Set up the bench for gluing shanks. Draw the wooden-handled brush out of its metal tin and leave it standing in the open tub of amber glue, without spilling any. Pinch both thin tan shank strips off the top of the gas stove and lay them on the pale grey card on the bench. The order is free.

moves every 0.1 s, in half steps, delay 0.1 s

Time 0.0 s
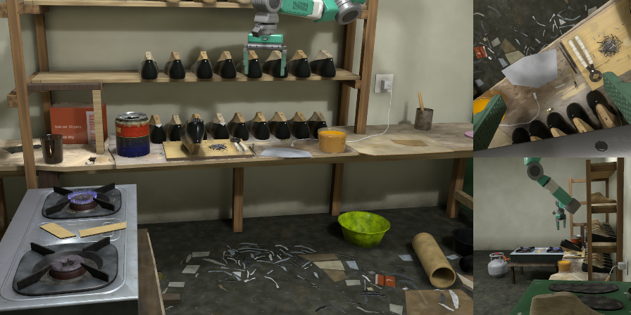C517 R526561686500600500401500517110e598506733

hold
Re508514488
Re518536466
Re524550450
Re525550443
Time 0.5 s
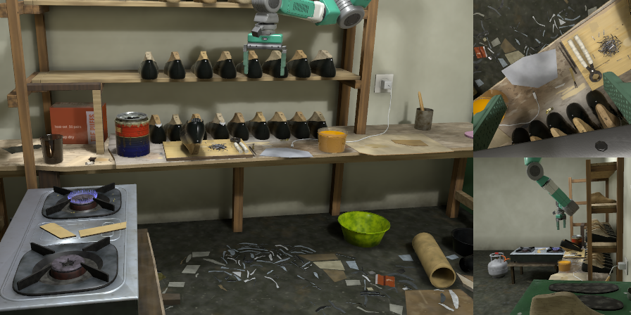C517 R526561686500600500401500517110e600509730

Re521546440
Re518540442
hold
Re504510485
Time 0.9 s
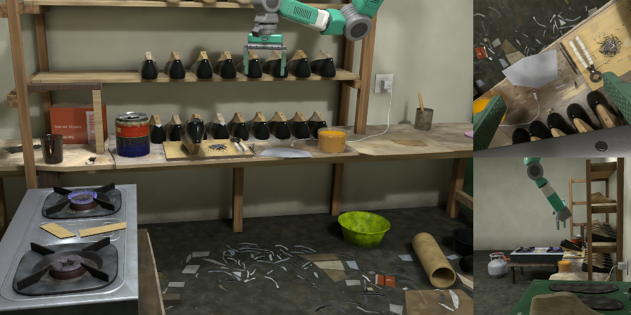C517 R526561686500600500401500517110e605519717

hold
hold
hold
hold
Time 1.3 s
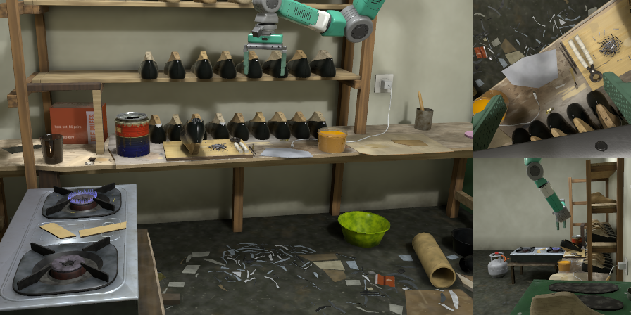C517 R526561686500600500401500517110e605520716

R520500511
R545502522500498500500
R573504535500496500500e577514510
R589504543500496500500e594504528
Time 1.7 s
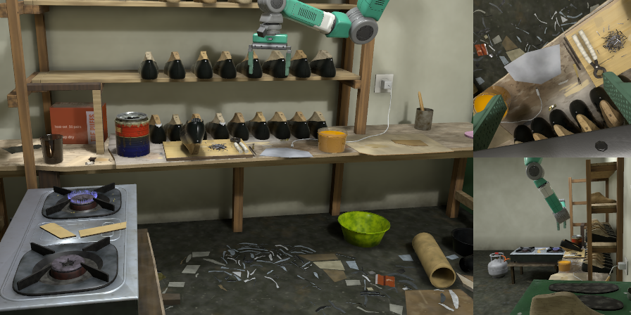C517 R534561690500600500401500516110e614522717

R601504549500496500500e603492539
R606504551501494497500e610482545
R608504550501494497500e611470547
R608504550499494498500e613458548
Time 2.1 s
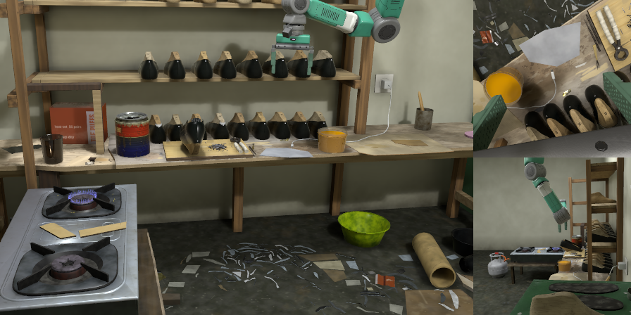C517 R553562698499600500401499512110e631521723

R611506551499496498500e618448543
R610506549499496498500
R607504548499494498500
R607504548499494498500
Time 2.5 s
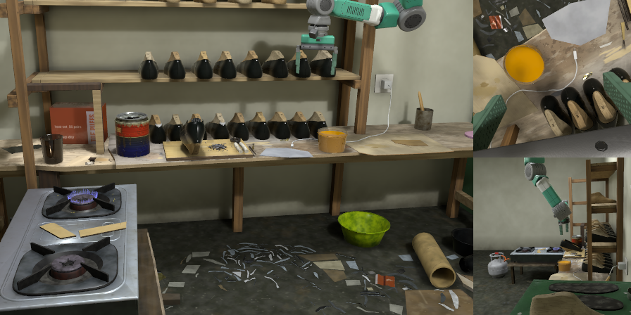C517 R577563710499600500400499508110e661507733

R606504551499496498500
R606504551499496498500
R606504551499494498500e603412489
R607504548500494500500e595408482
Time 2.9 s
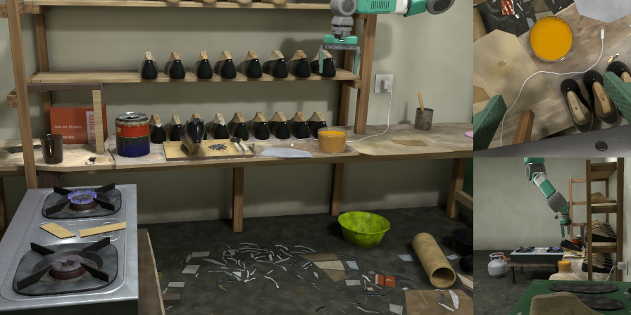C517 R600564721500600500400500505110e684490732

R605504549500494500500
R605504549500496500500
R604504552500496500500
R603504555500496500500
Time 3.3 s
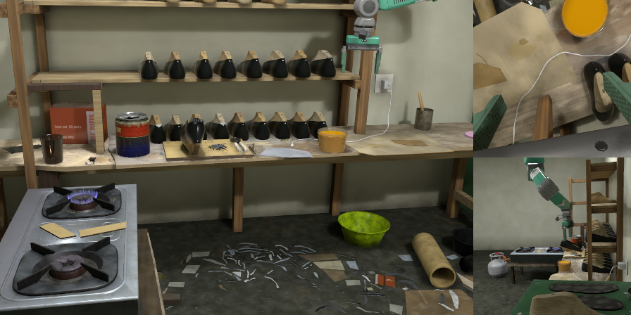C517 R619565729499600500400499501110e698477727

R600504558499494498500e541420475
R599506561502494499497e529422482
R596506567502494499500e522432486
R594506568500496500495e522462470
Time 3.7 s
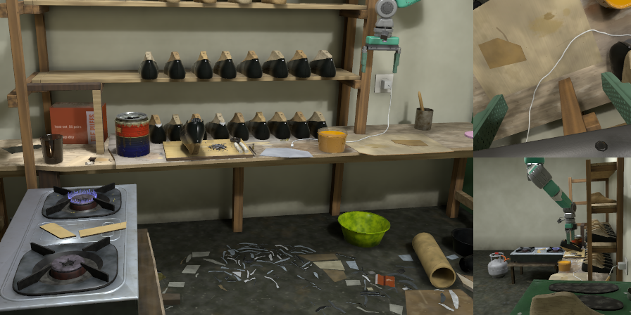C517 R642566743500600500400500497107e709457720

R592506573500496500500e522492457
R590508574500496500495e518496466
R587508577500494500500e508506479
R582508581502494499495e503512488
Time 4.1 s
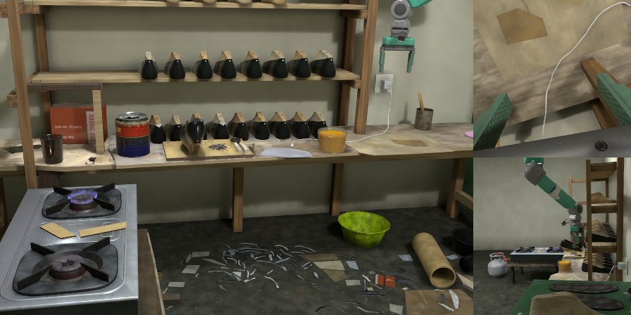C517 R659567756500600500400500494097e712455714

R582510580502494499500e498510501
R580510580502494499495
R582508586502494499500
R581508584499496498495
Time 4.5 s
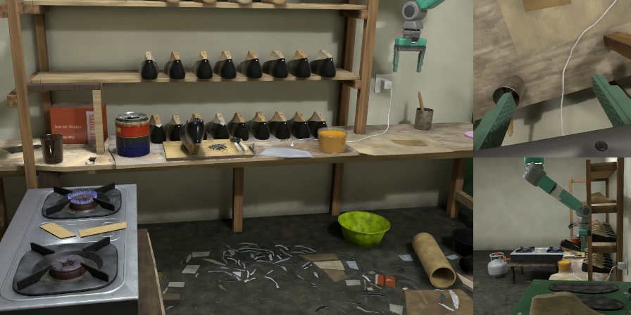C517 R676569774499600500401499490087e712457714

R581510582499496498500
R579510583502494499495e476524535
R577508579502494499500e471526539
R573508575502496499500e468530541
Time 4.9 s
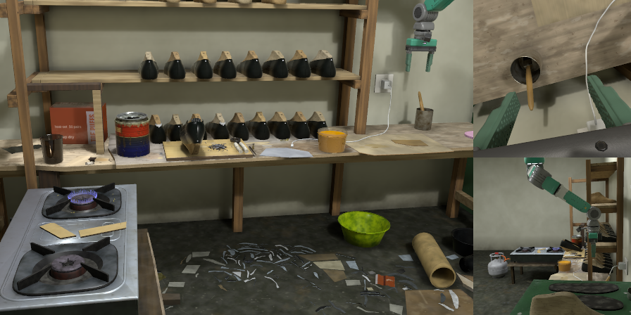C517 R693571791499600500401499486077e708461721

R555508559502496499500
R540506539
R519502518
R507502506499500498497
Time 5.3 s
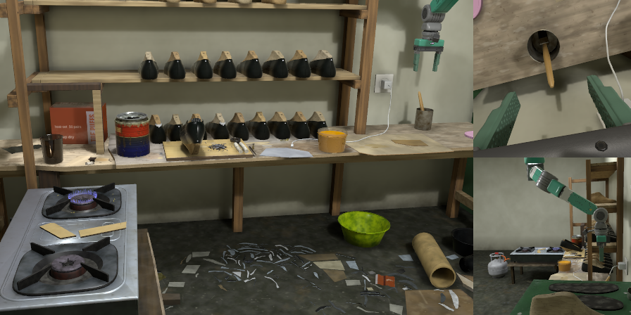C517 R703572802499600501401499484077e702467728

R501502502499500498497
hold
hold
R499500498
hold
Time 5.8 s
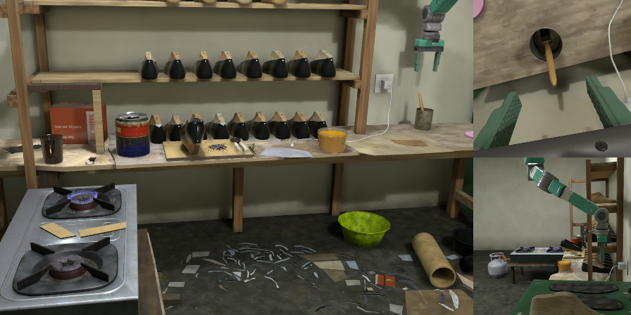C517 R704572802500600500401500484074e701467729

hold
hold
R500504500
R500516500e500514500
R500532500e500532500
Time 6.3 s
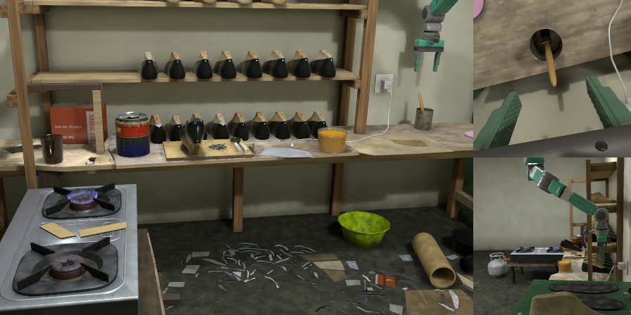C517 R704574802500600500401500484074e701468729

R500546500e498546501
R500552500e496550502
R498550501e498548501
R500548500e500546500
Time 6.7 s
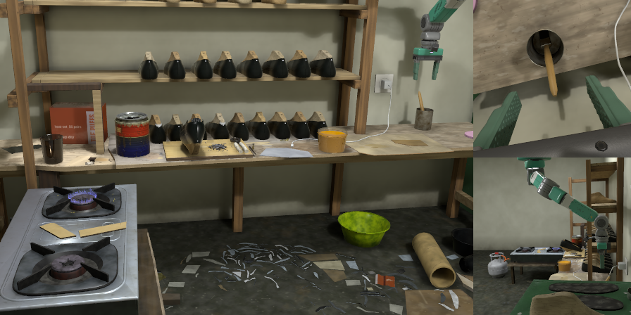C517 R704583802500600500401500484074e700476729

R500546500e500546500
R500542500e500544500
R500532500e504534498
R502518499e505520498
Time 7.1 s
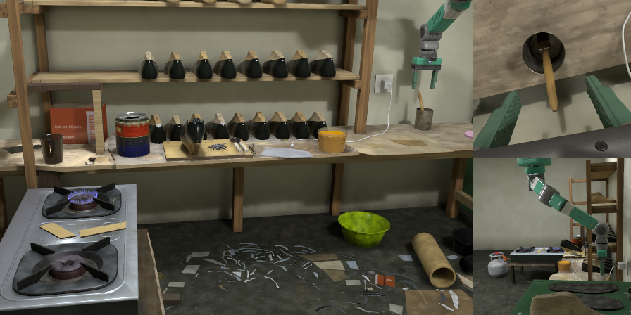C517 R704592802500600500401500484074e700486729

hold
R500500500
hold
hold
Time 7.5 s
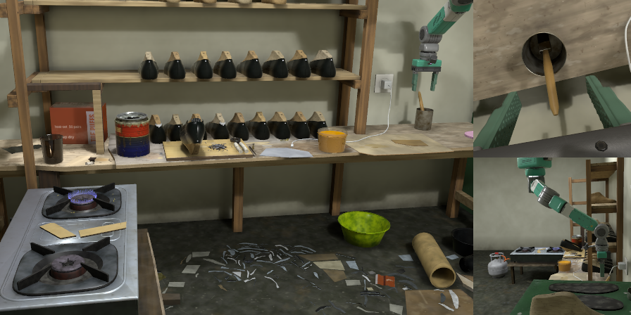C517 R704593802500600500401500484074e701488729

hold
R500516509507498501491
R499532518514496502479
R499546522521496504500
R501548526524496505492
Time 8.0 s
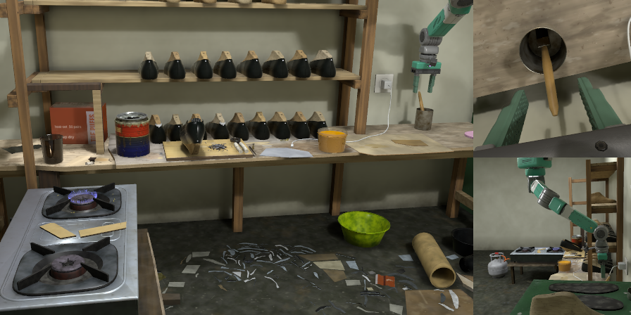C517 R704596804499600505402500483053e700491728

R502544523521496504500
R502534519519496503500
R501518513
R500508504
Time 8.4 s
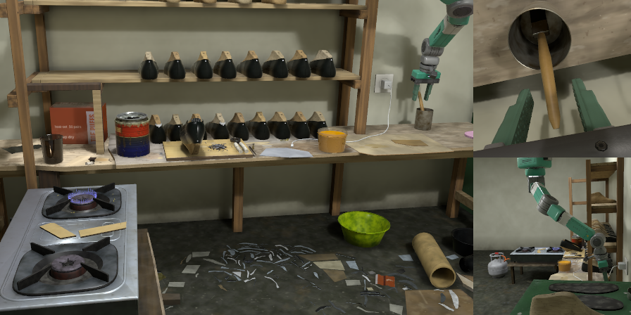C517 R704605808495598520402500480045e698500725

hold
R500500500500500500460
R500500500500500500460
R500500500500500500460
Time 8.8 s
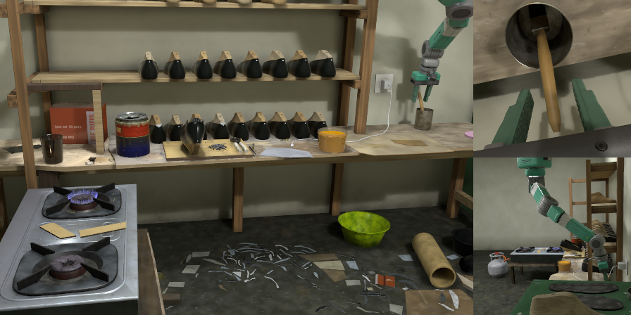C517 R704606809495598521402500479030e698500725

hold
R500500500
hold
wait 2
R501476502e513478499
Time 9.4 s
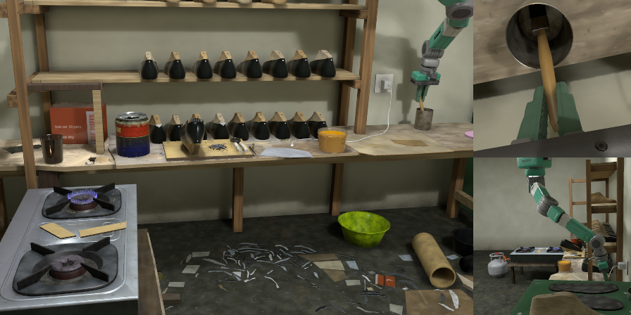C517 R704606809496598521402500479011e698500725

R499452503e524460494
R501424506e531444491
R498408505e533438485
R495400504e532432483
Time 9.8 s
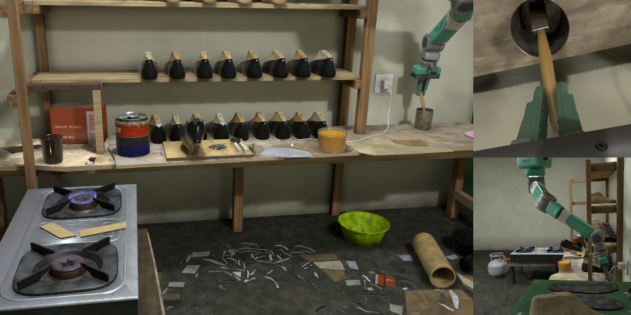C517 R704594810496598521402500480011e704489723

R490404498e529432482
R470424472
R448448442496500500500
R431476419
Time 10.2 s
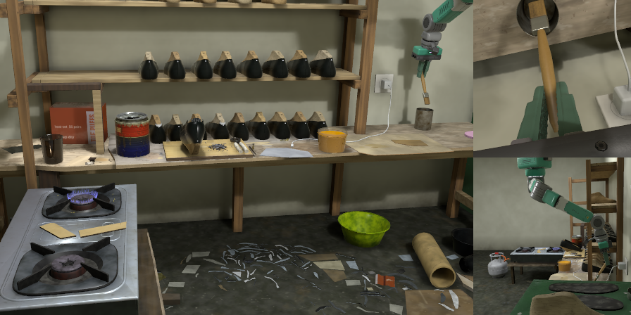C517 R701578808496598521402501480011e709479720

R426492413494498501500e521462460
R422500410494498501500e517466468
R422502408494500501500e514472472
R421504406494500501500
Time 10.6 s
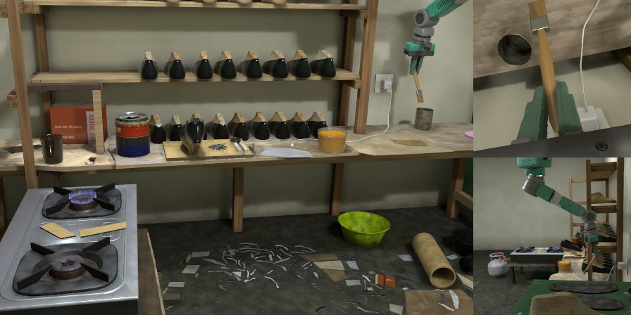C517 R687574791497598518402501479011e714470712

R423500407494500501500
R422502410494500501500
R420502409494500501500e504504485
R420504409494500501500
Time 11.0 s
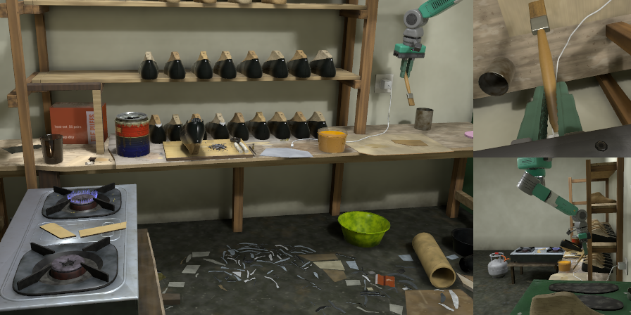C517 R669575769497599514402500479011e716469705

R422504410495500498500
R422508410495500498500
R419508416494500501500
R412512426494500501500
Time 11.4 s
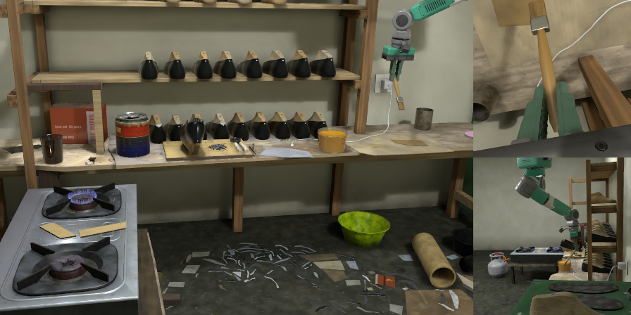C517 R653576751498599511402500480011e716476703

R404514438495500498500e475564542
R397518452495500498500
R391520463493500499500
R389522468
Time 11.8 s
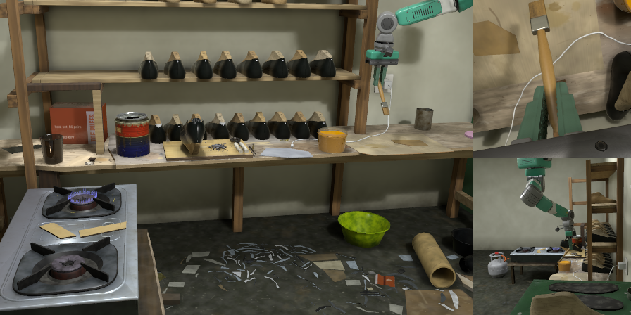C517 R635578739499600507402501480011e711486710

R388522469496498500500
R389522468496498500500
R389520468496500500500e408582554
R391520472496500500500e403576548
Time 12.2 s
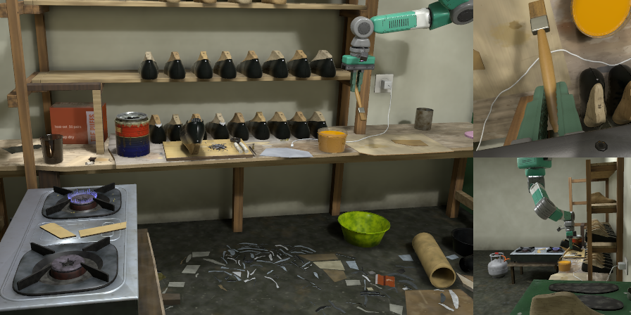C517 R612583733500600504402500479011e696505723

R401518474496500500500e406568535
R422516478496500500500
R446510483
R473506493
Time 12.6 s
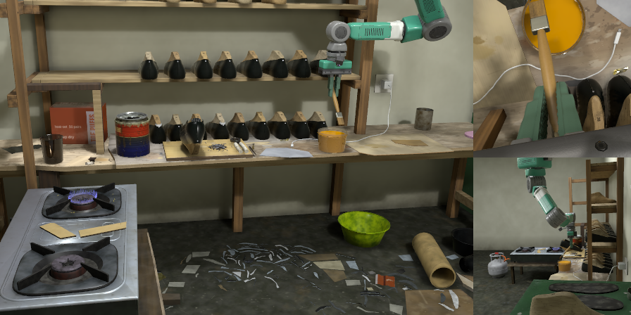C517 R592587727500600500402500479011e678520731

hold
hold
hold
hold
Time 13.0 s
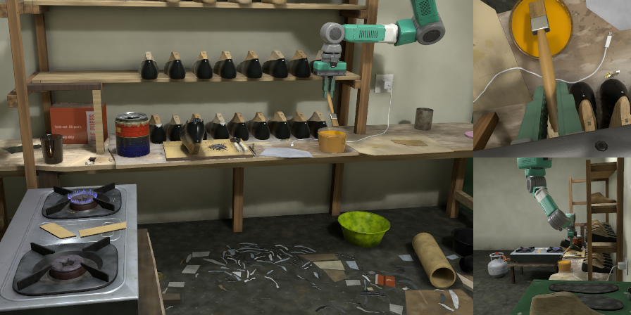C517 R588588726500600500402500479011e674522731

R501516502
R502534505
R503546507
R503552507498502501500
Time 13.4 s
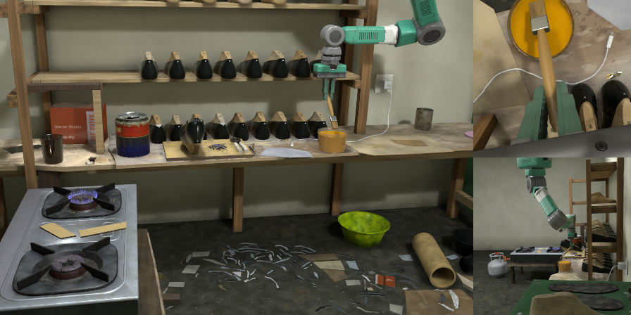C517 R588592727500600500402500479011e674523730

R502554504
R501554502500500500500
R500548500
R500542500
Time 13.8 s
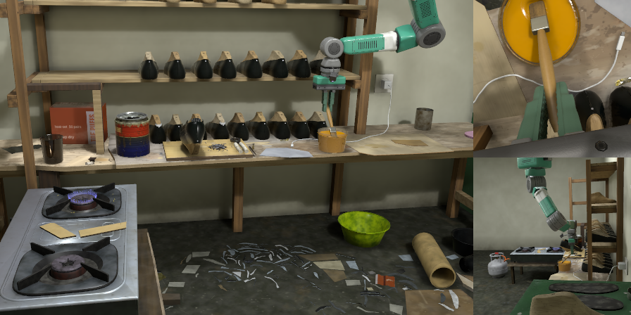C517 R589602728500600499402500480011e673525729

R501532502
R500522500
R500510500
hold
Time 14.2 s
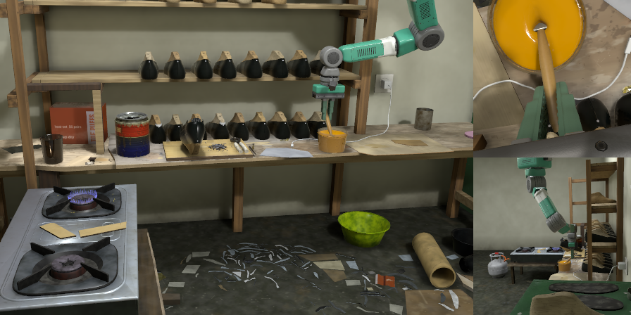C517 R589610728500600499402500480011e672527727

hold
R500500500
hold
hold
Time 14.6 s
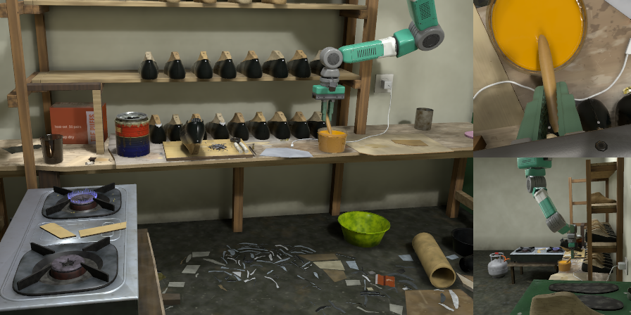C517 R589610728500600500402500480012e672527727

R500500500500500500528
hold
hold
hold
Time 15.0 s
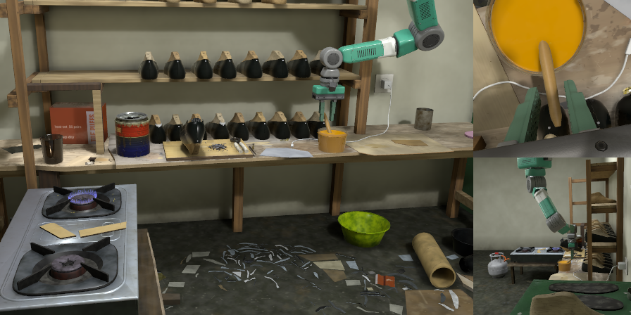C517 R589610728500600500402500480040e672527727

R500494500
R500468500
R497440499500496500500e506480517
R488420488500486500500
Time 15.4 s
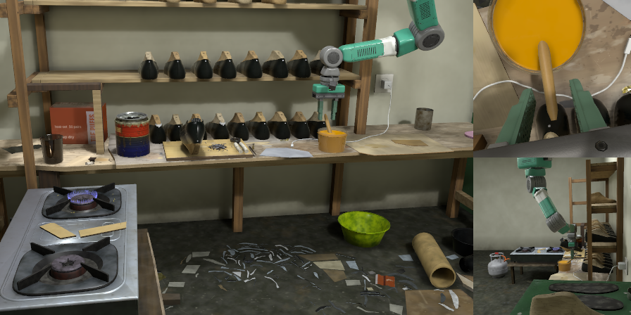C517 R589605728500600499402500479040e673525729

R474420472500476500507
R450448443500472500500
R430484422499472498506
R419502412499472498500
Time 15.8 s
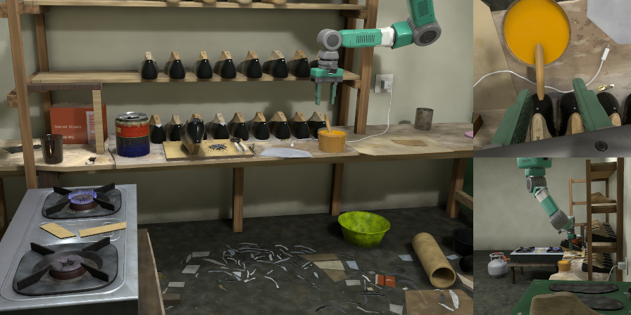C517 R584593722500600500406500466047e669524733

R419504412500472500504
R423502412501474502500e401540490
R423504412500474500505
R421502413500474500500
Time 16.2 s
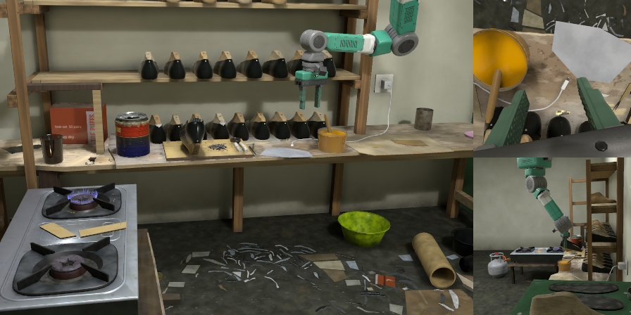C517 R565593701500600500416500446060e643536731

R421502411500472500505
R421504413501474502500
R426504417499474503500
R438502431499478503500
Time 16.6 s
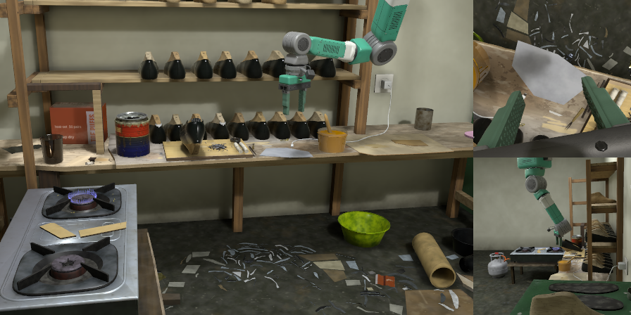C517 R551594686501600500426501433065e628542723

R456502450501486502500e447508469
R478502475501494502500
R492500493500498500503
hold
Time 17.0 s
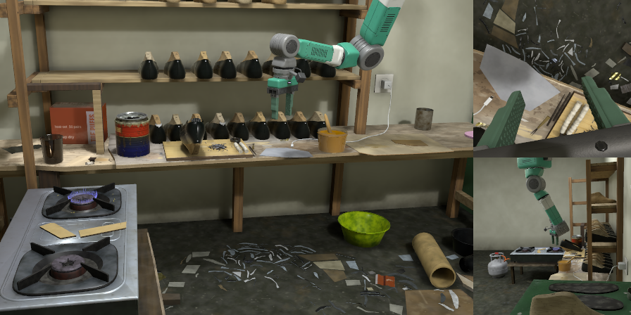C517 R541594674500600500434500425067e616544716

hold
hold
hold
hold
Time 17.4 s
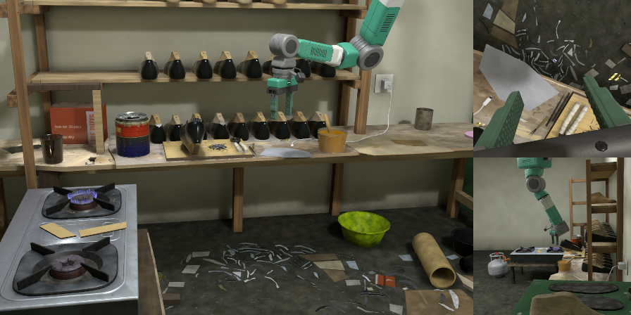C517 R541594674501600500434501425068e616544716

hold
B499502502
B498506506
B496513511
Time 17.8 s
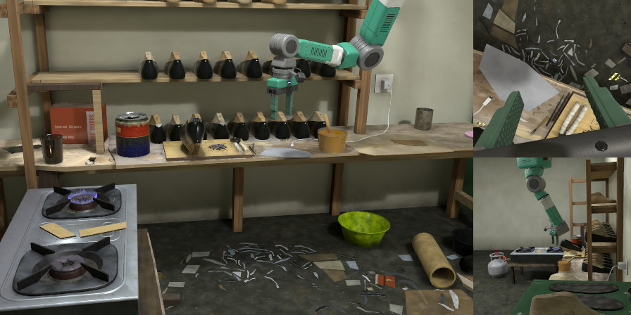C517 R541594674501600500434501425068e616544716

B493520517
B490527522
B488533528
B488539533
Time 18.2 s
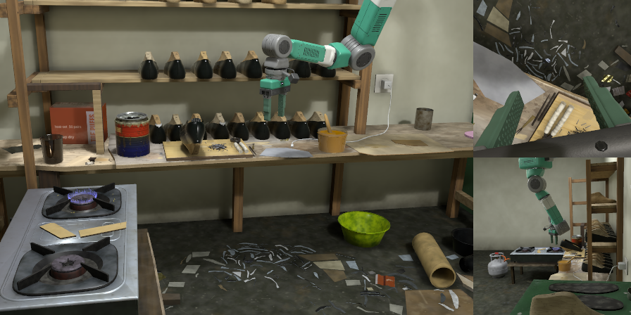C517 R533594668501600500438501422068e606544714

B488545537
B487551540
B487556544
B488560547
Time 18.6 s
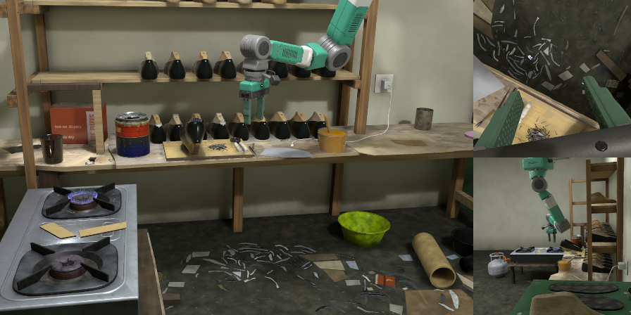C517 R515594655501600500447501415068e582544708

B489564550
B491568552
B494570554
B497571553
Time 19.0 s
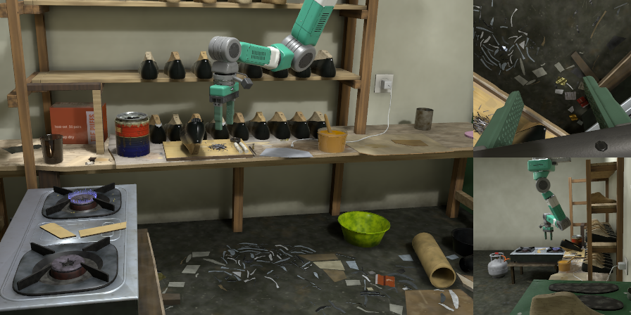C517 R491594637501600500460501408068e549544699

R502500502 B500572554
B503570553
B505568552
B508567551
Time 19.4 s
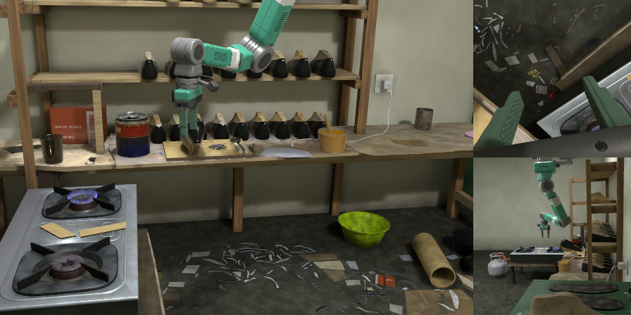C517 R463594616500600501478501403068e505544686

B510562549
B512558546
B513552542
B513548539
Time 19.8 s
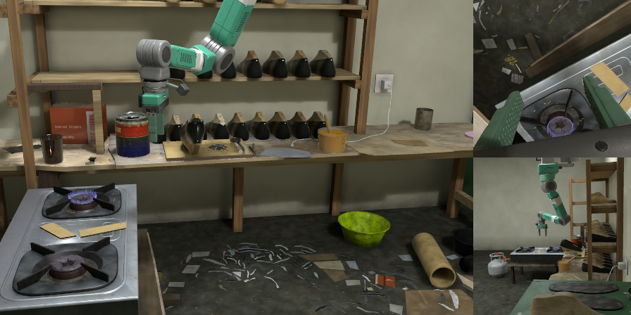C517 R446594601500600501490501400068e483544679

B513541534
B512535529
B510529525
B509523520
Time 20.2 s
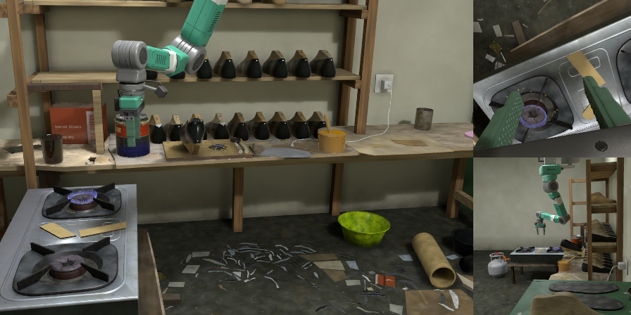C517 R432594590500600501502501400068e458544671

B507516514
B504509508
hold
hold
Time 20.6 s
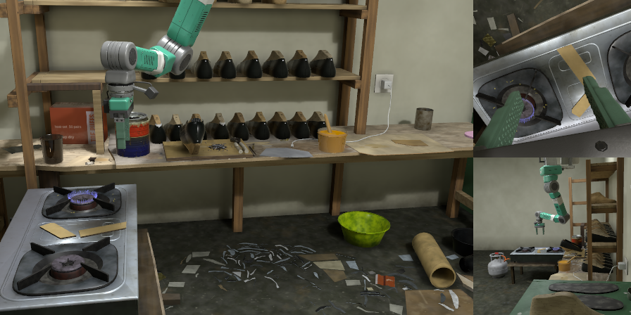C517 R428594586500600501506501400068e452544669

hold
hold
R498504499
R494520493500494500500
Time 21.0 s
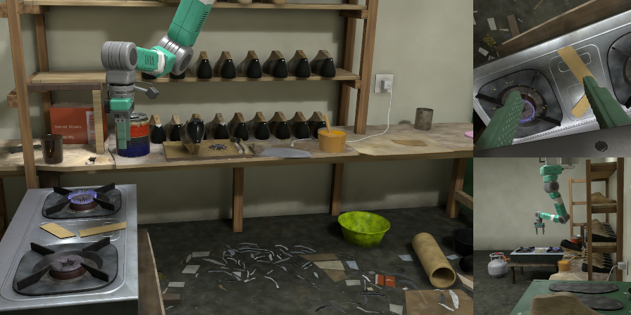C517 R428594586500600501506501400068e453544669

R486542486500486500500
R475570476500478500500
R467590469500474500500
R465602463497470501500e472492455
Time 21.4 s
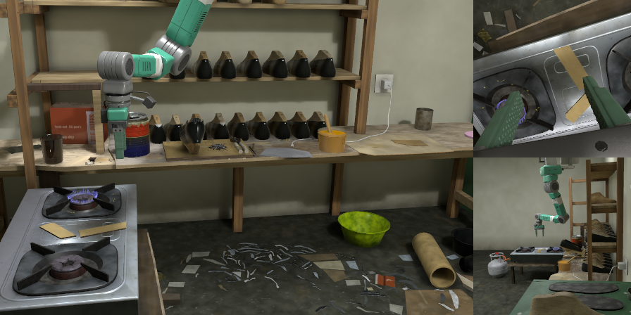C517 R425603584501600501515501401068e451544666

R465602463497468501500e468488450
R464604465497468501500e468486441
R468604467497470501500e474486433
R474602473497476501500e481488429
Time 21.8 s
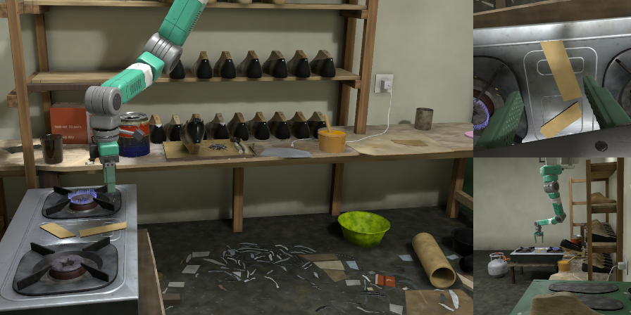C517 R417627576501600501538500408068e443541651

R482594480497486501500e492490431
R491576490499494502500
R497554497
R500530500
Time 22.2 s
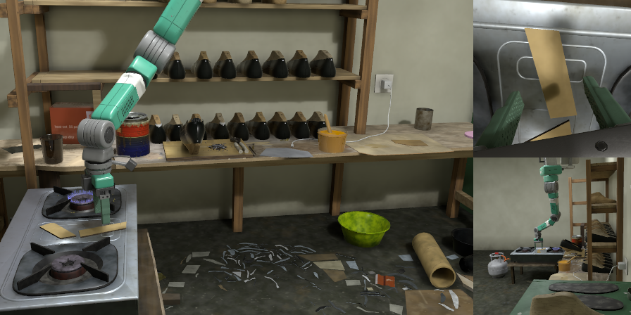C517 R414643572500600500546500411068e442539640

hold
hold
hold
hold
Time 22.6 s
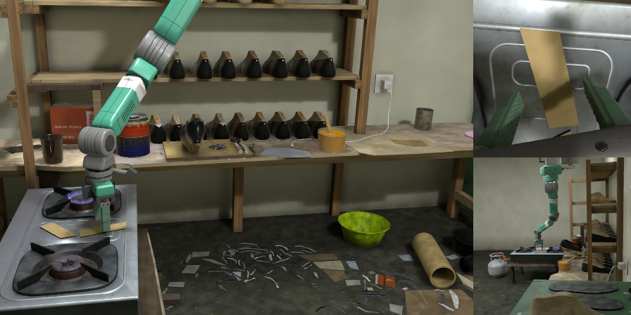C517 R414647572500600500547500411068e443539637

R501502498500500500489
R501506498
R501510496498498499500
R501512498
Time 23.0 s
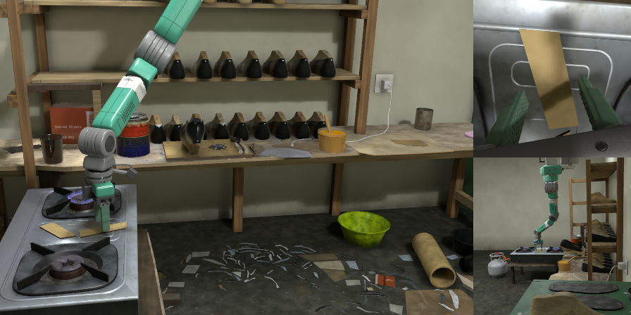C517 R414648572500600500547500412057e443539636

R500512500
R500510500
R501510498
R500510500
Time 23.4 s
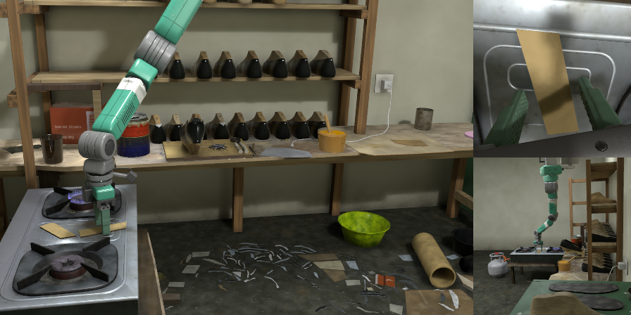C517 R414650572500600499547499412057e443539635

R500510500
R500500500
hold
hold
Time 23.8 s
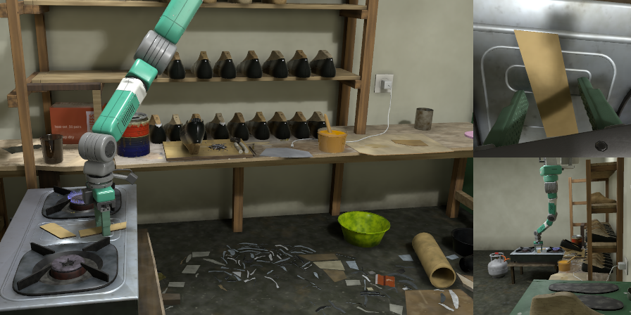C517 R414651572500600500547500412057e444539634

hold
hold
hold
hold
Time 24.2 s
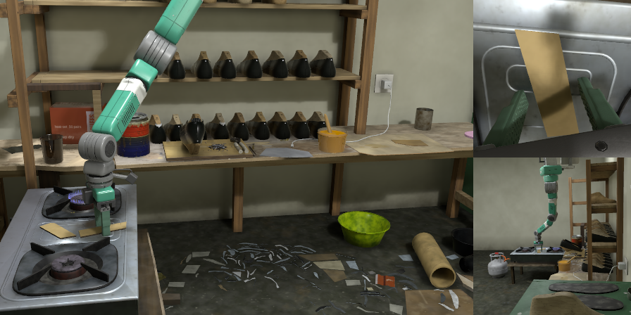C517 R414651572500600500547500412057e444539634

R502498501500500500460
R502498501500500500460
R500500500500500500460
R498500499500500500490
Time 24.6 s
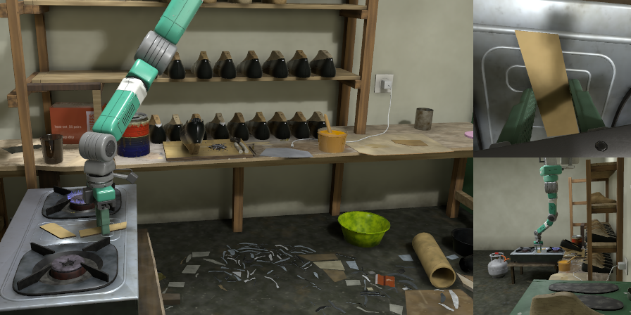C517 R414651572500600500547500412038e444539634

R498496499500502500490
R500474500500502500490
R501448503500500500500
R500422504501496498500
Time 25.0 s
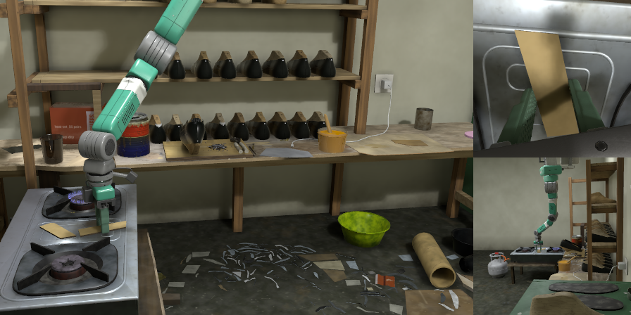C517 R414649572500600499547500412037e444539636

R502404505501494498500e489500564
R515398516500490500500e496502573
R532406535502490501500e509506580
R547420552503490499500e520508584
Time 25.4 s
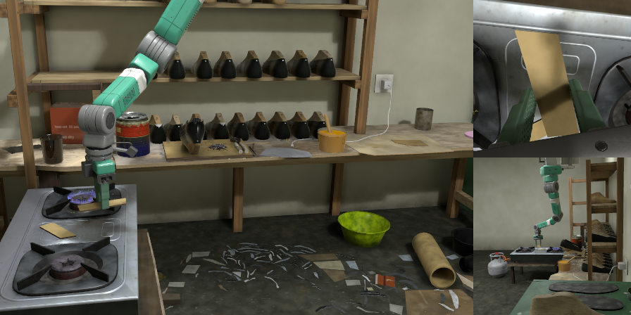C517 R416628574500600499551499414039e443541655

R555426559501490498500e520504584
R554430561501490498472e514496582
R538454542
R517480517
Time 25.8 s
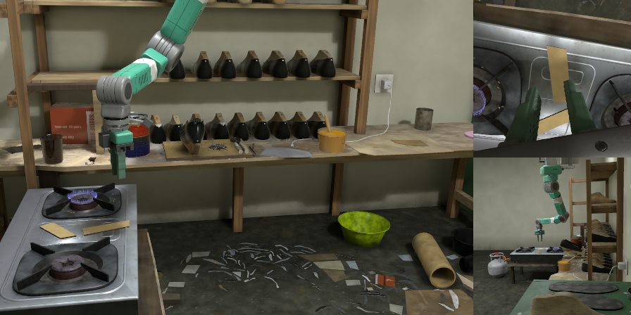C517 R425614584500600499556499417024e446541668

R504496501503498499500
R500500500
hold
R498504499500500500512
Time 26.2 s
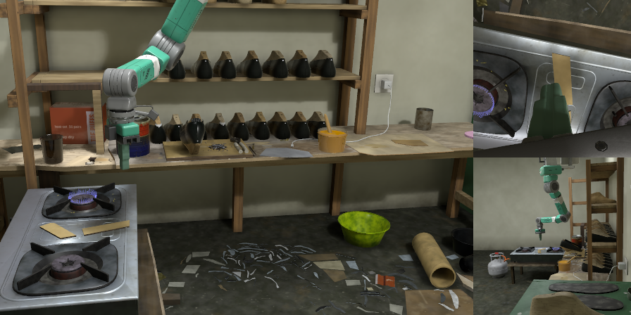C517 R428612587500600500557500418000e446541670

R491518490500502500500
R483536483500506500530
R472558472500510500500
R464576465500512500529
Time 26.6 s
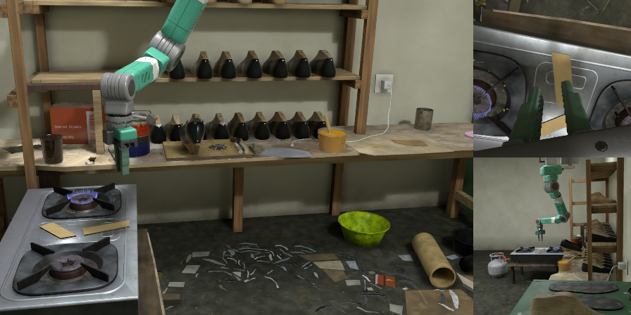C517 R425617584500600500555500417036e447542665

R460588464499512502500e493504431
R464590465499512502511e489498427
R471588474499508502500e490494430
R481580482499504502500e493494438
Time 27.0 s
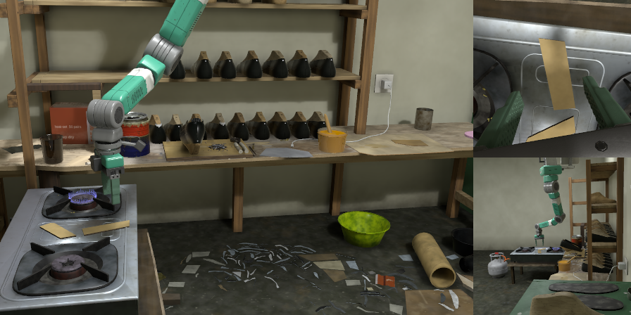C517 R418633578501600501549500413068e446542653

R490564492499502502500
R494544498
R498522499
hold
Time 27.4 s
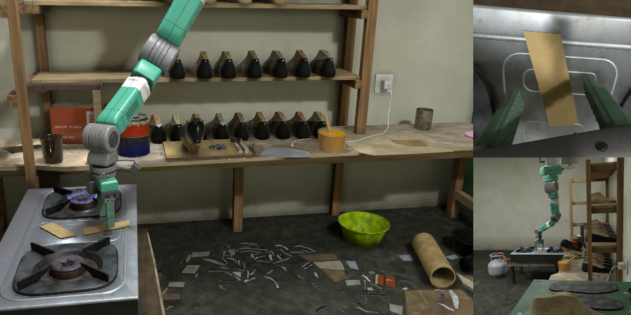C517 R416646576500600501547500412068e445541643

hold
hold
R500500500500500500490
R501504498498502499500
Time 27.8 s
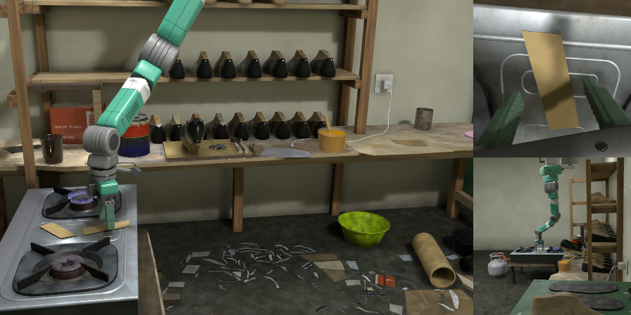C517 R416647576500600500547500412068e445541642

R501510498
R501512498
R501510498
R499510497
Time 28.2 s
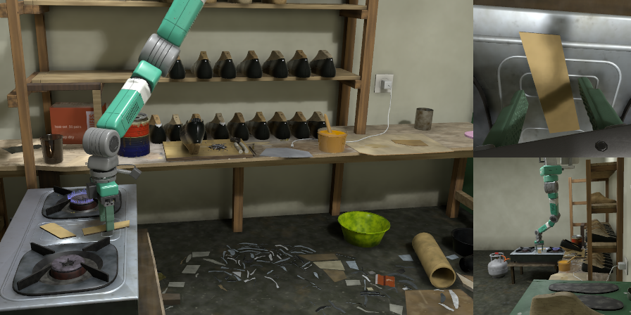C517 R416649575500600499546499411058e446541640

R497510501
R500510500
R500510500
R500500500
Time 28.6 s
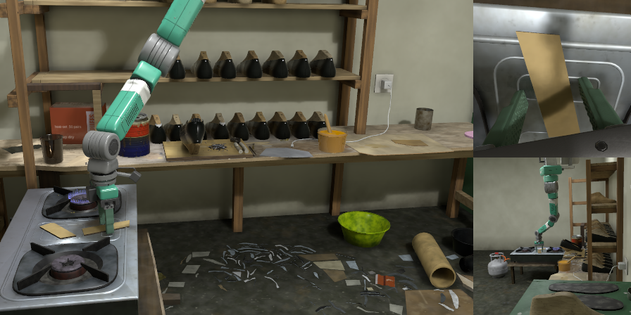C517 R416651575500600500546500411058e446541639

hold
hold
hold
hold
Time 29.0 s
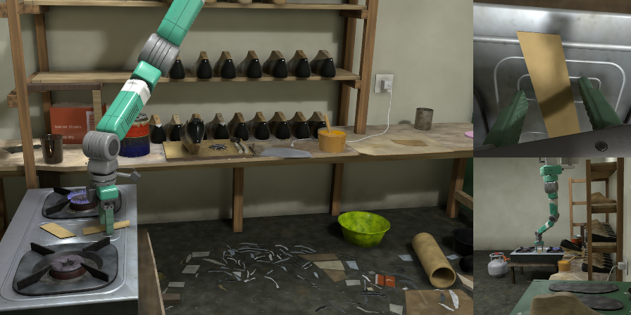C517 R416651575500600500546500411058e446541639

hold
hold
hold
R502498501500500500460
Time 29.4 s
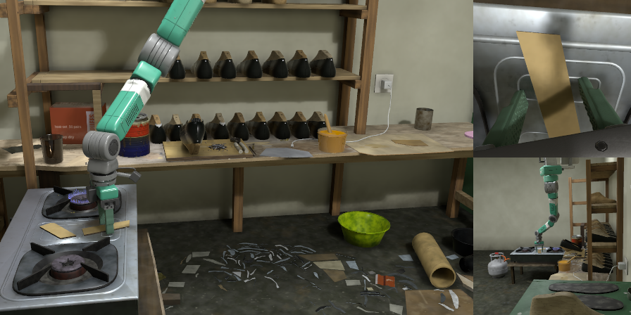C517 R416651575500600500546500411058e446541639

R502498501500500500460
R500500500500500500460
R500500500500500500490
R500496500500500500490
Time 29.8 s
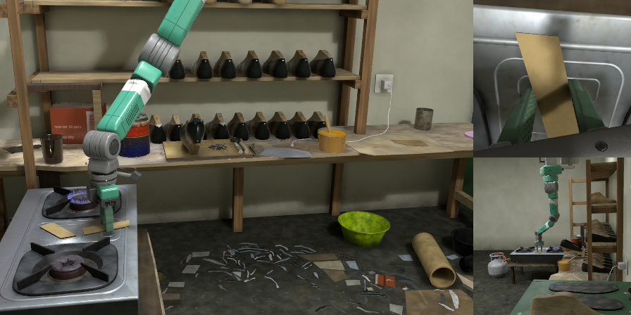C517 R416651575500600500546499411037e446541639

R500476500500500500490
R500448500
R499420502500498500500
R504402506500494500500e497502561
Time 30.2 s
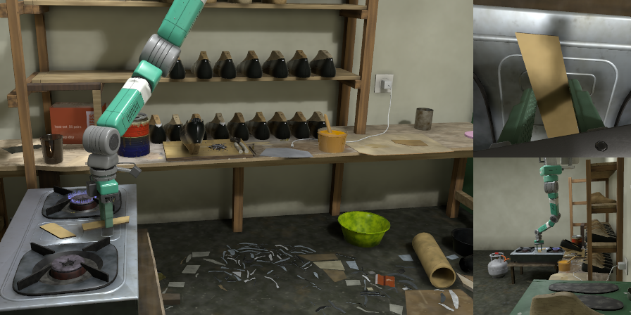C517 R416645575500600499546499411037e446542644

R518402520500490500500e505504568
R534408536501490498500e515506576
R550420550503490499500e522506579
R556424557503490499500e519498582
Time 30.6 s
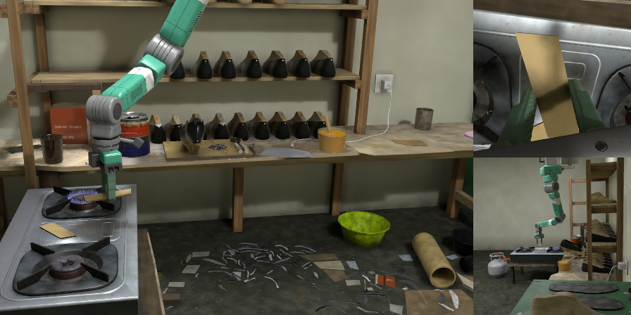C517 R419626579500600499551499414037e447543658

R555428559501490498500e511488581
R555432559501490498500e502482575
R548444550503490499500
R538458535
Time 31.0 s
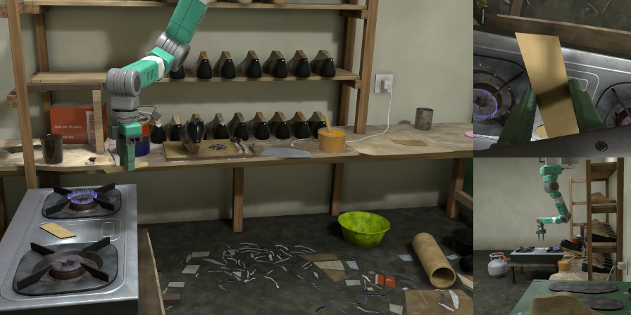C517 R430610590499600499557499418037e450541675

R519478518501496498500
R506492507
hold
hold
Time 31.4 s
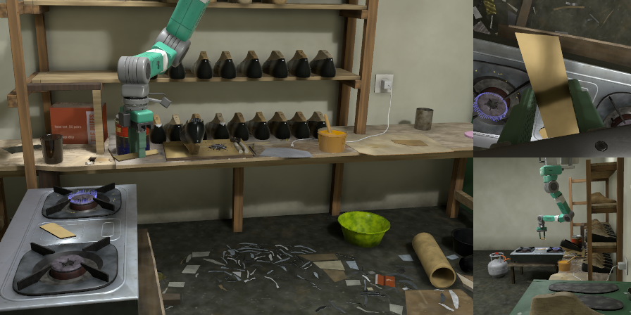C517 R435605595500600499560500420037e450539681

hold
B499499499
B497494495
B495488489
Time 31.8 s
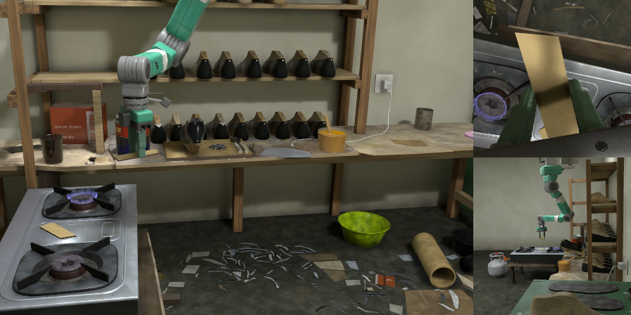C517 R435604595500600499560499420037e451539681

B492481482
B489475477
B487469472
B485462466
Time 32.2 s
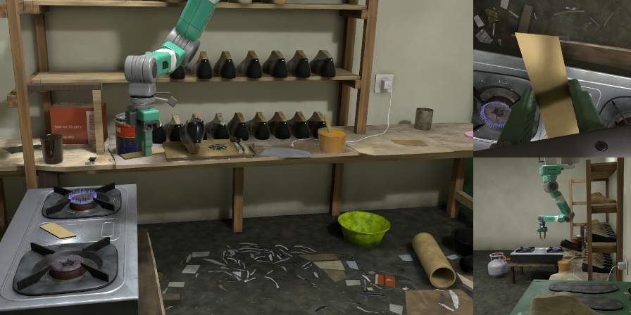C517 R441604600500600499555499416037e464539686

R503502503 B484456461
B484450457
B484446455
B484440451
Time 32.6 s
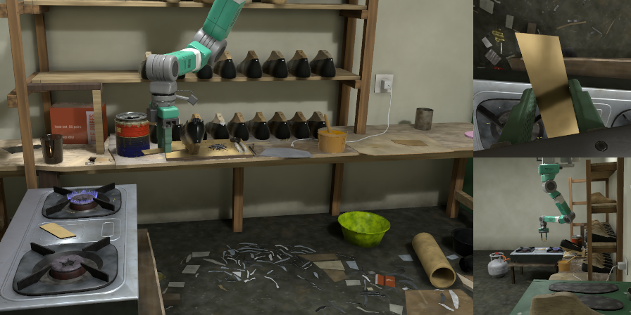C517 R454605610500600499546499411037e483539692

B485436448
B487433446
B490431444
B493430443
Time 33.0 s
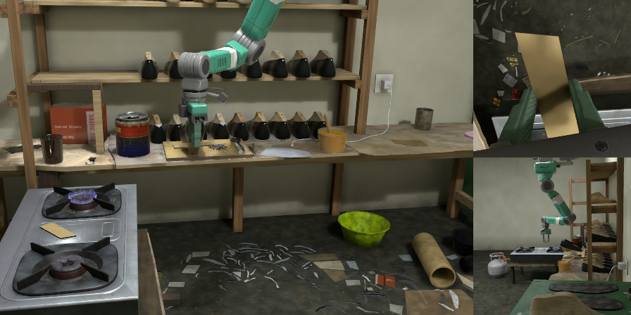C517 R475605626500600499532499405037e516539702

B496429443
B499429445
B502431446
B504434447
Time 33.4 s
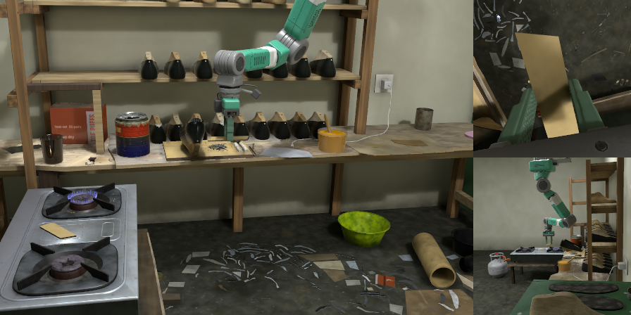C517 R501605644500600499515499401037e554539712

B507437449
B509442452
B510446455
B511452460
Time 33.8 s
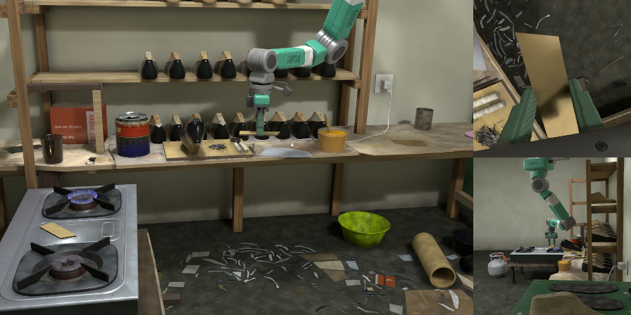C517 R525605661500600499499499400037e589539720

B511459465
B510465469
B509471474
B508478480
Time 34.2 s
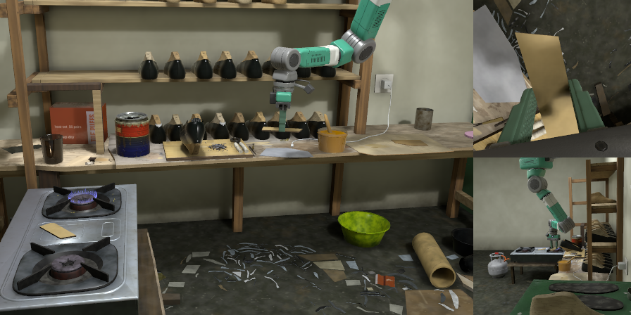C517 R544605673500600499488499401037e613539725

B506484485
B504491491
hold
hold
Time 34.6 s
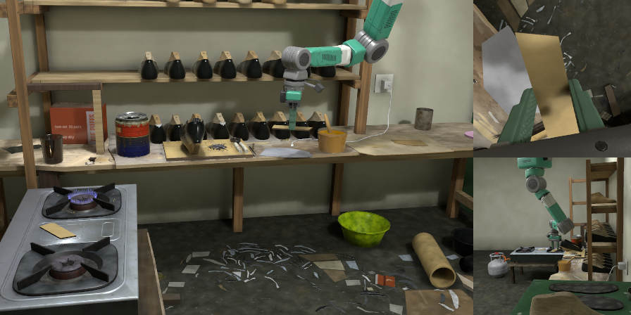C517 R551605678500600499483499401037e623539727

hold
hold
hold
hold
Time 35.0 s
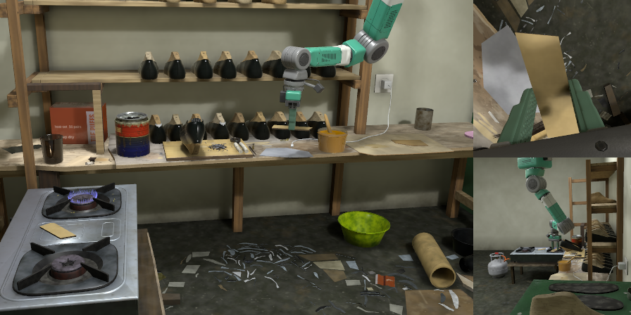C517 R551605678500600500484499401037e623539727

hold
R497508517
R494520538
R491532564
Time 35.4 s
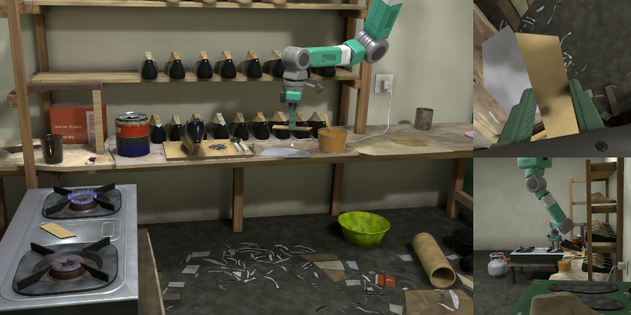C517 R551605679500600500484500401037e623539727

R490540580
R489546588
R490552585502498499500
R490562567
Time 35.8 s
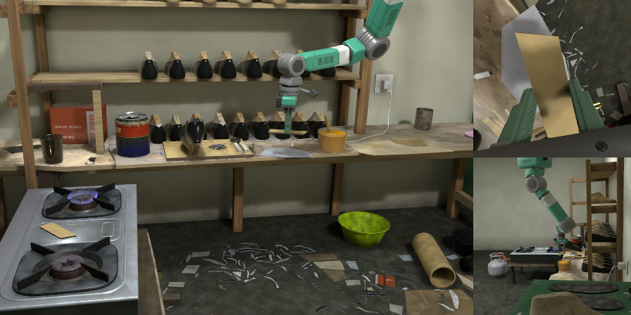C517 R549613695500600499484499401037e625536731

R492568544
R496560520e491506491
R501544506e492504493
R501524502
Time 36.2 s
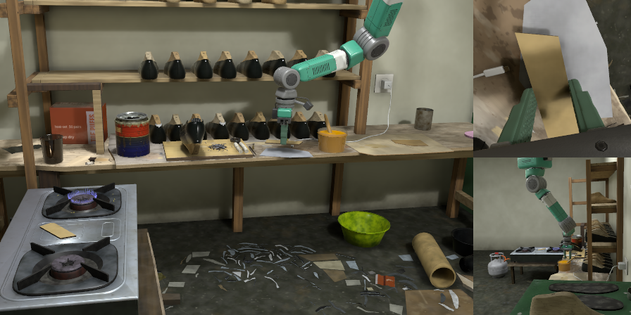C517 R547626705500600500484500401037e624537730

hold
hold
hold
R500506500
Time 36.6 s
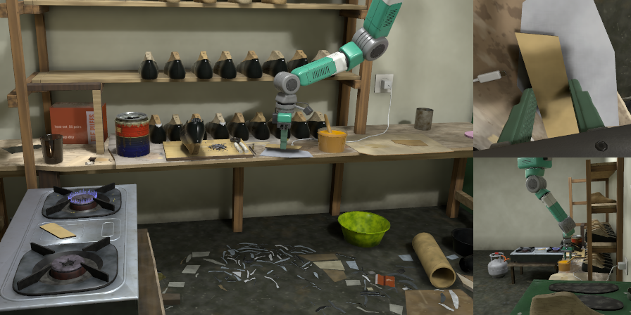C517 R547630705500600500484500401037e623537730

R500512500498502501500
R500514500
R503512501500500500511
hold
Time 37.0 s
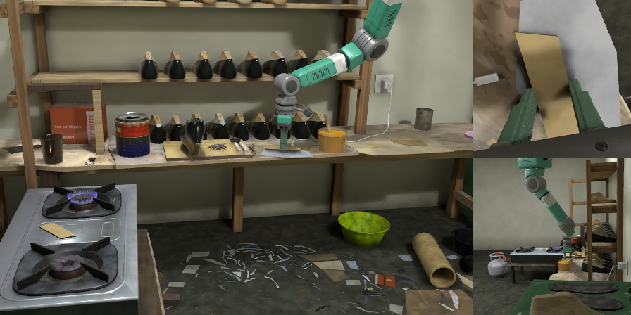C517 R547632705500600499484499401037e623538729

R500502500
hold
R500496500
R500474500500504500500
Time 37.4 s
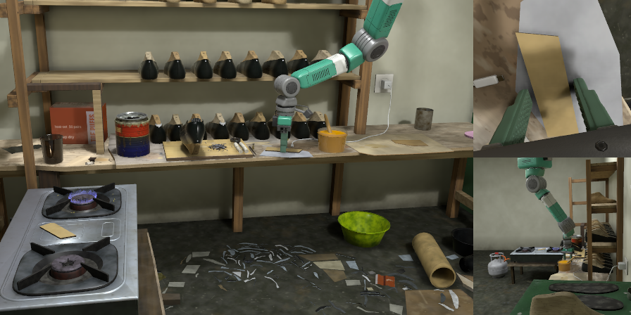C517 R548632705500600500484500401048e623538729

R499450498500508500500
R497432488500520500500
R491428473500532500506
R485438445500536500500e495516476
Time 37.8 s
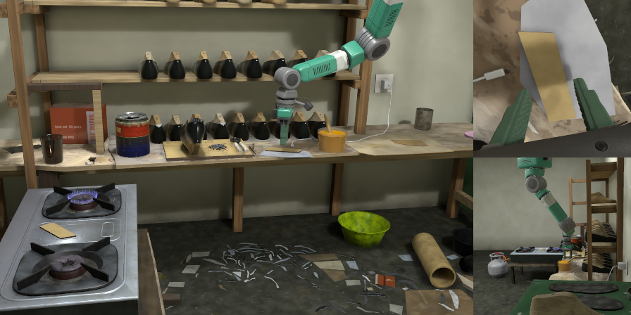C517 R547623704500600500477500403048e626537730

R478454422500538500505e482526458
R473462408500538500500e474534442
R473464404499538498504e471536432
R475464408499538498500e472532429
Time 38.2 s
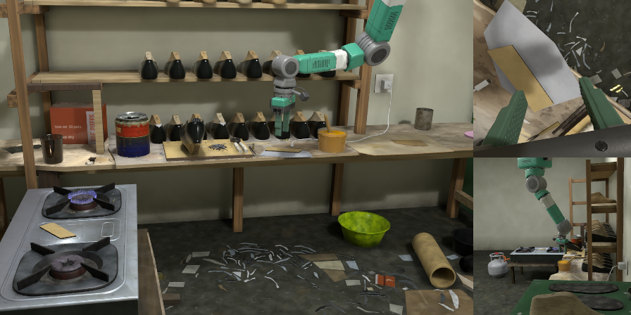C517 R543612690499600500452500412059e623542722

R477466411500538500500
R479472426500530500500
R485480447500520500500
R492490475500512500500
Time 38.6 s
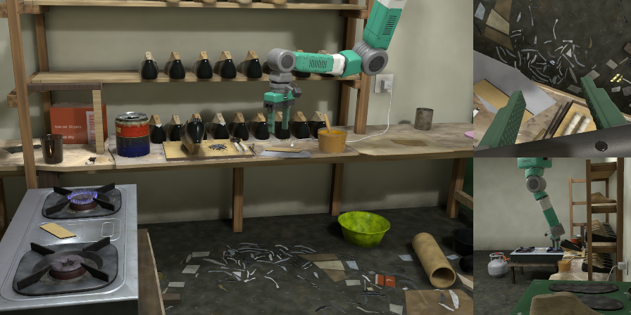C517 R538606672500600499431500427063e618548707

R498496492501504502503
hold
hold
hold
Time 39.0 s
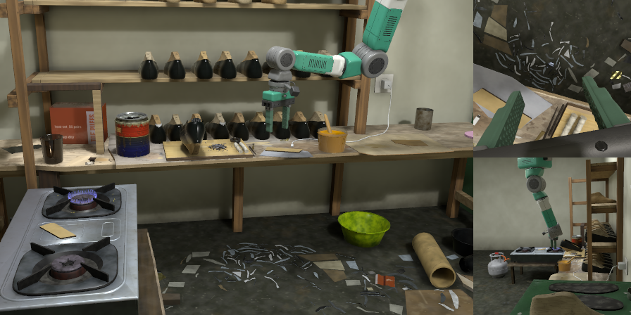C517 R538604669500600500428500431066e617549704

hold
hold
B499501501
B497505504
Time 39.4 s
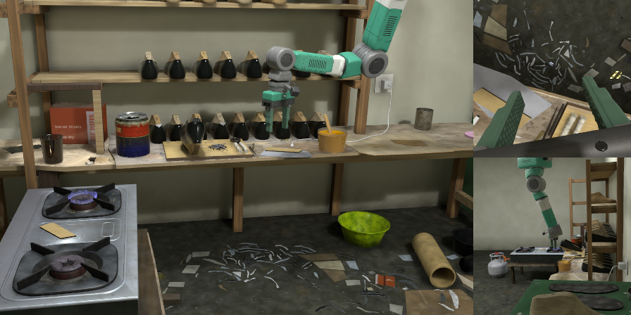C517 R538604669499600500428500431066e617549704

B496511508
B494517513
B491522517
B489528521
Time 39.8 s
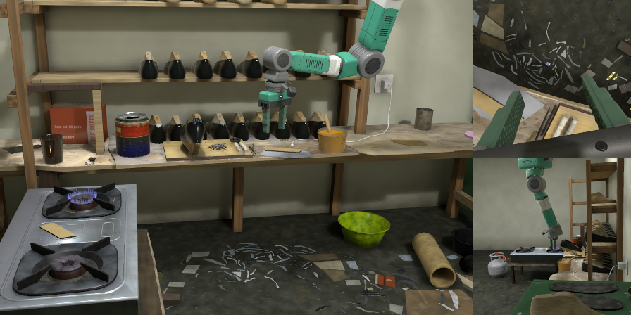C517 R532604665499600500430500429066e609549702

B488534525
B487539528
B486544532
B485549535
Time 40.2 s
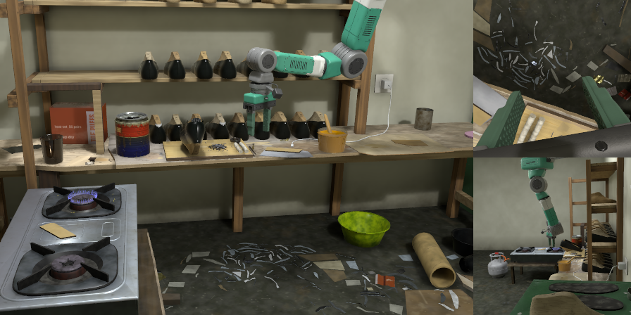C517 R520604657499600500435500424066e595549699

B485554538
B486558540
B487562543
B489565544
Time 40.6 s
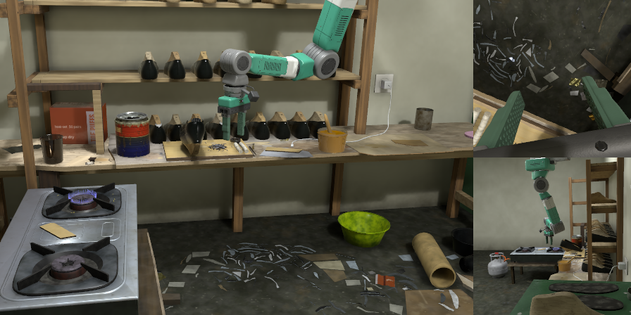C517 R496604640499600500445500416066e561549690

B491568545
B492571547
B494572548
B498573548
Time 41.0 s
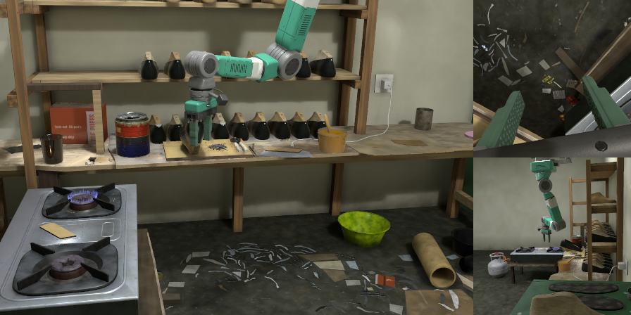C517 R474604625499600500456500410066e537549684

B501573548
B502571547
B505569546
B508567545
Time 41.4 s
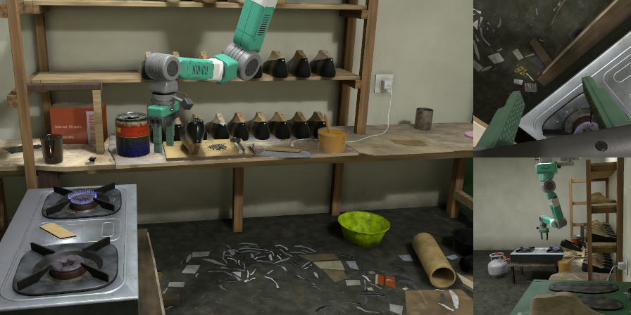C517 R449604607499600500469500405066e503549675

B509564543
B511560541
B513557540
B513552537
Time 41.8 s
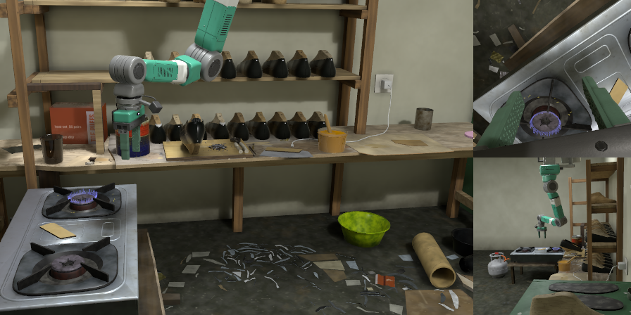C517 R429604592500600500482500402066e473549667

B512546533
B512541530
B512536526
B511530522
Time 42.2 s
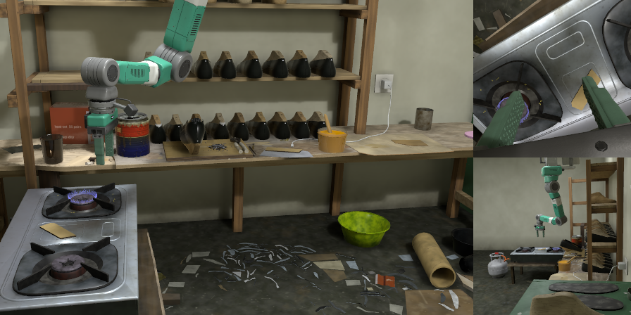C517 R415604581500600500493500400066e450549660

B510524519
B508518514
B505513510
B503507506
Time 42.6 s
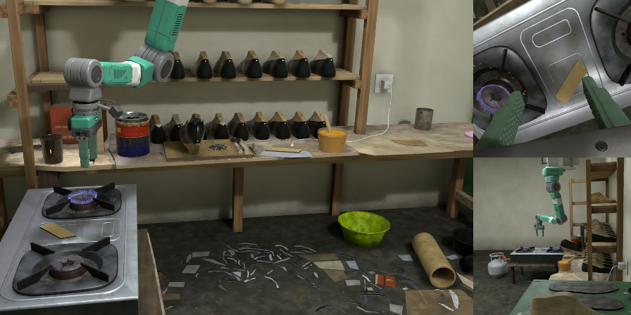C517 R406604575500600500499500400066e437549656

hold
hold
hold
hold
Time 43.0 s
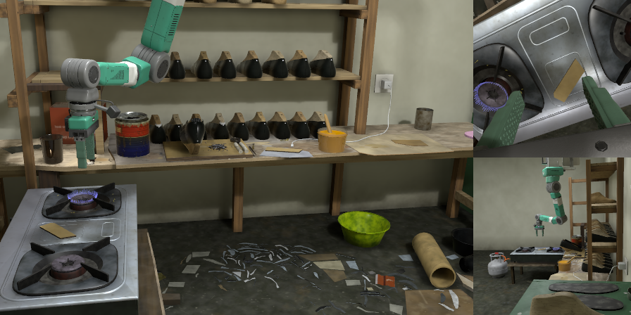C517 R406604575500600500499500400066e436549656

hold
hold
hold
R492510497500506500500
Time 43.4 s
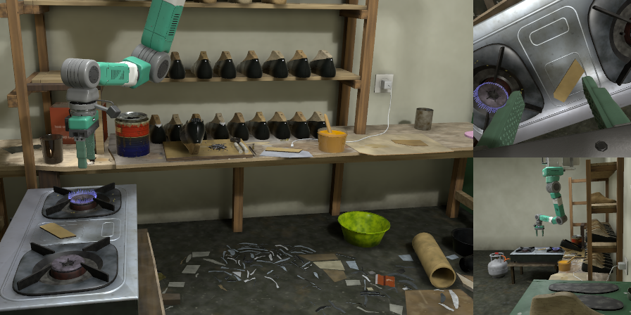C517 R406604575500600500499500400066e436549656

R484522496500514500500
R477536494500522500500
R471546492500528500500
R465552491500534500500
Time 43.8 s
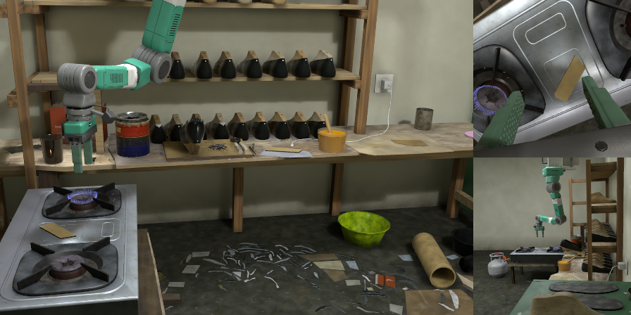C517 R402610574500600500488500401066e438550652

R463554491500534500500
R461554490499534502500
R461554490499536502500
R463554491500536500500
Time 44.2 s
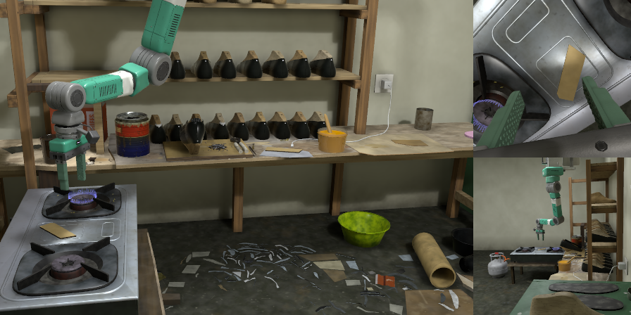C517 R395621572500600500464500407066e435549646

R463554491500534500500
R465554491499534502500
R471556492497532501500
R479564494498524499500
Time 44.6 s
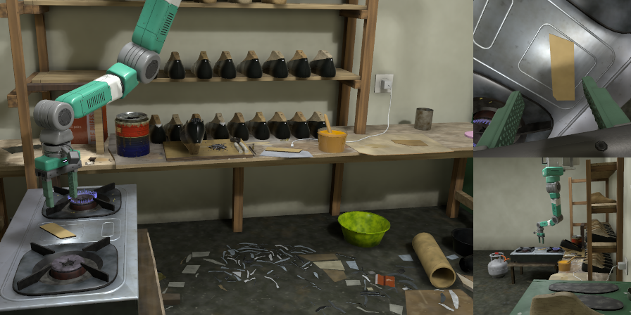C517 R388631570500600501444501417066e429547642

R482566496500512500500
R489558496
R496544499
R500524500
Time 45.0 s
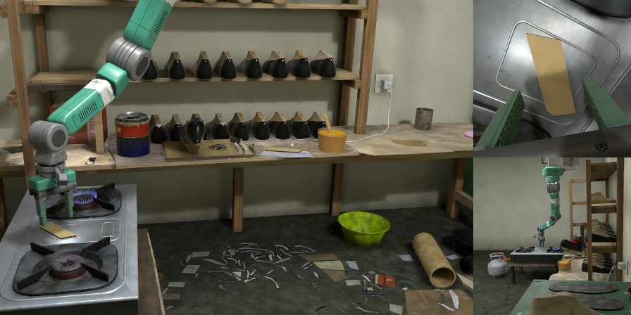C517 R384645569500600500435501424066e423543632

hold
hold
hold
hold
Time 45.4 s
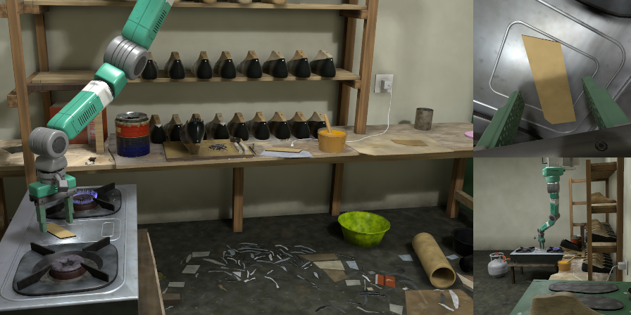C517 R384647569500600500435500424066e423543631

R500508500499502502500
R500514500499502502491
R500514500
R500512500
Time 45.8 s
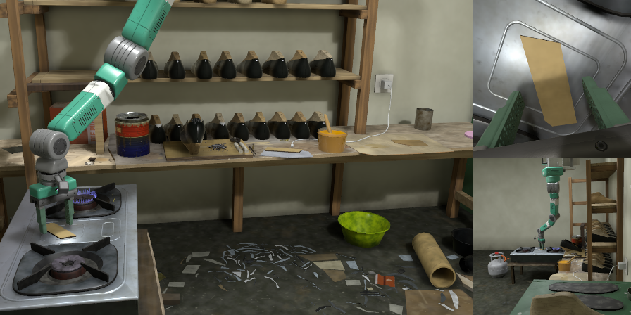C517 R384649569499600500434500425063e423543631

R500508500498502499500
hold
R500500500500500500500
R500500500500500500460
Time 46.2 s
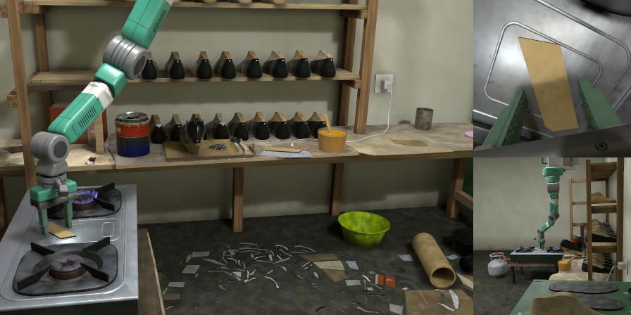C517 R384651569500600499434499425057e423542629

R500500500500500500460
R500500500500500500460
R500500500500500500490
R500496500500500500490
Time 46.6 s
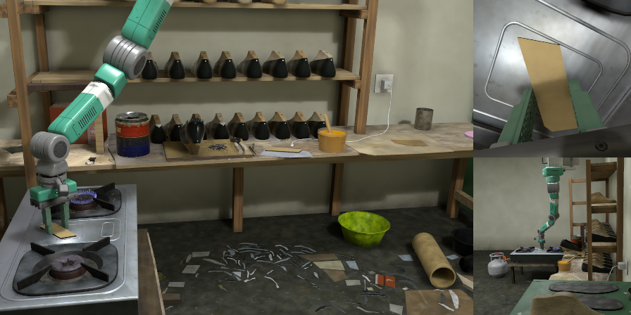C517 R384651569500600499434499425037e423542629

R500478500500500500490e499504521
R500454500500498500500
R499430502500490500500
R503416503500480500500
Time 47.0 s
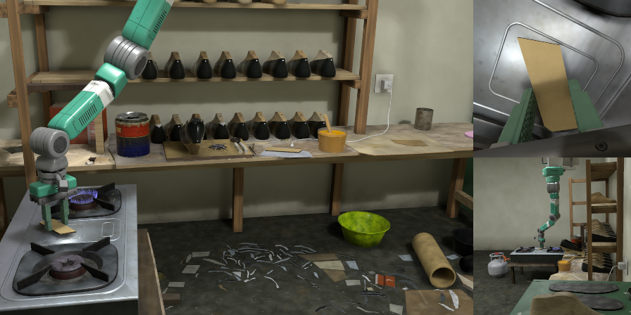C517 R384644569499600499435499424037e424544636

R511414510502472501500
R518418519503468499500e528516546
R533428533503466499500e547520547
R542438543503464499500e570524542
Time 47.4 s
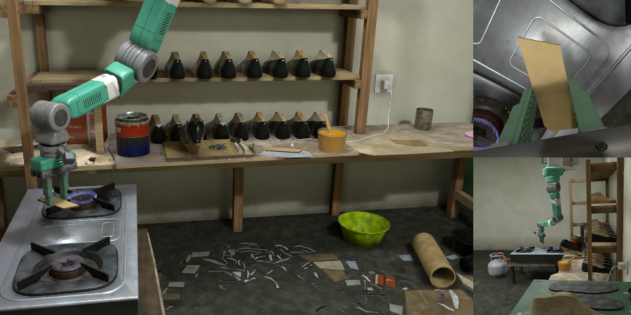C517 R386628571499600499449499414037e429547644

R549440546500464500500e566520545
R547440545500466500500e531506562
R544440548502466501500e495492577
R545444551503466499500
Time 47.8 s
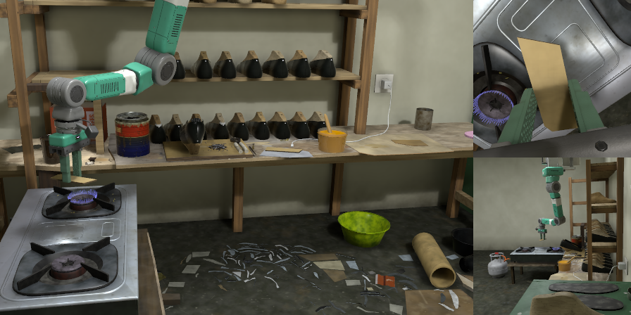C517 R395615580499600498471498404037e440550655

R544454542501470496500
R536468530501478496500
R518482515
R506492506501496498500
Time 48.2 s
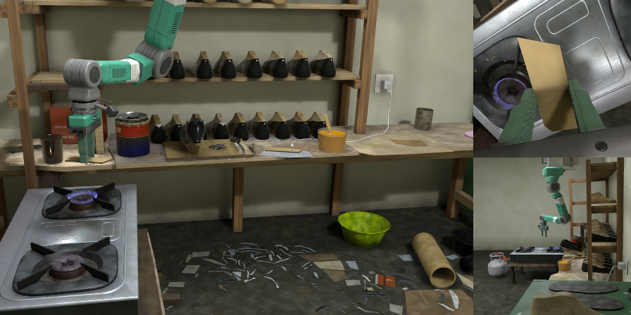C517 R403606588499600499491499400037e437547669

hold
hold
B499499499
B497495497
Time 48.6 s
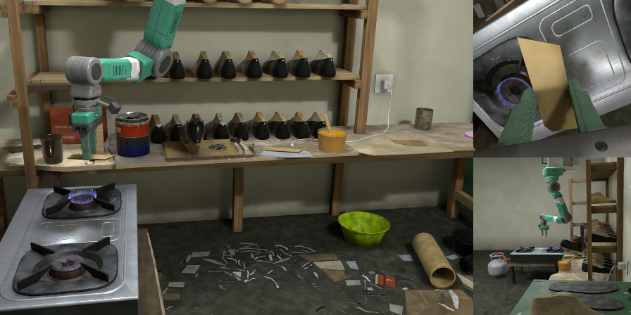C517 R404605589500600499493499400037e436547670

B495490494
B493484490
B491477486
B488471482
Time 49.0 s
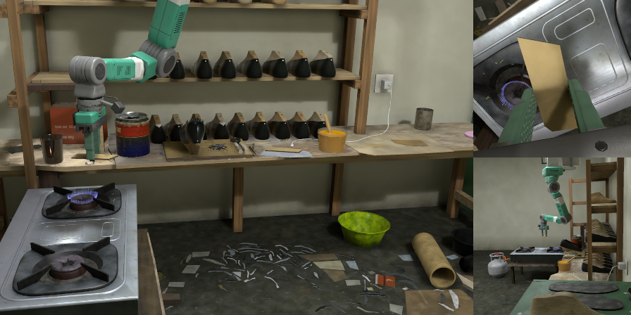C517 R407605590500600499491499400037e441547671

R504502501 B486466479
B485461477
B484456474
B483451471
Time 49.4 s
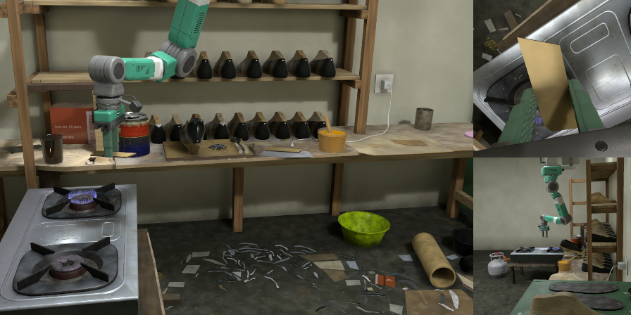C517 R419605597500600499485499401037e458547675

B482447469
B482443467
B483439465
B484435463
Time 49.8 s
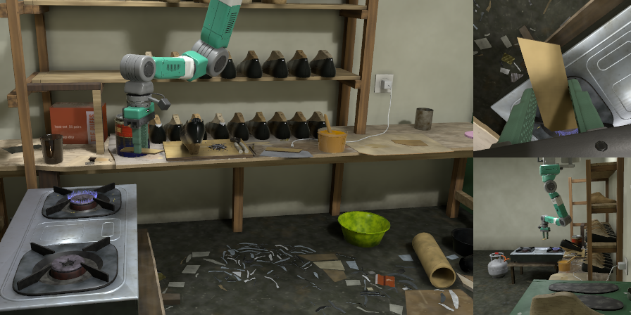C517 R438605608500600499476499403037e484547682

B485432461
B487429460
B489427460
B490428461
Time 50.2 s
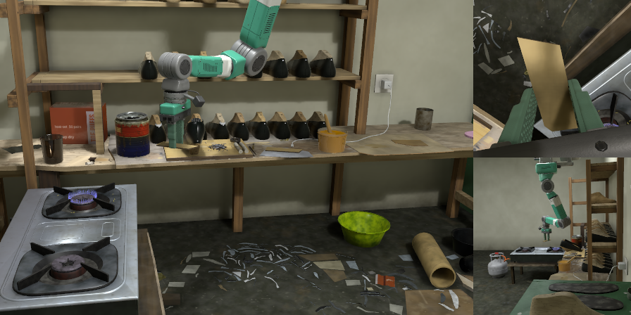C517 R463605622500600499464499407037e517547690

B492428461
B496428461
B498430462
B499433462
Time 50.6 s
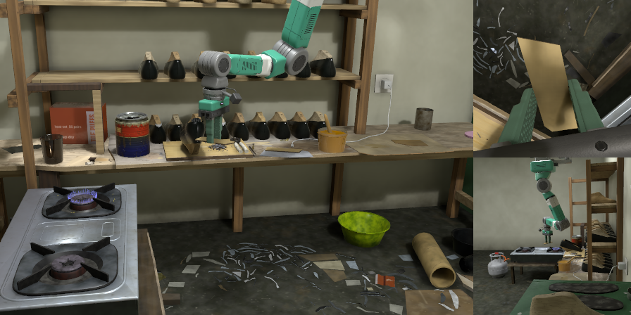C517 R493605639500600499452499412037e560547699

B501437465
B503439466
B505444469
B505449471
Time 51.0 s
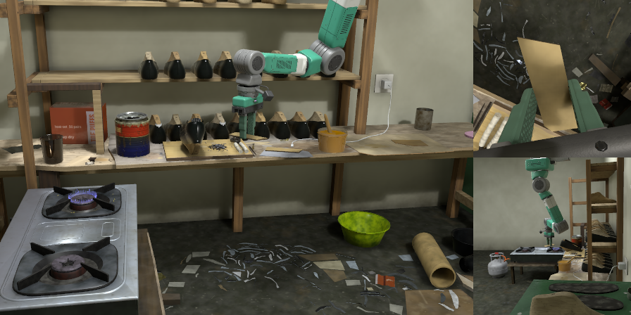C517 R515605650500600499444499417037e583547704

B505453474
B506459476
B507464479
B506471483
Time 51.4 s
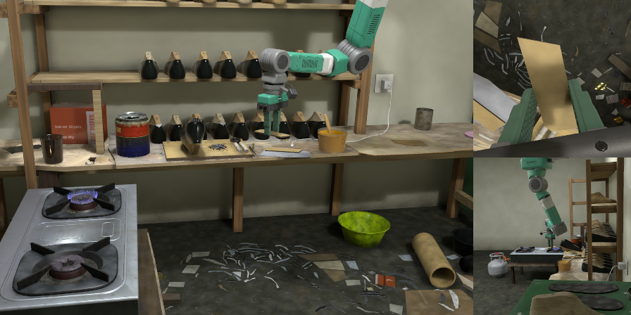C517 R535605660500600499438499422037e607547709

B504477487
B503483490
B503488493
hold
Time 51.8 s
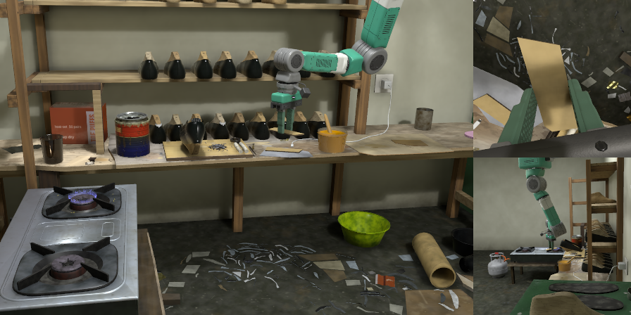C517 R545605666500600499434499425037e620547712

hold
hold
hold
hold
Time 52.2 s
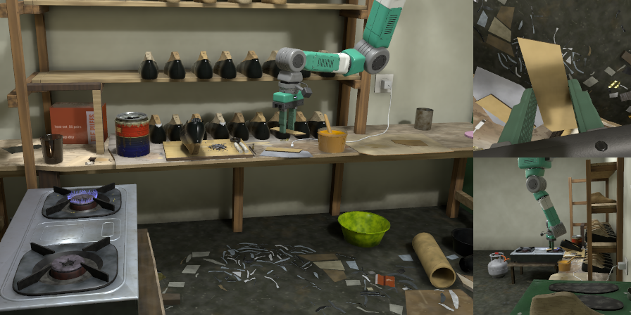C517 R545605667500600499434499425037e620547712

hold
hold
R497504509500494500500
R496512520500486500500
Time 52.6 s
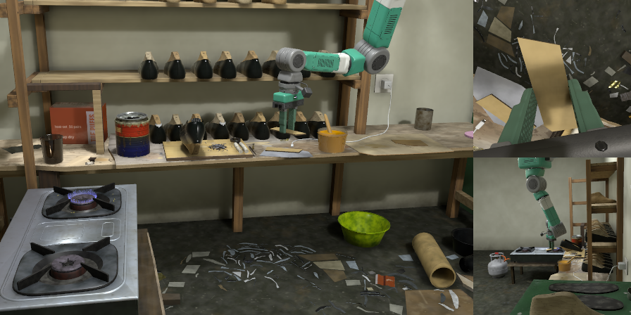C517 R545605667500600499434499425037e620547712

R492518536500478500500
R491522545500474500500
R490526549500470500500
R489528552500466500500
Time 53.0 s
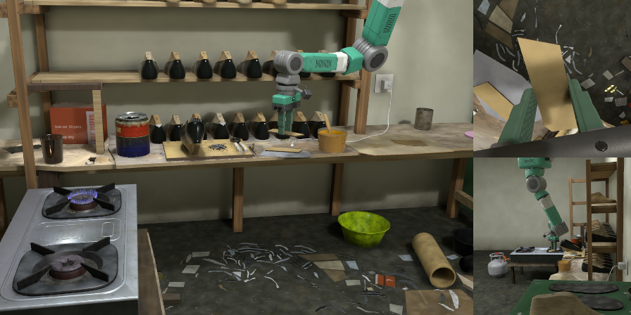C517 R544609675500600500447499415037e619544718

R489528552500466500500
R489528552500466500500
R490532547500466500500
R492538540502468499500
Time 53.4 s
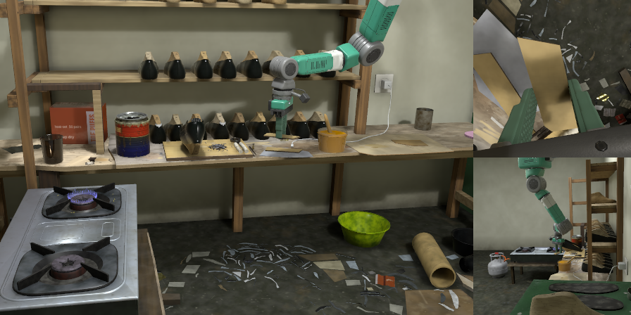C517 R542614684500600499467500406037e618541723

R493548531502478499500
R495556525500488500500
R498552515e492502494
R500540506e494502494
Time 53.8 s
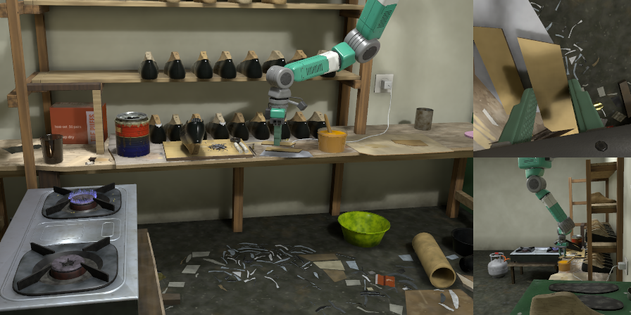C517 R540625692501600500484500401037e614539725

R498522501
hold
R500500500
hold
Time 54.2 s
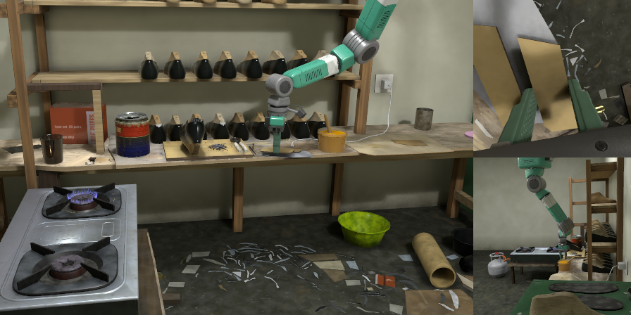C517 R540629692500600500484500401037e614539724

hold
R500506500
R500514500501500502500
R500516500
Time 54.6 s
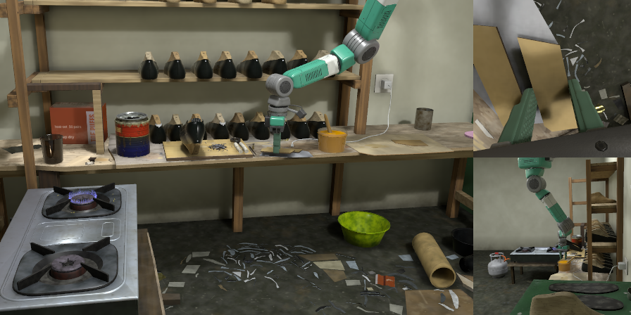C517 R540630692500600500484500401037e614540724

R500512500500500500511
R500506500
hold
hold
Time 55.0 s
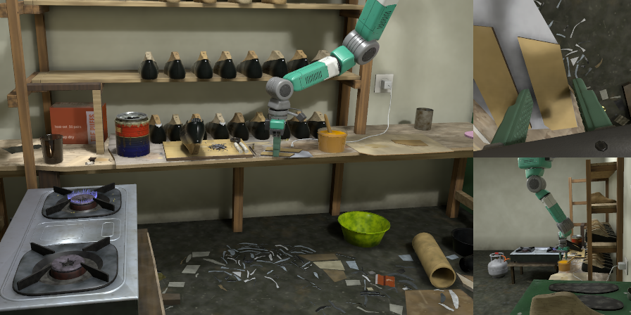C517 R540632692500600500484500401048e614540723

R500496500
R500478500
R500454500500500500503
R506428500
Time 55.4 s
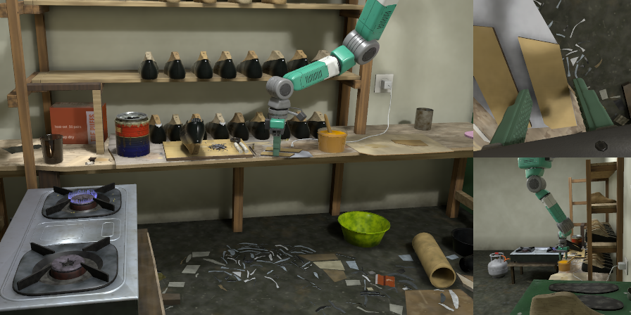C517 R540631692500600500484500401048e614540724

R515412500500500500510e519480536
R532408494e529478539
R544416493500500500504e536480535
R544432493e533482525
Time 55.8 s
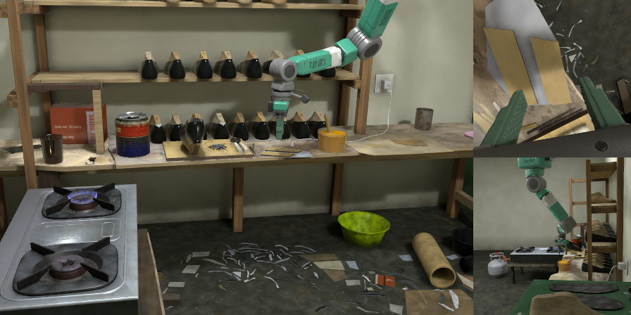C517 R543614692499600500484500401061e619536730

R534452496e522486518
R516476497
hold
hold
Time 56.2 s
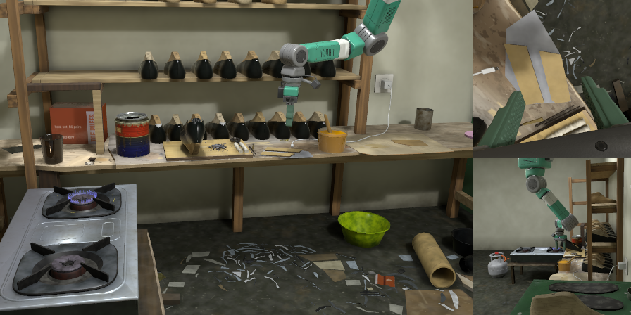C517 R550603690499600500484500401065e624533735

R500500500
hold
hold
hold
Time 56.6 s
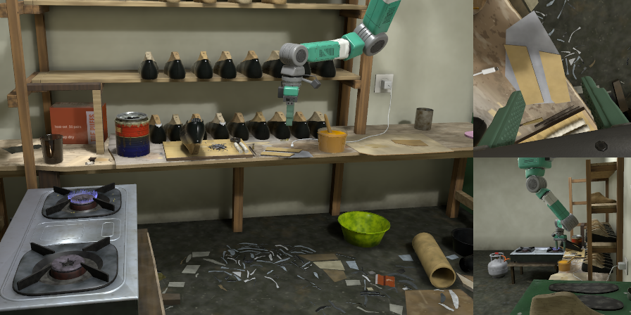C517 R550603690499600500484500401065e624533735

hold
hold
hold
hold
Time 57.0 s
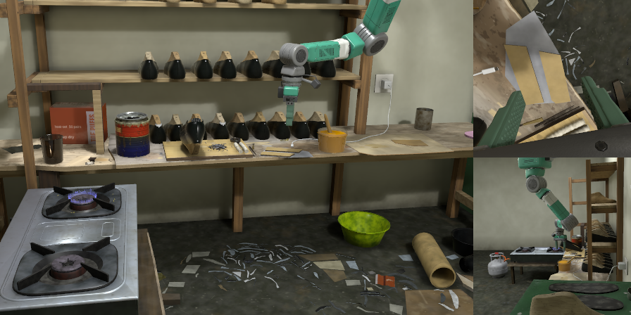C517 R550603690499600500484500401065e624533735

hold
hold
hold
hold
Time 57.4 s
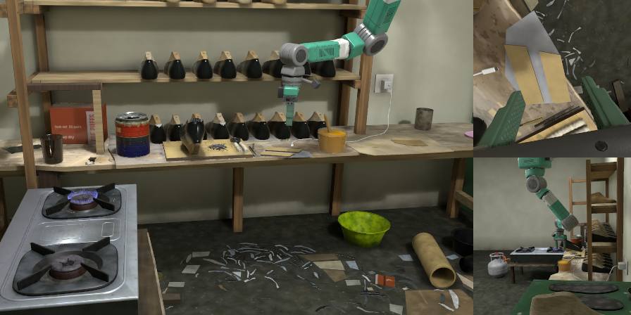C517 R550603690499600500484500401065e624533735

hold
hold
hold
hold
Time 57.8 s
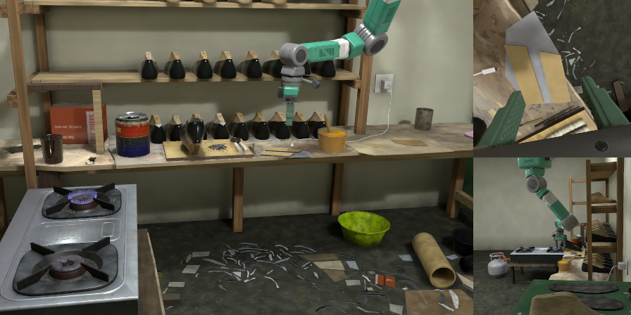C517 R550603690499600500484500401065e624533735

done
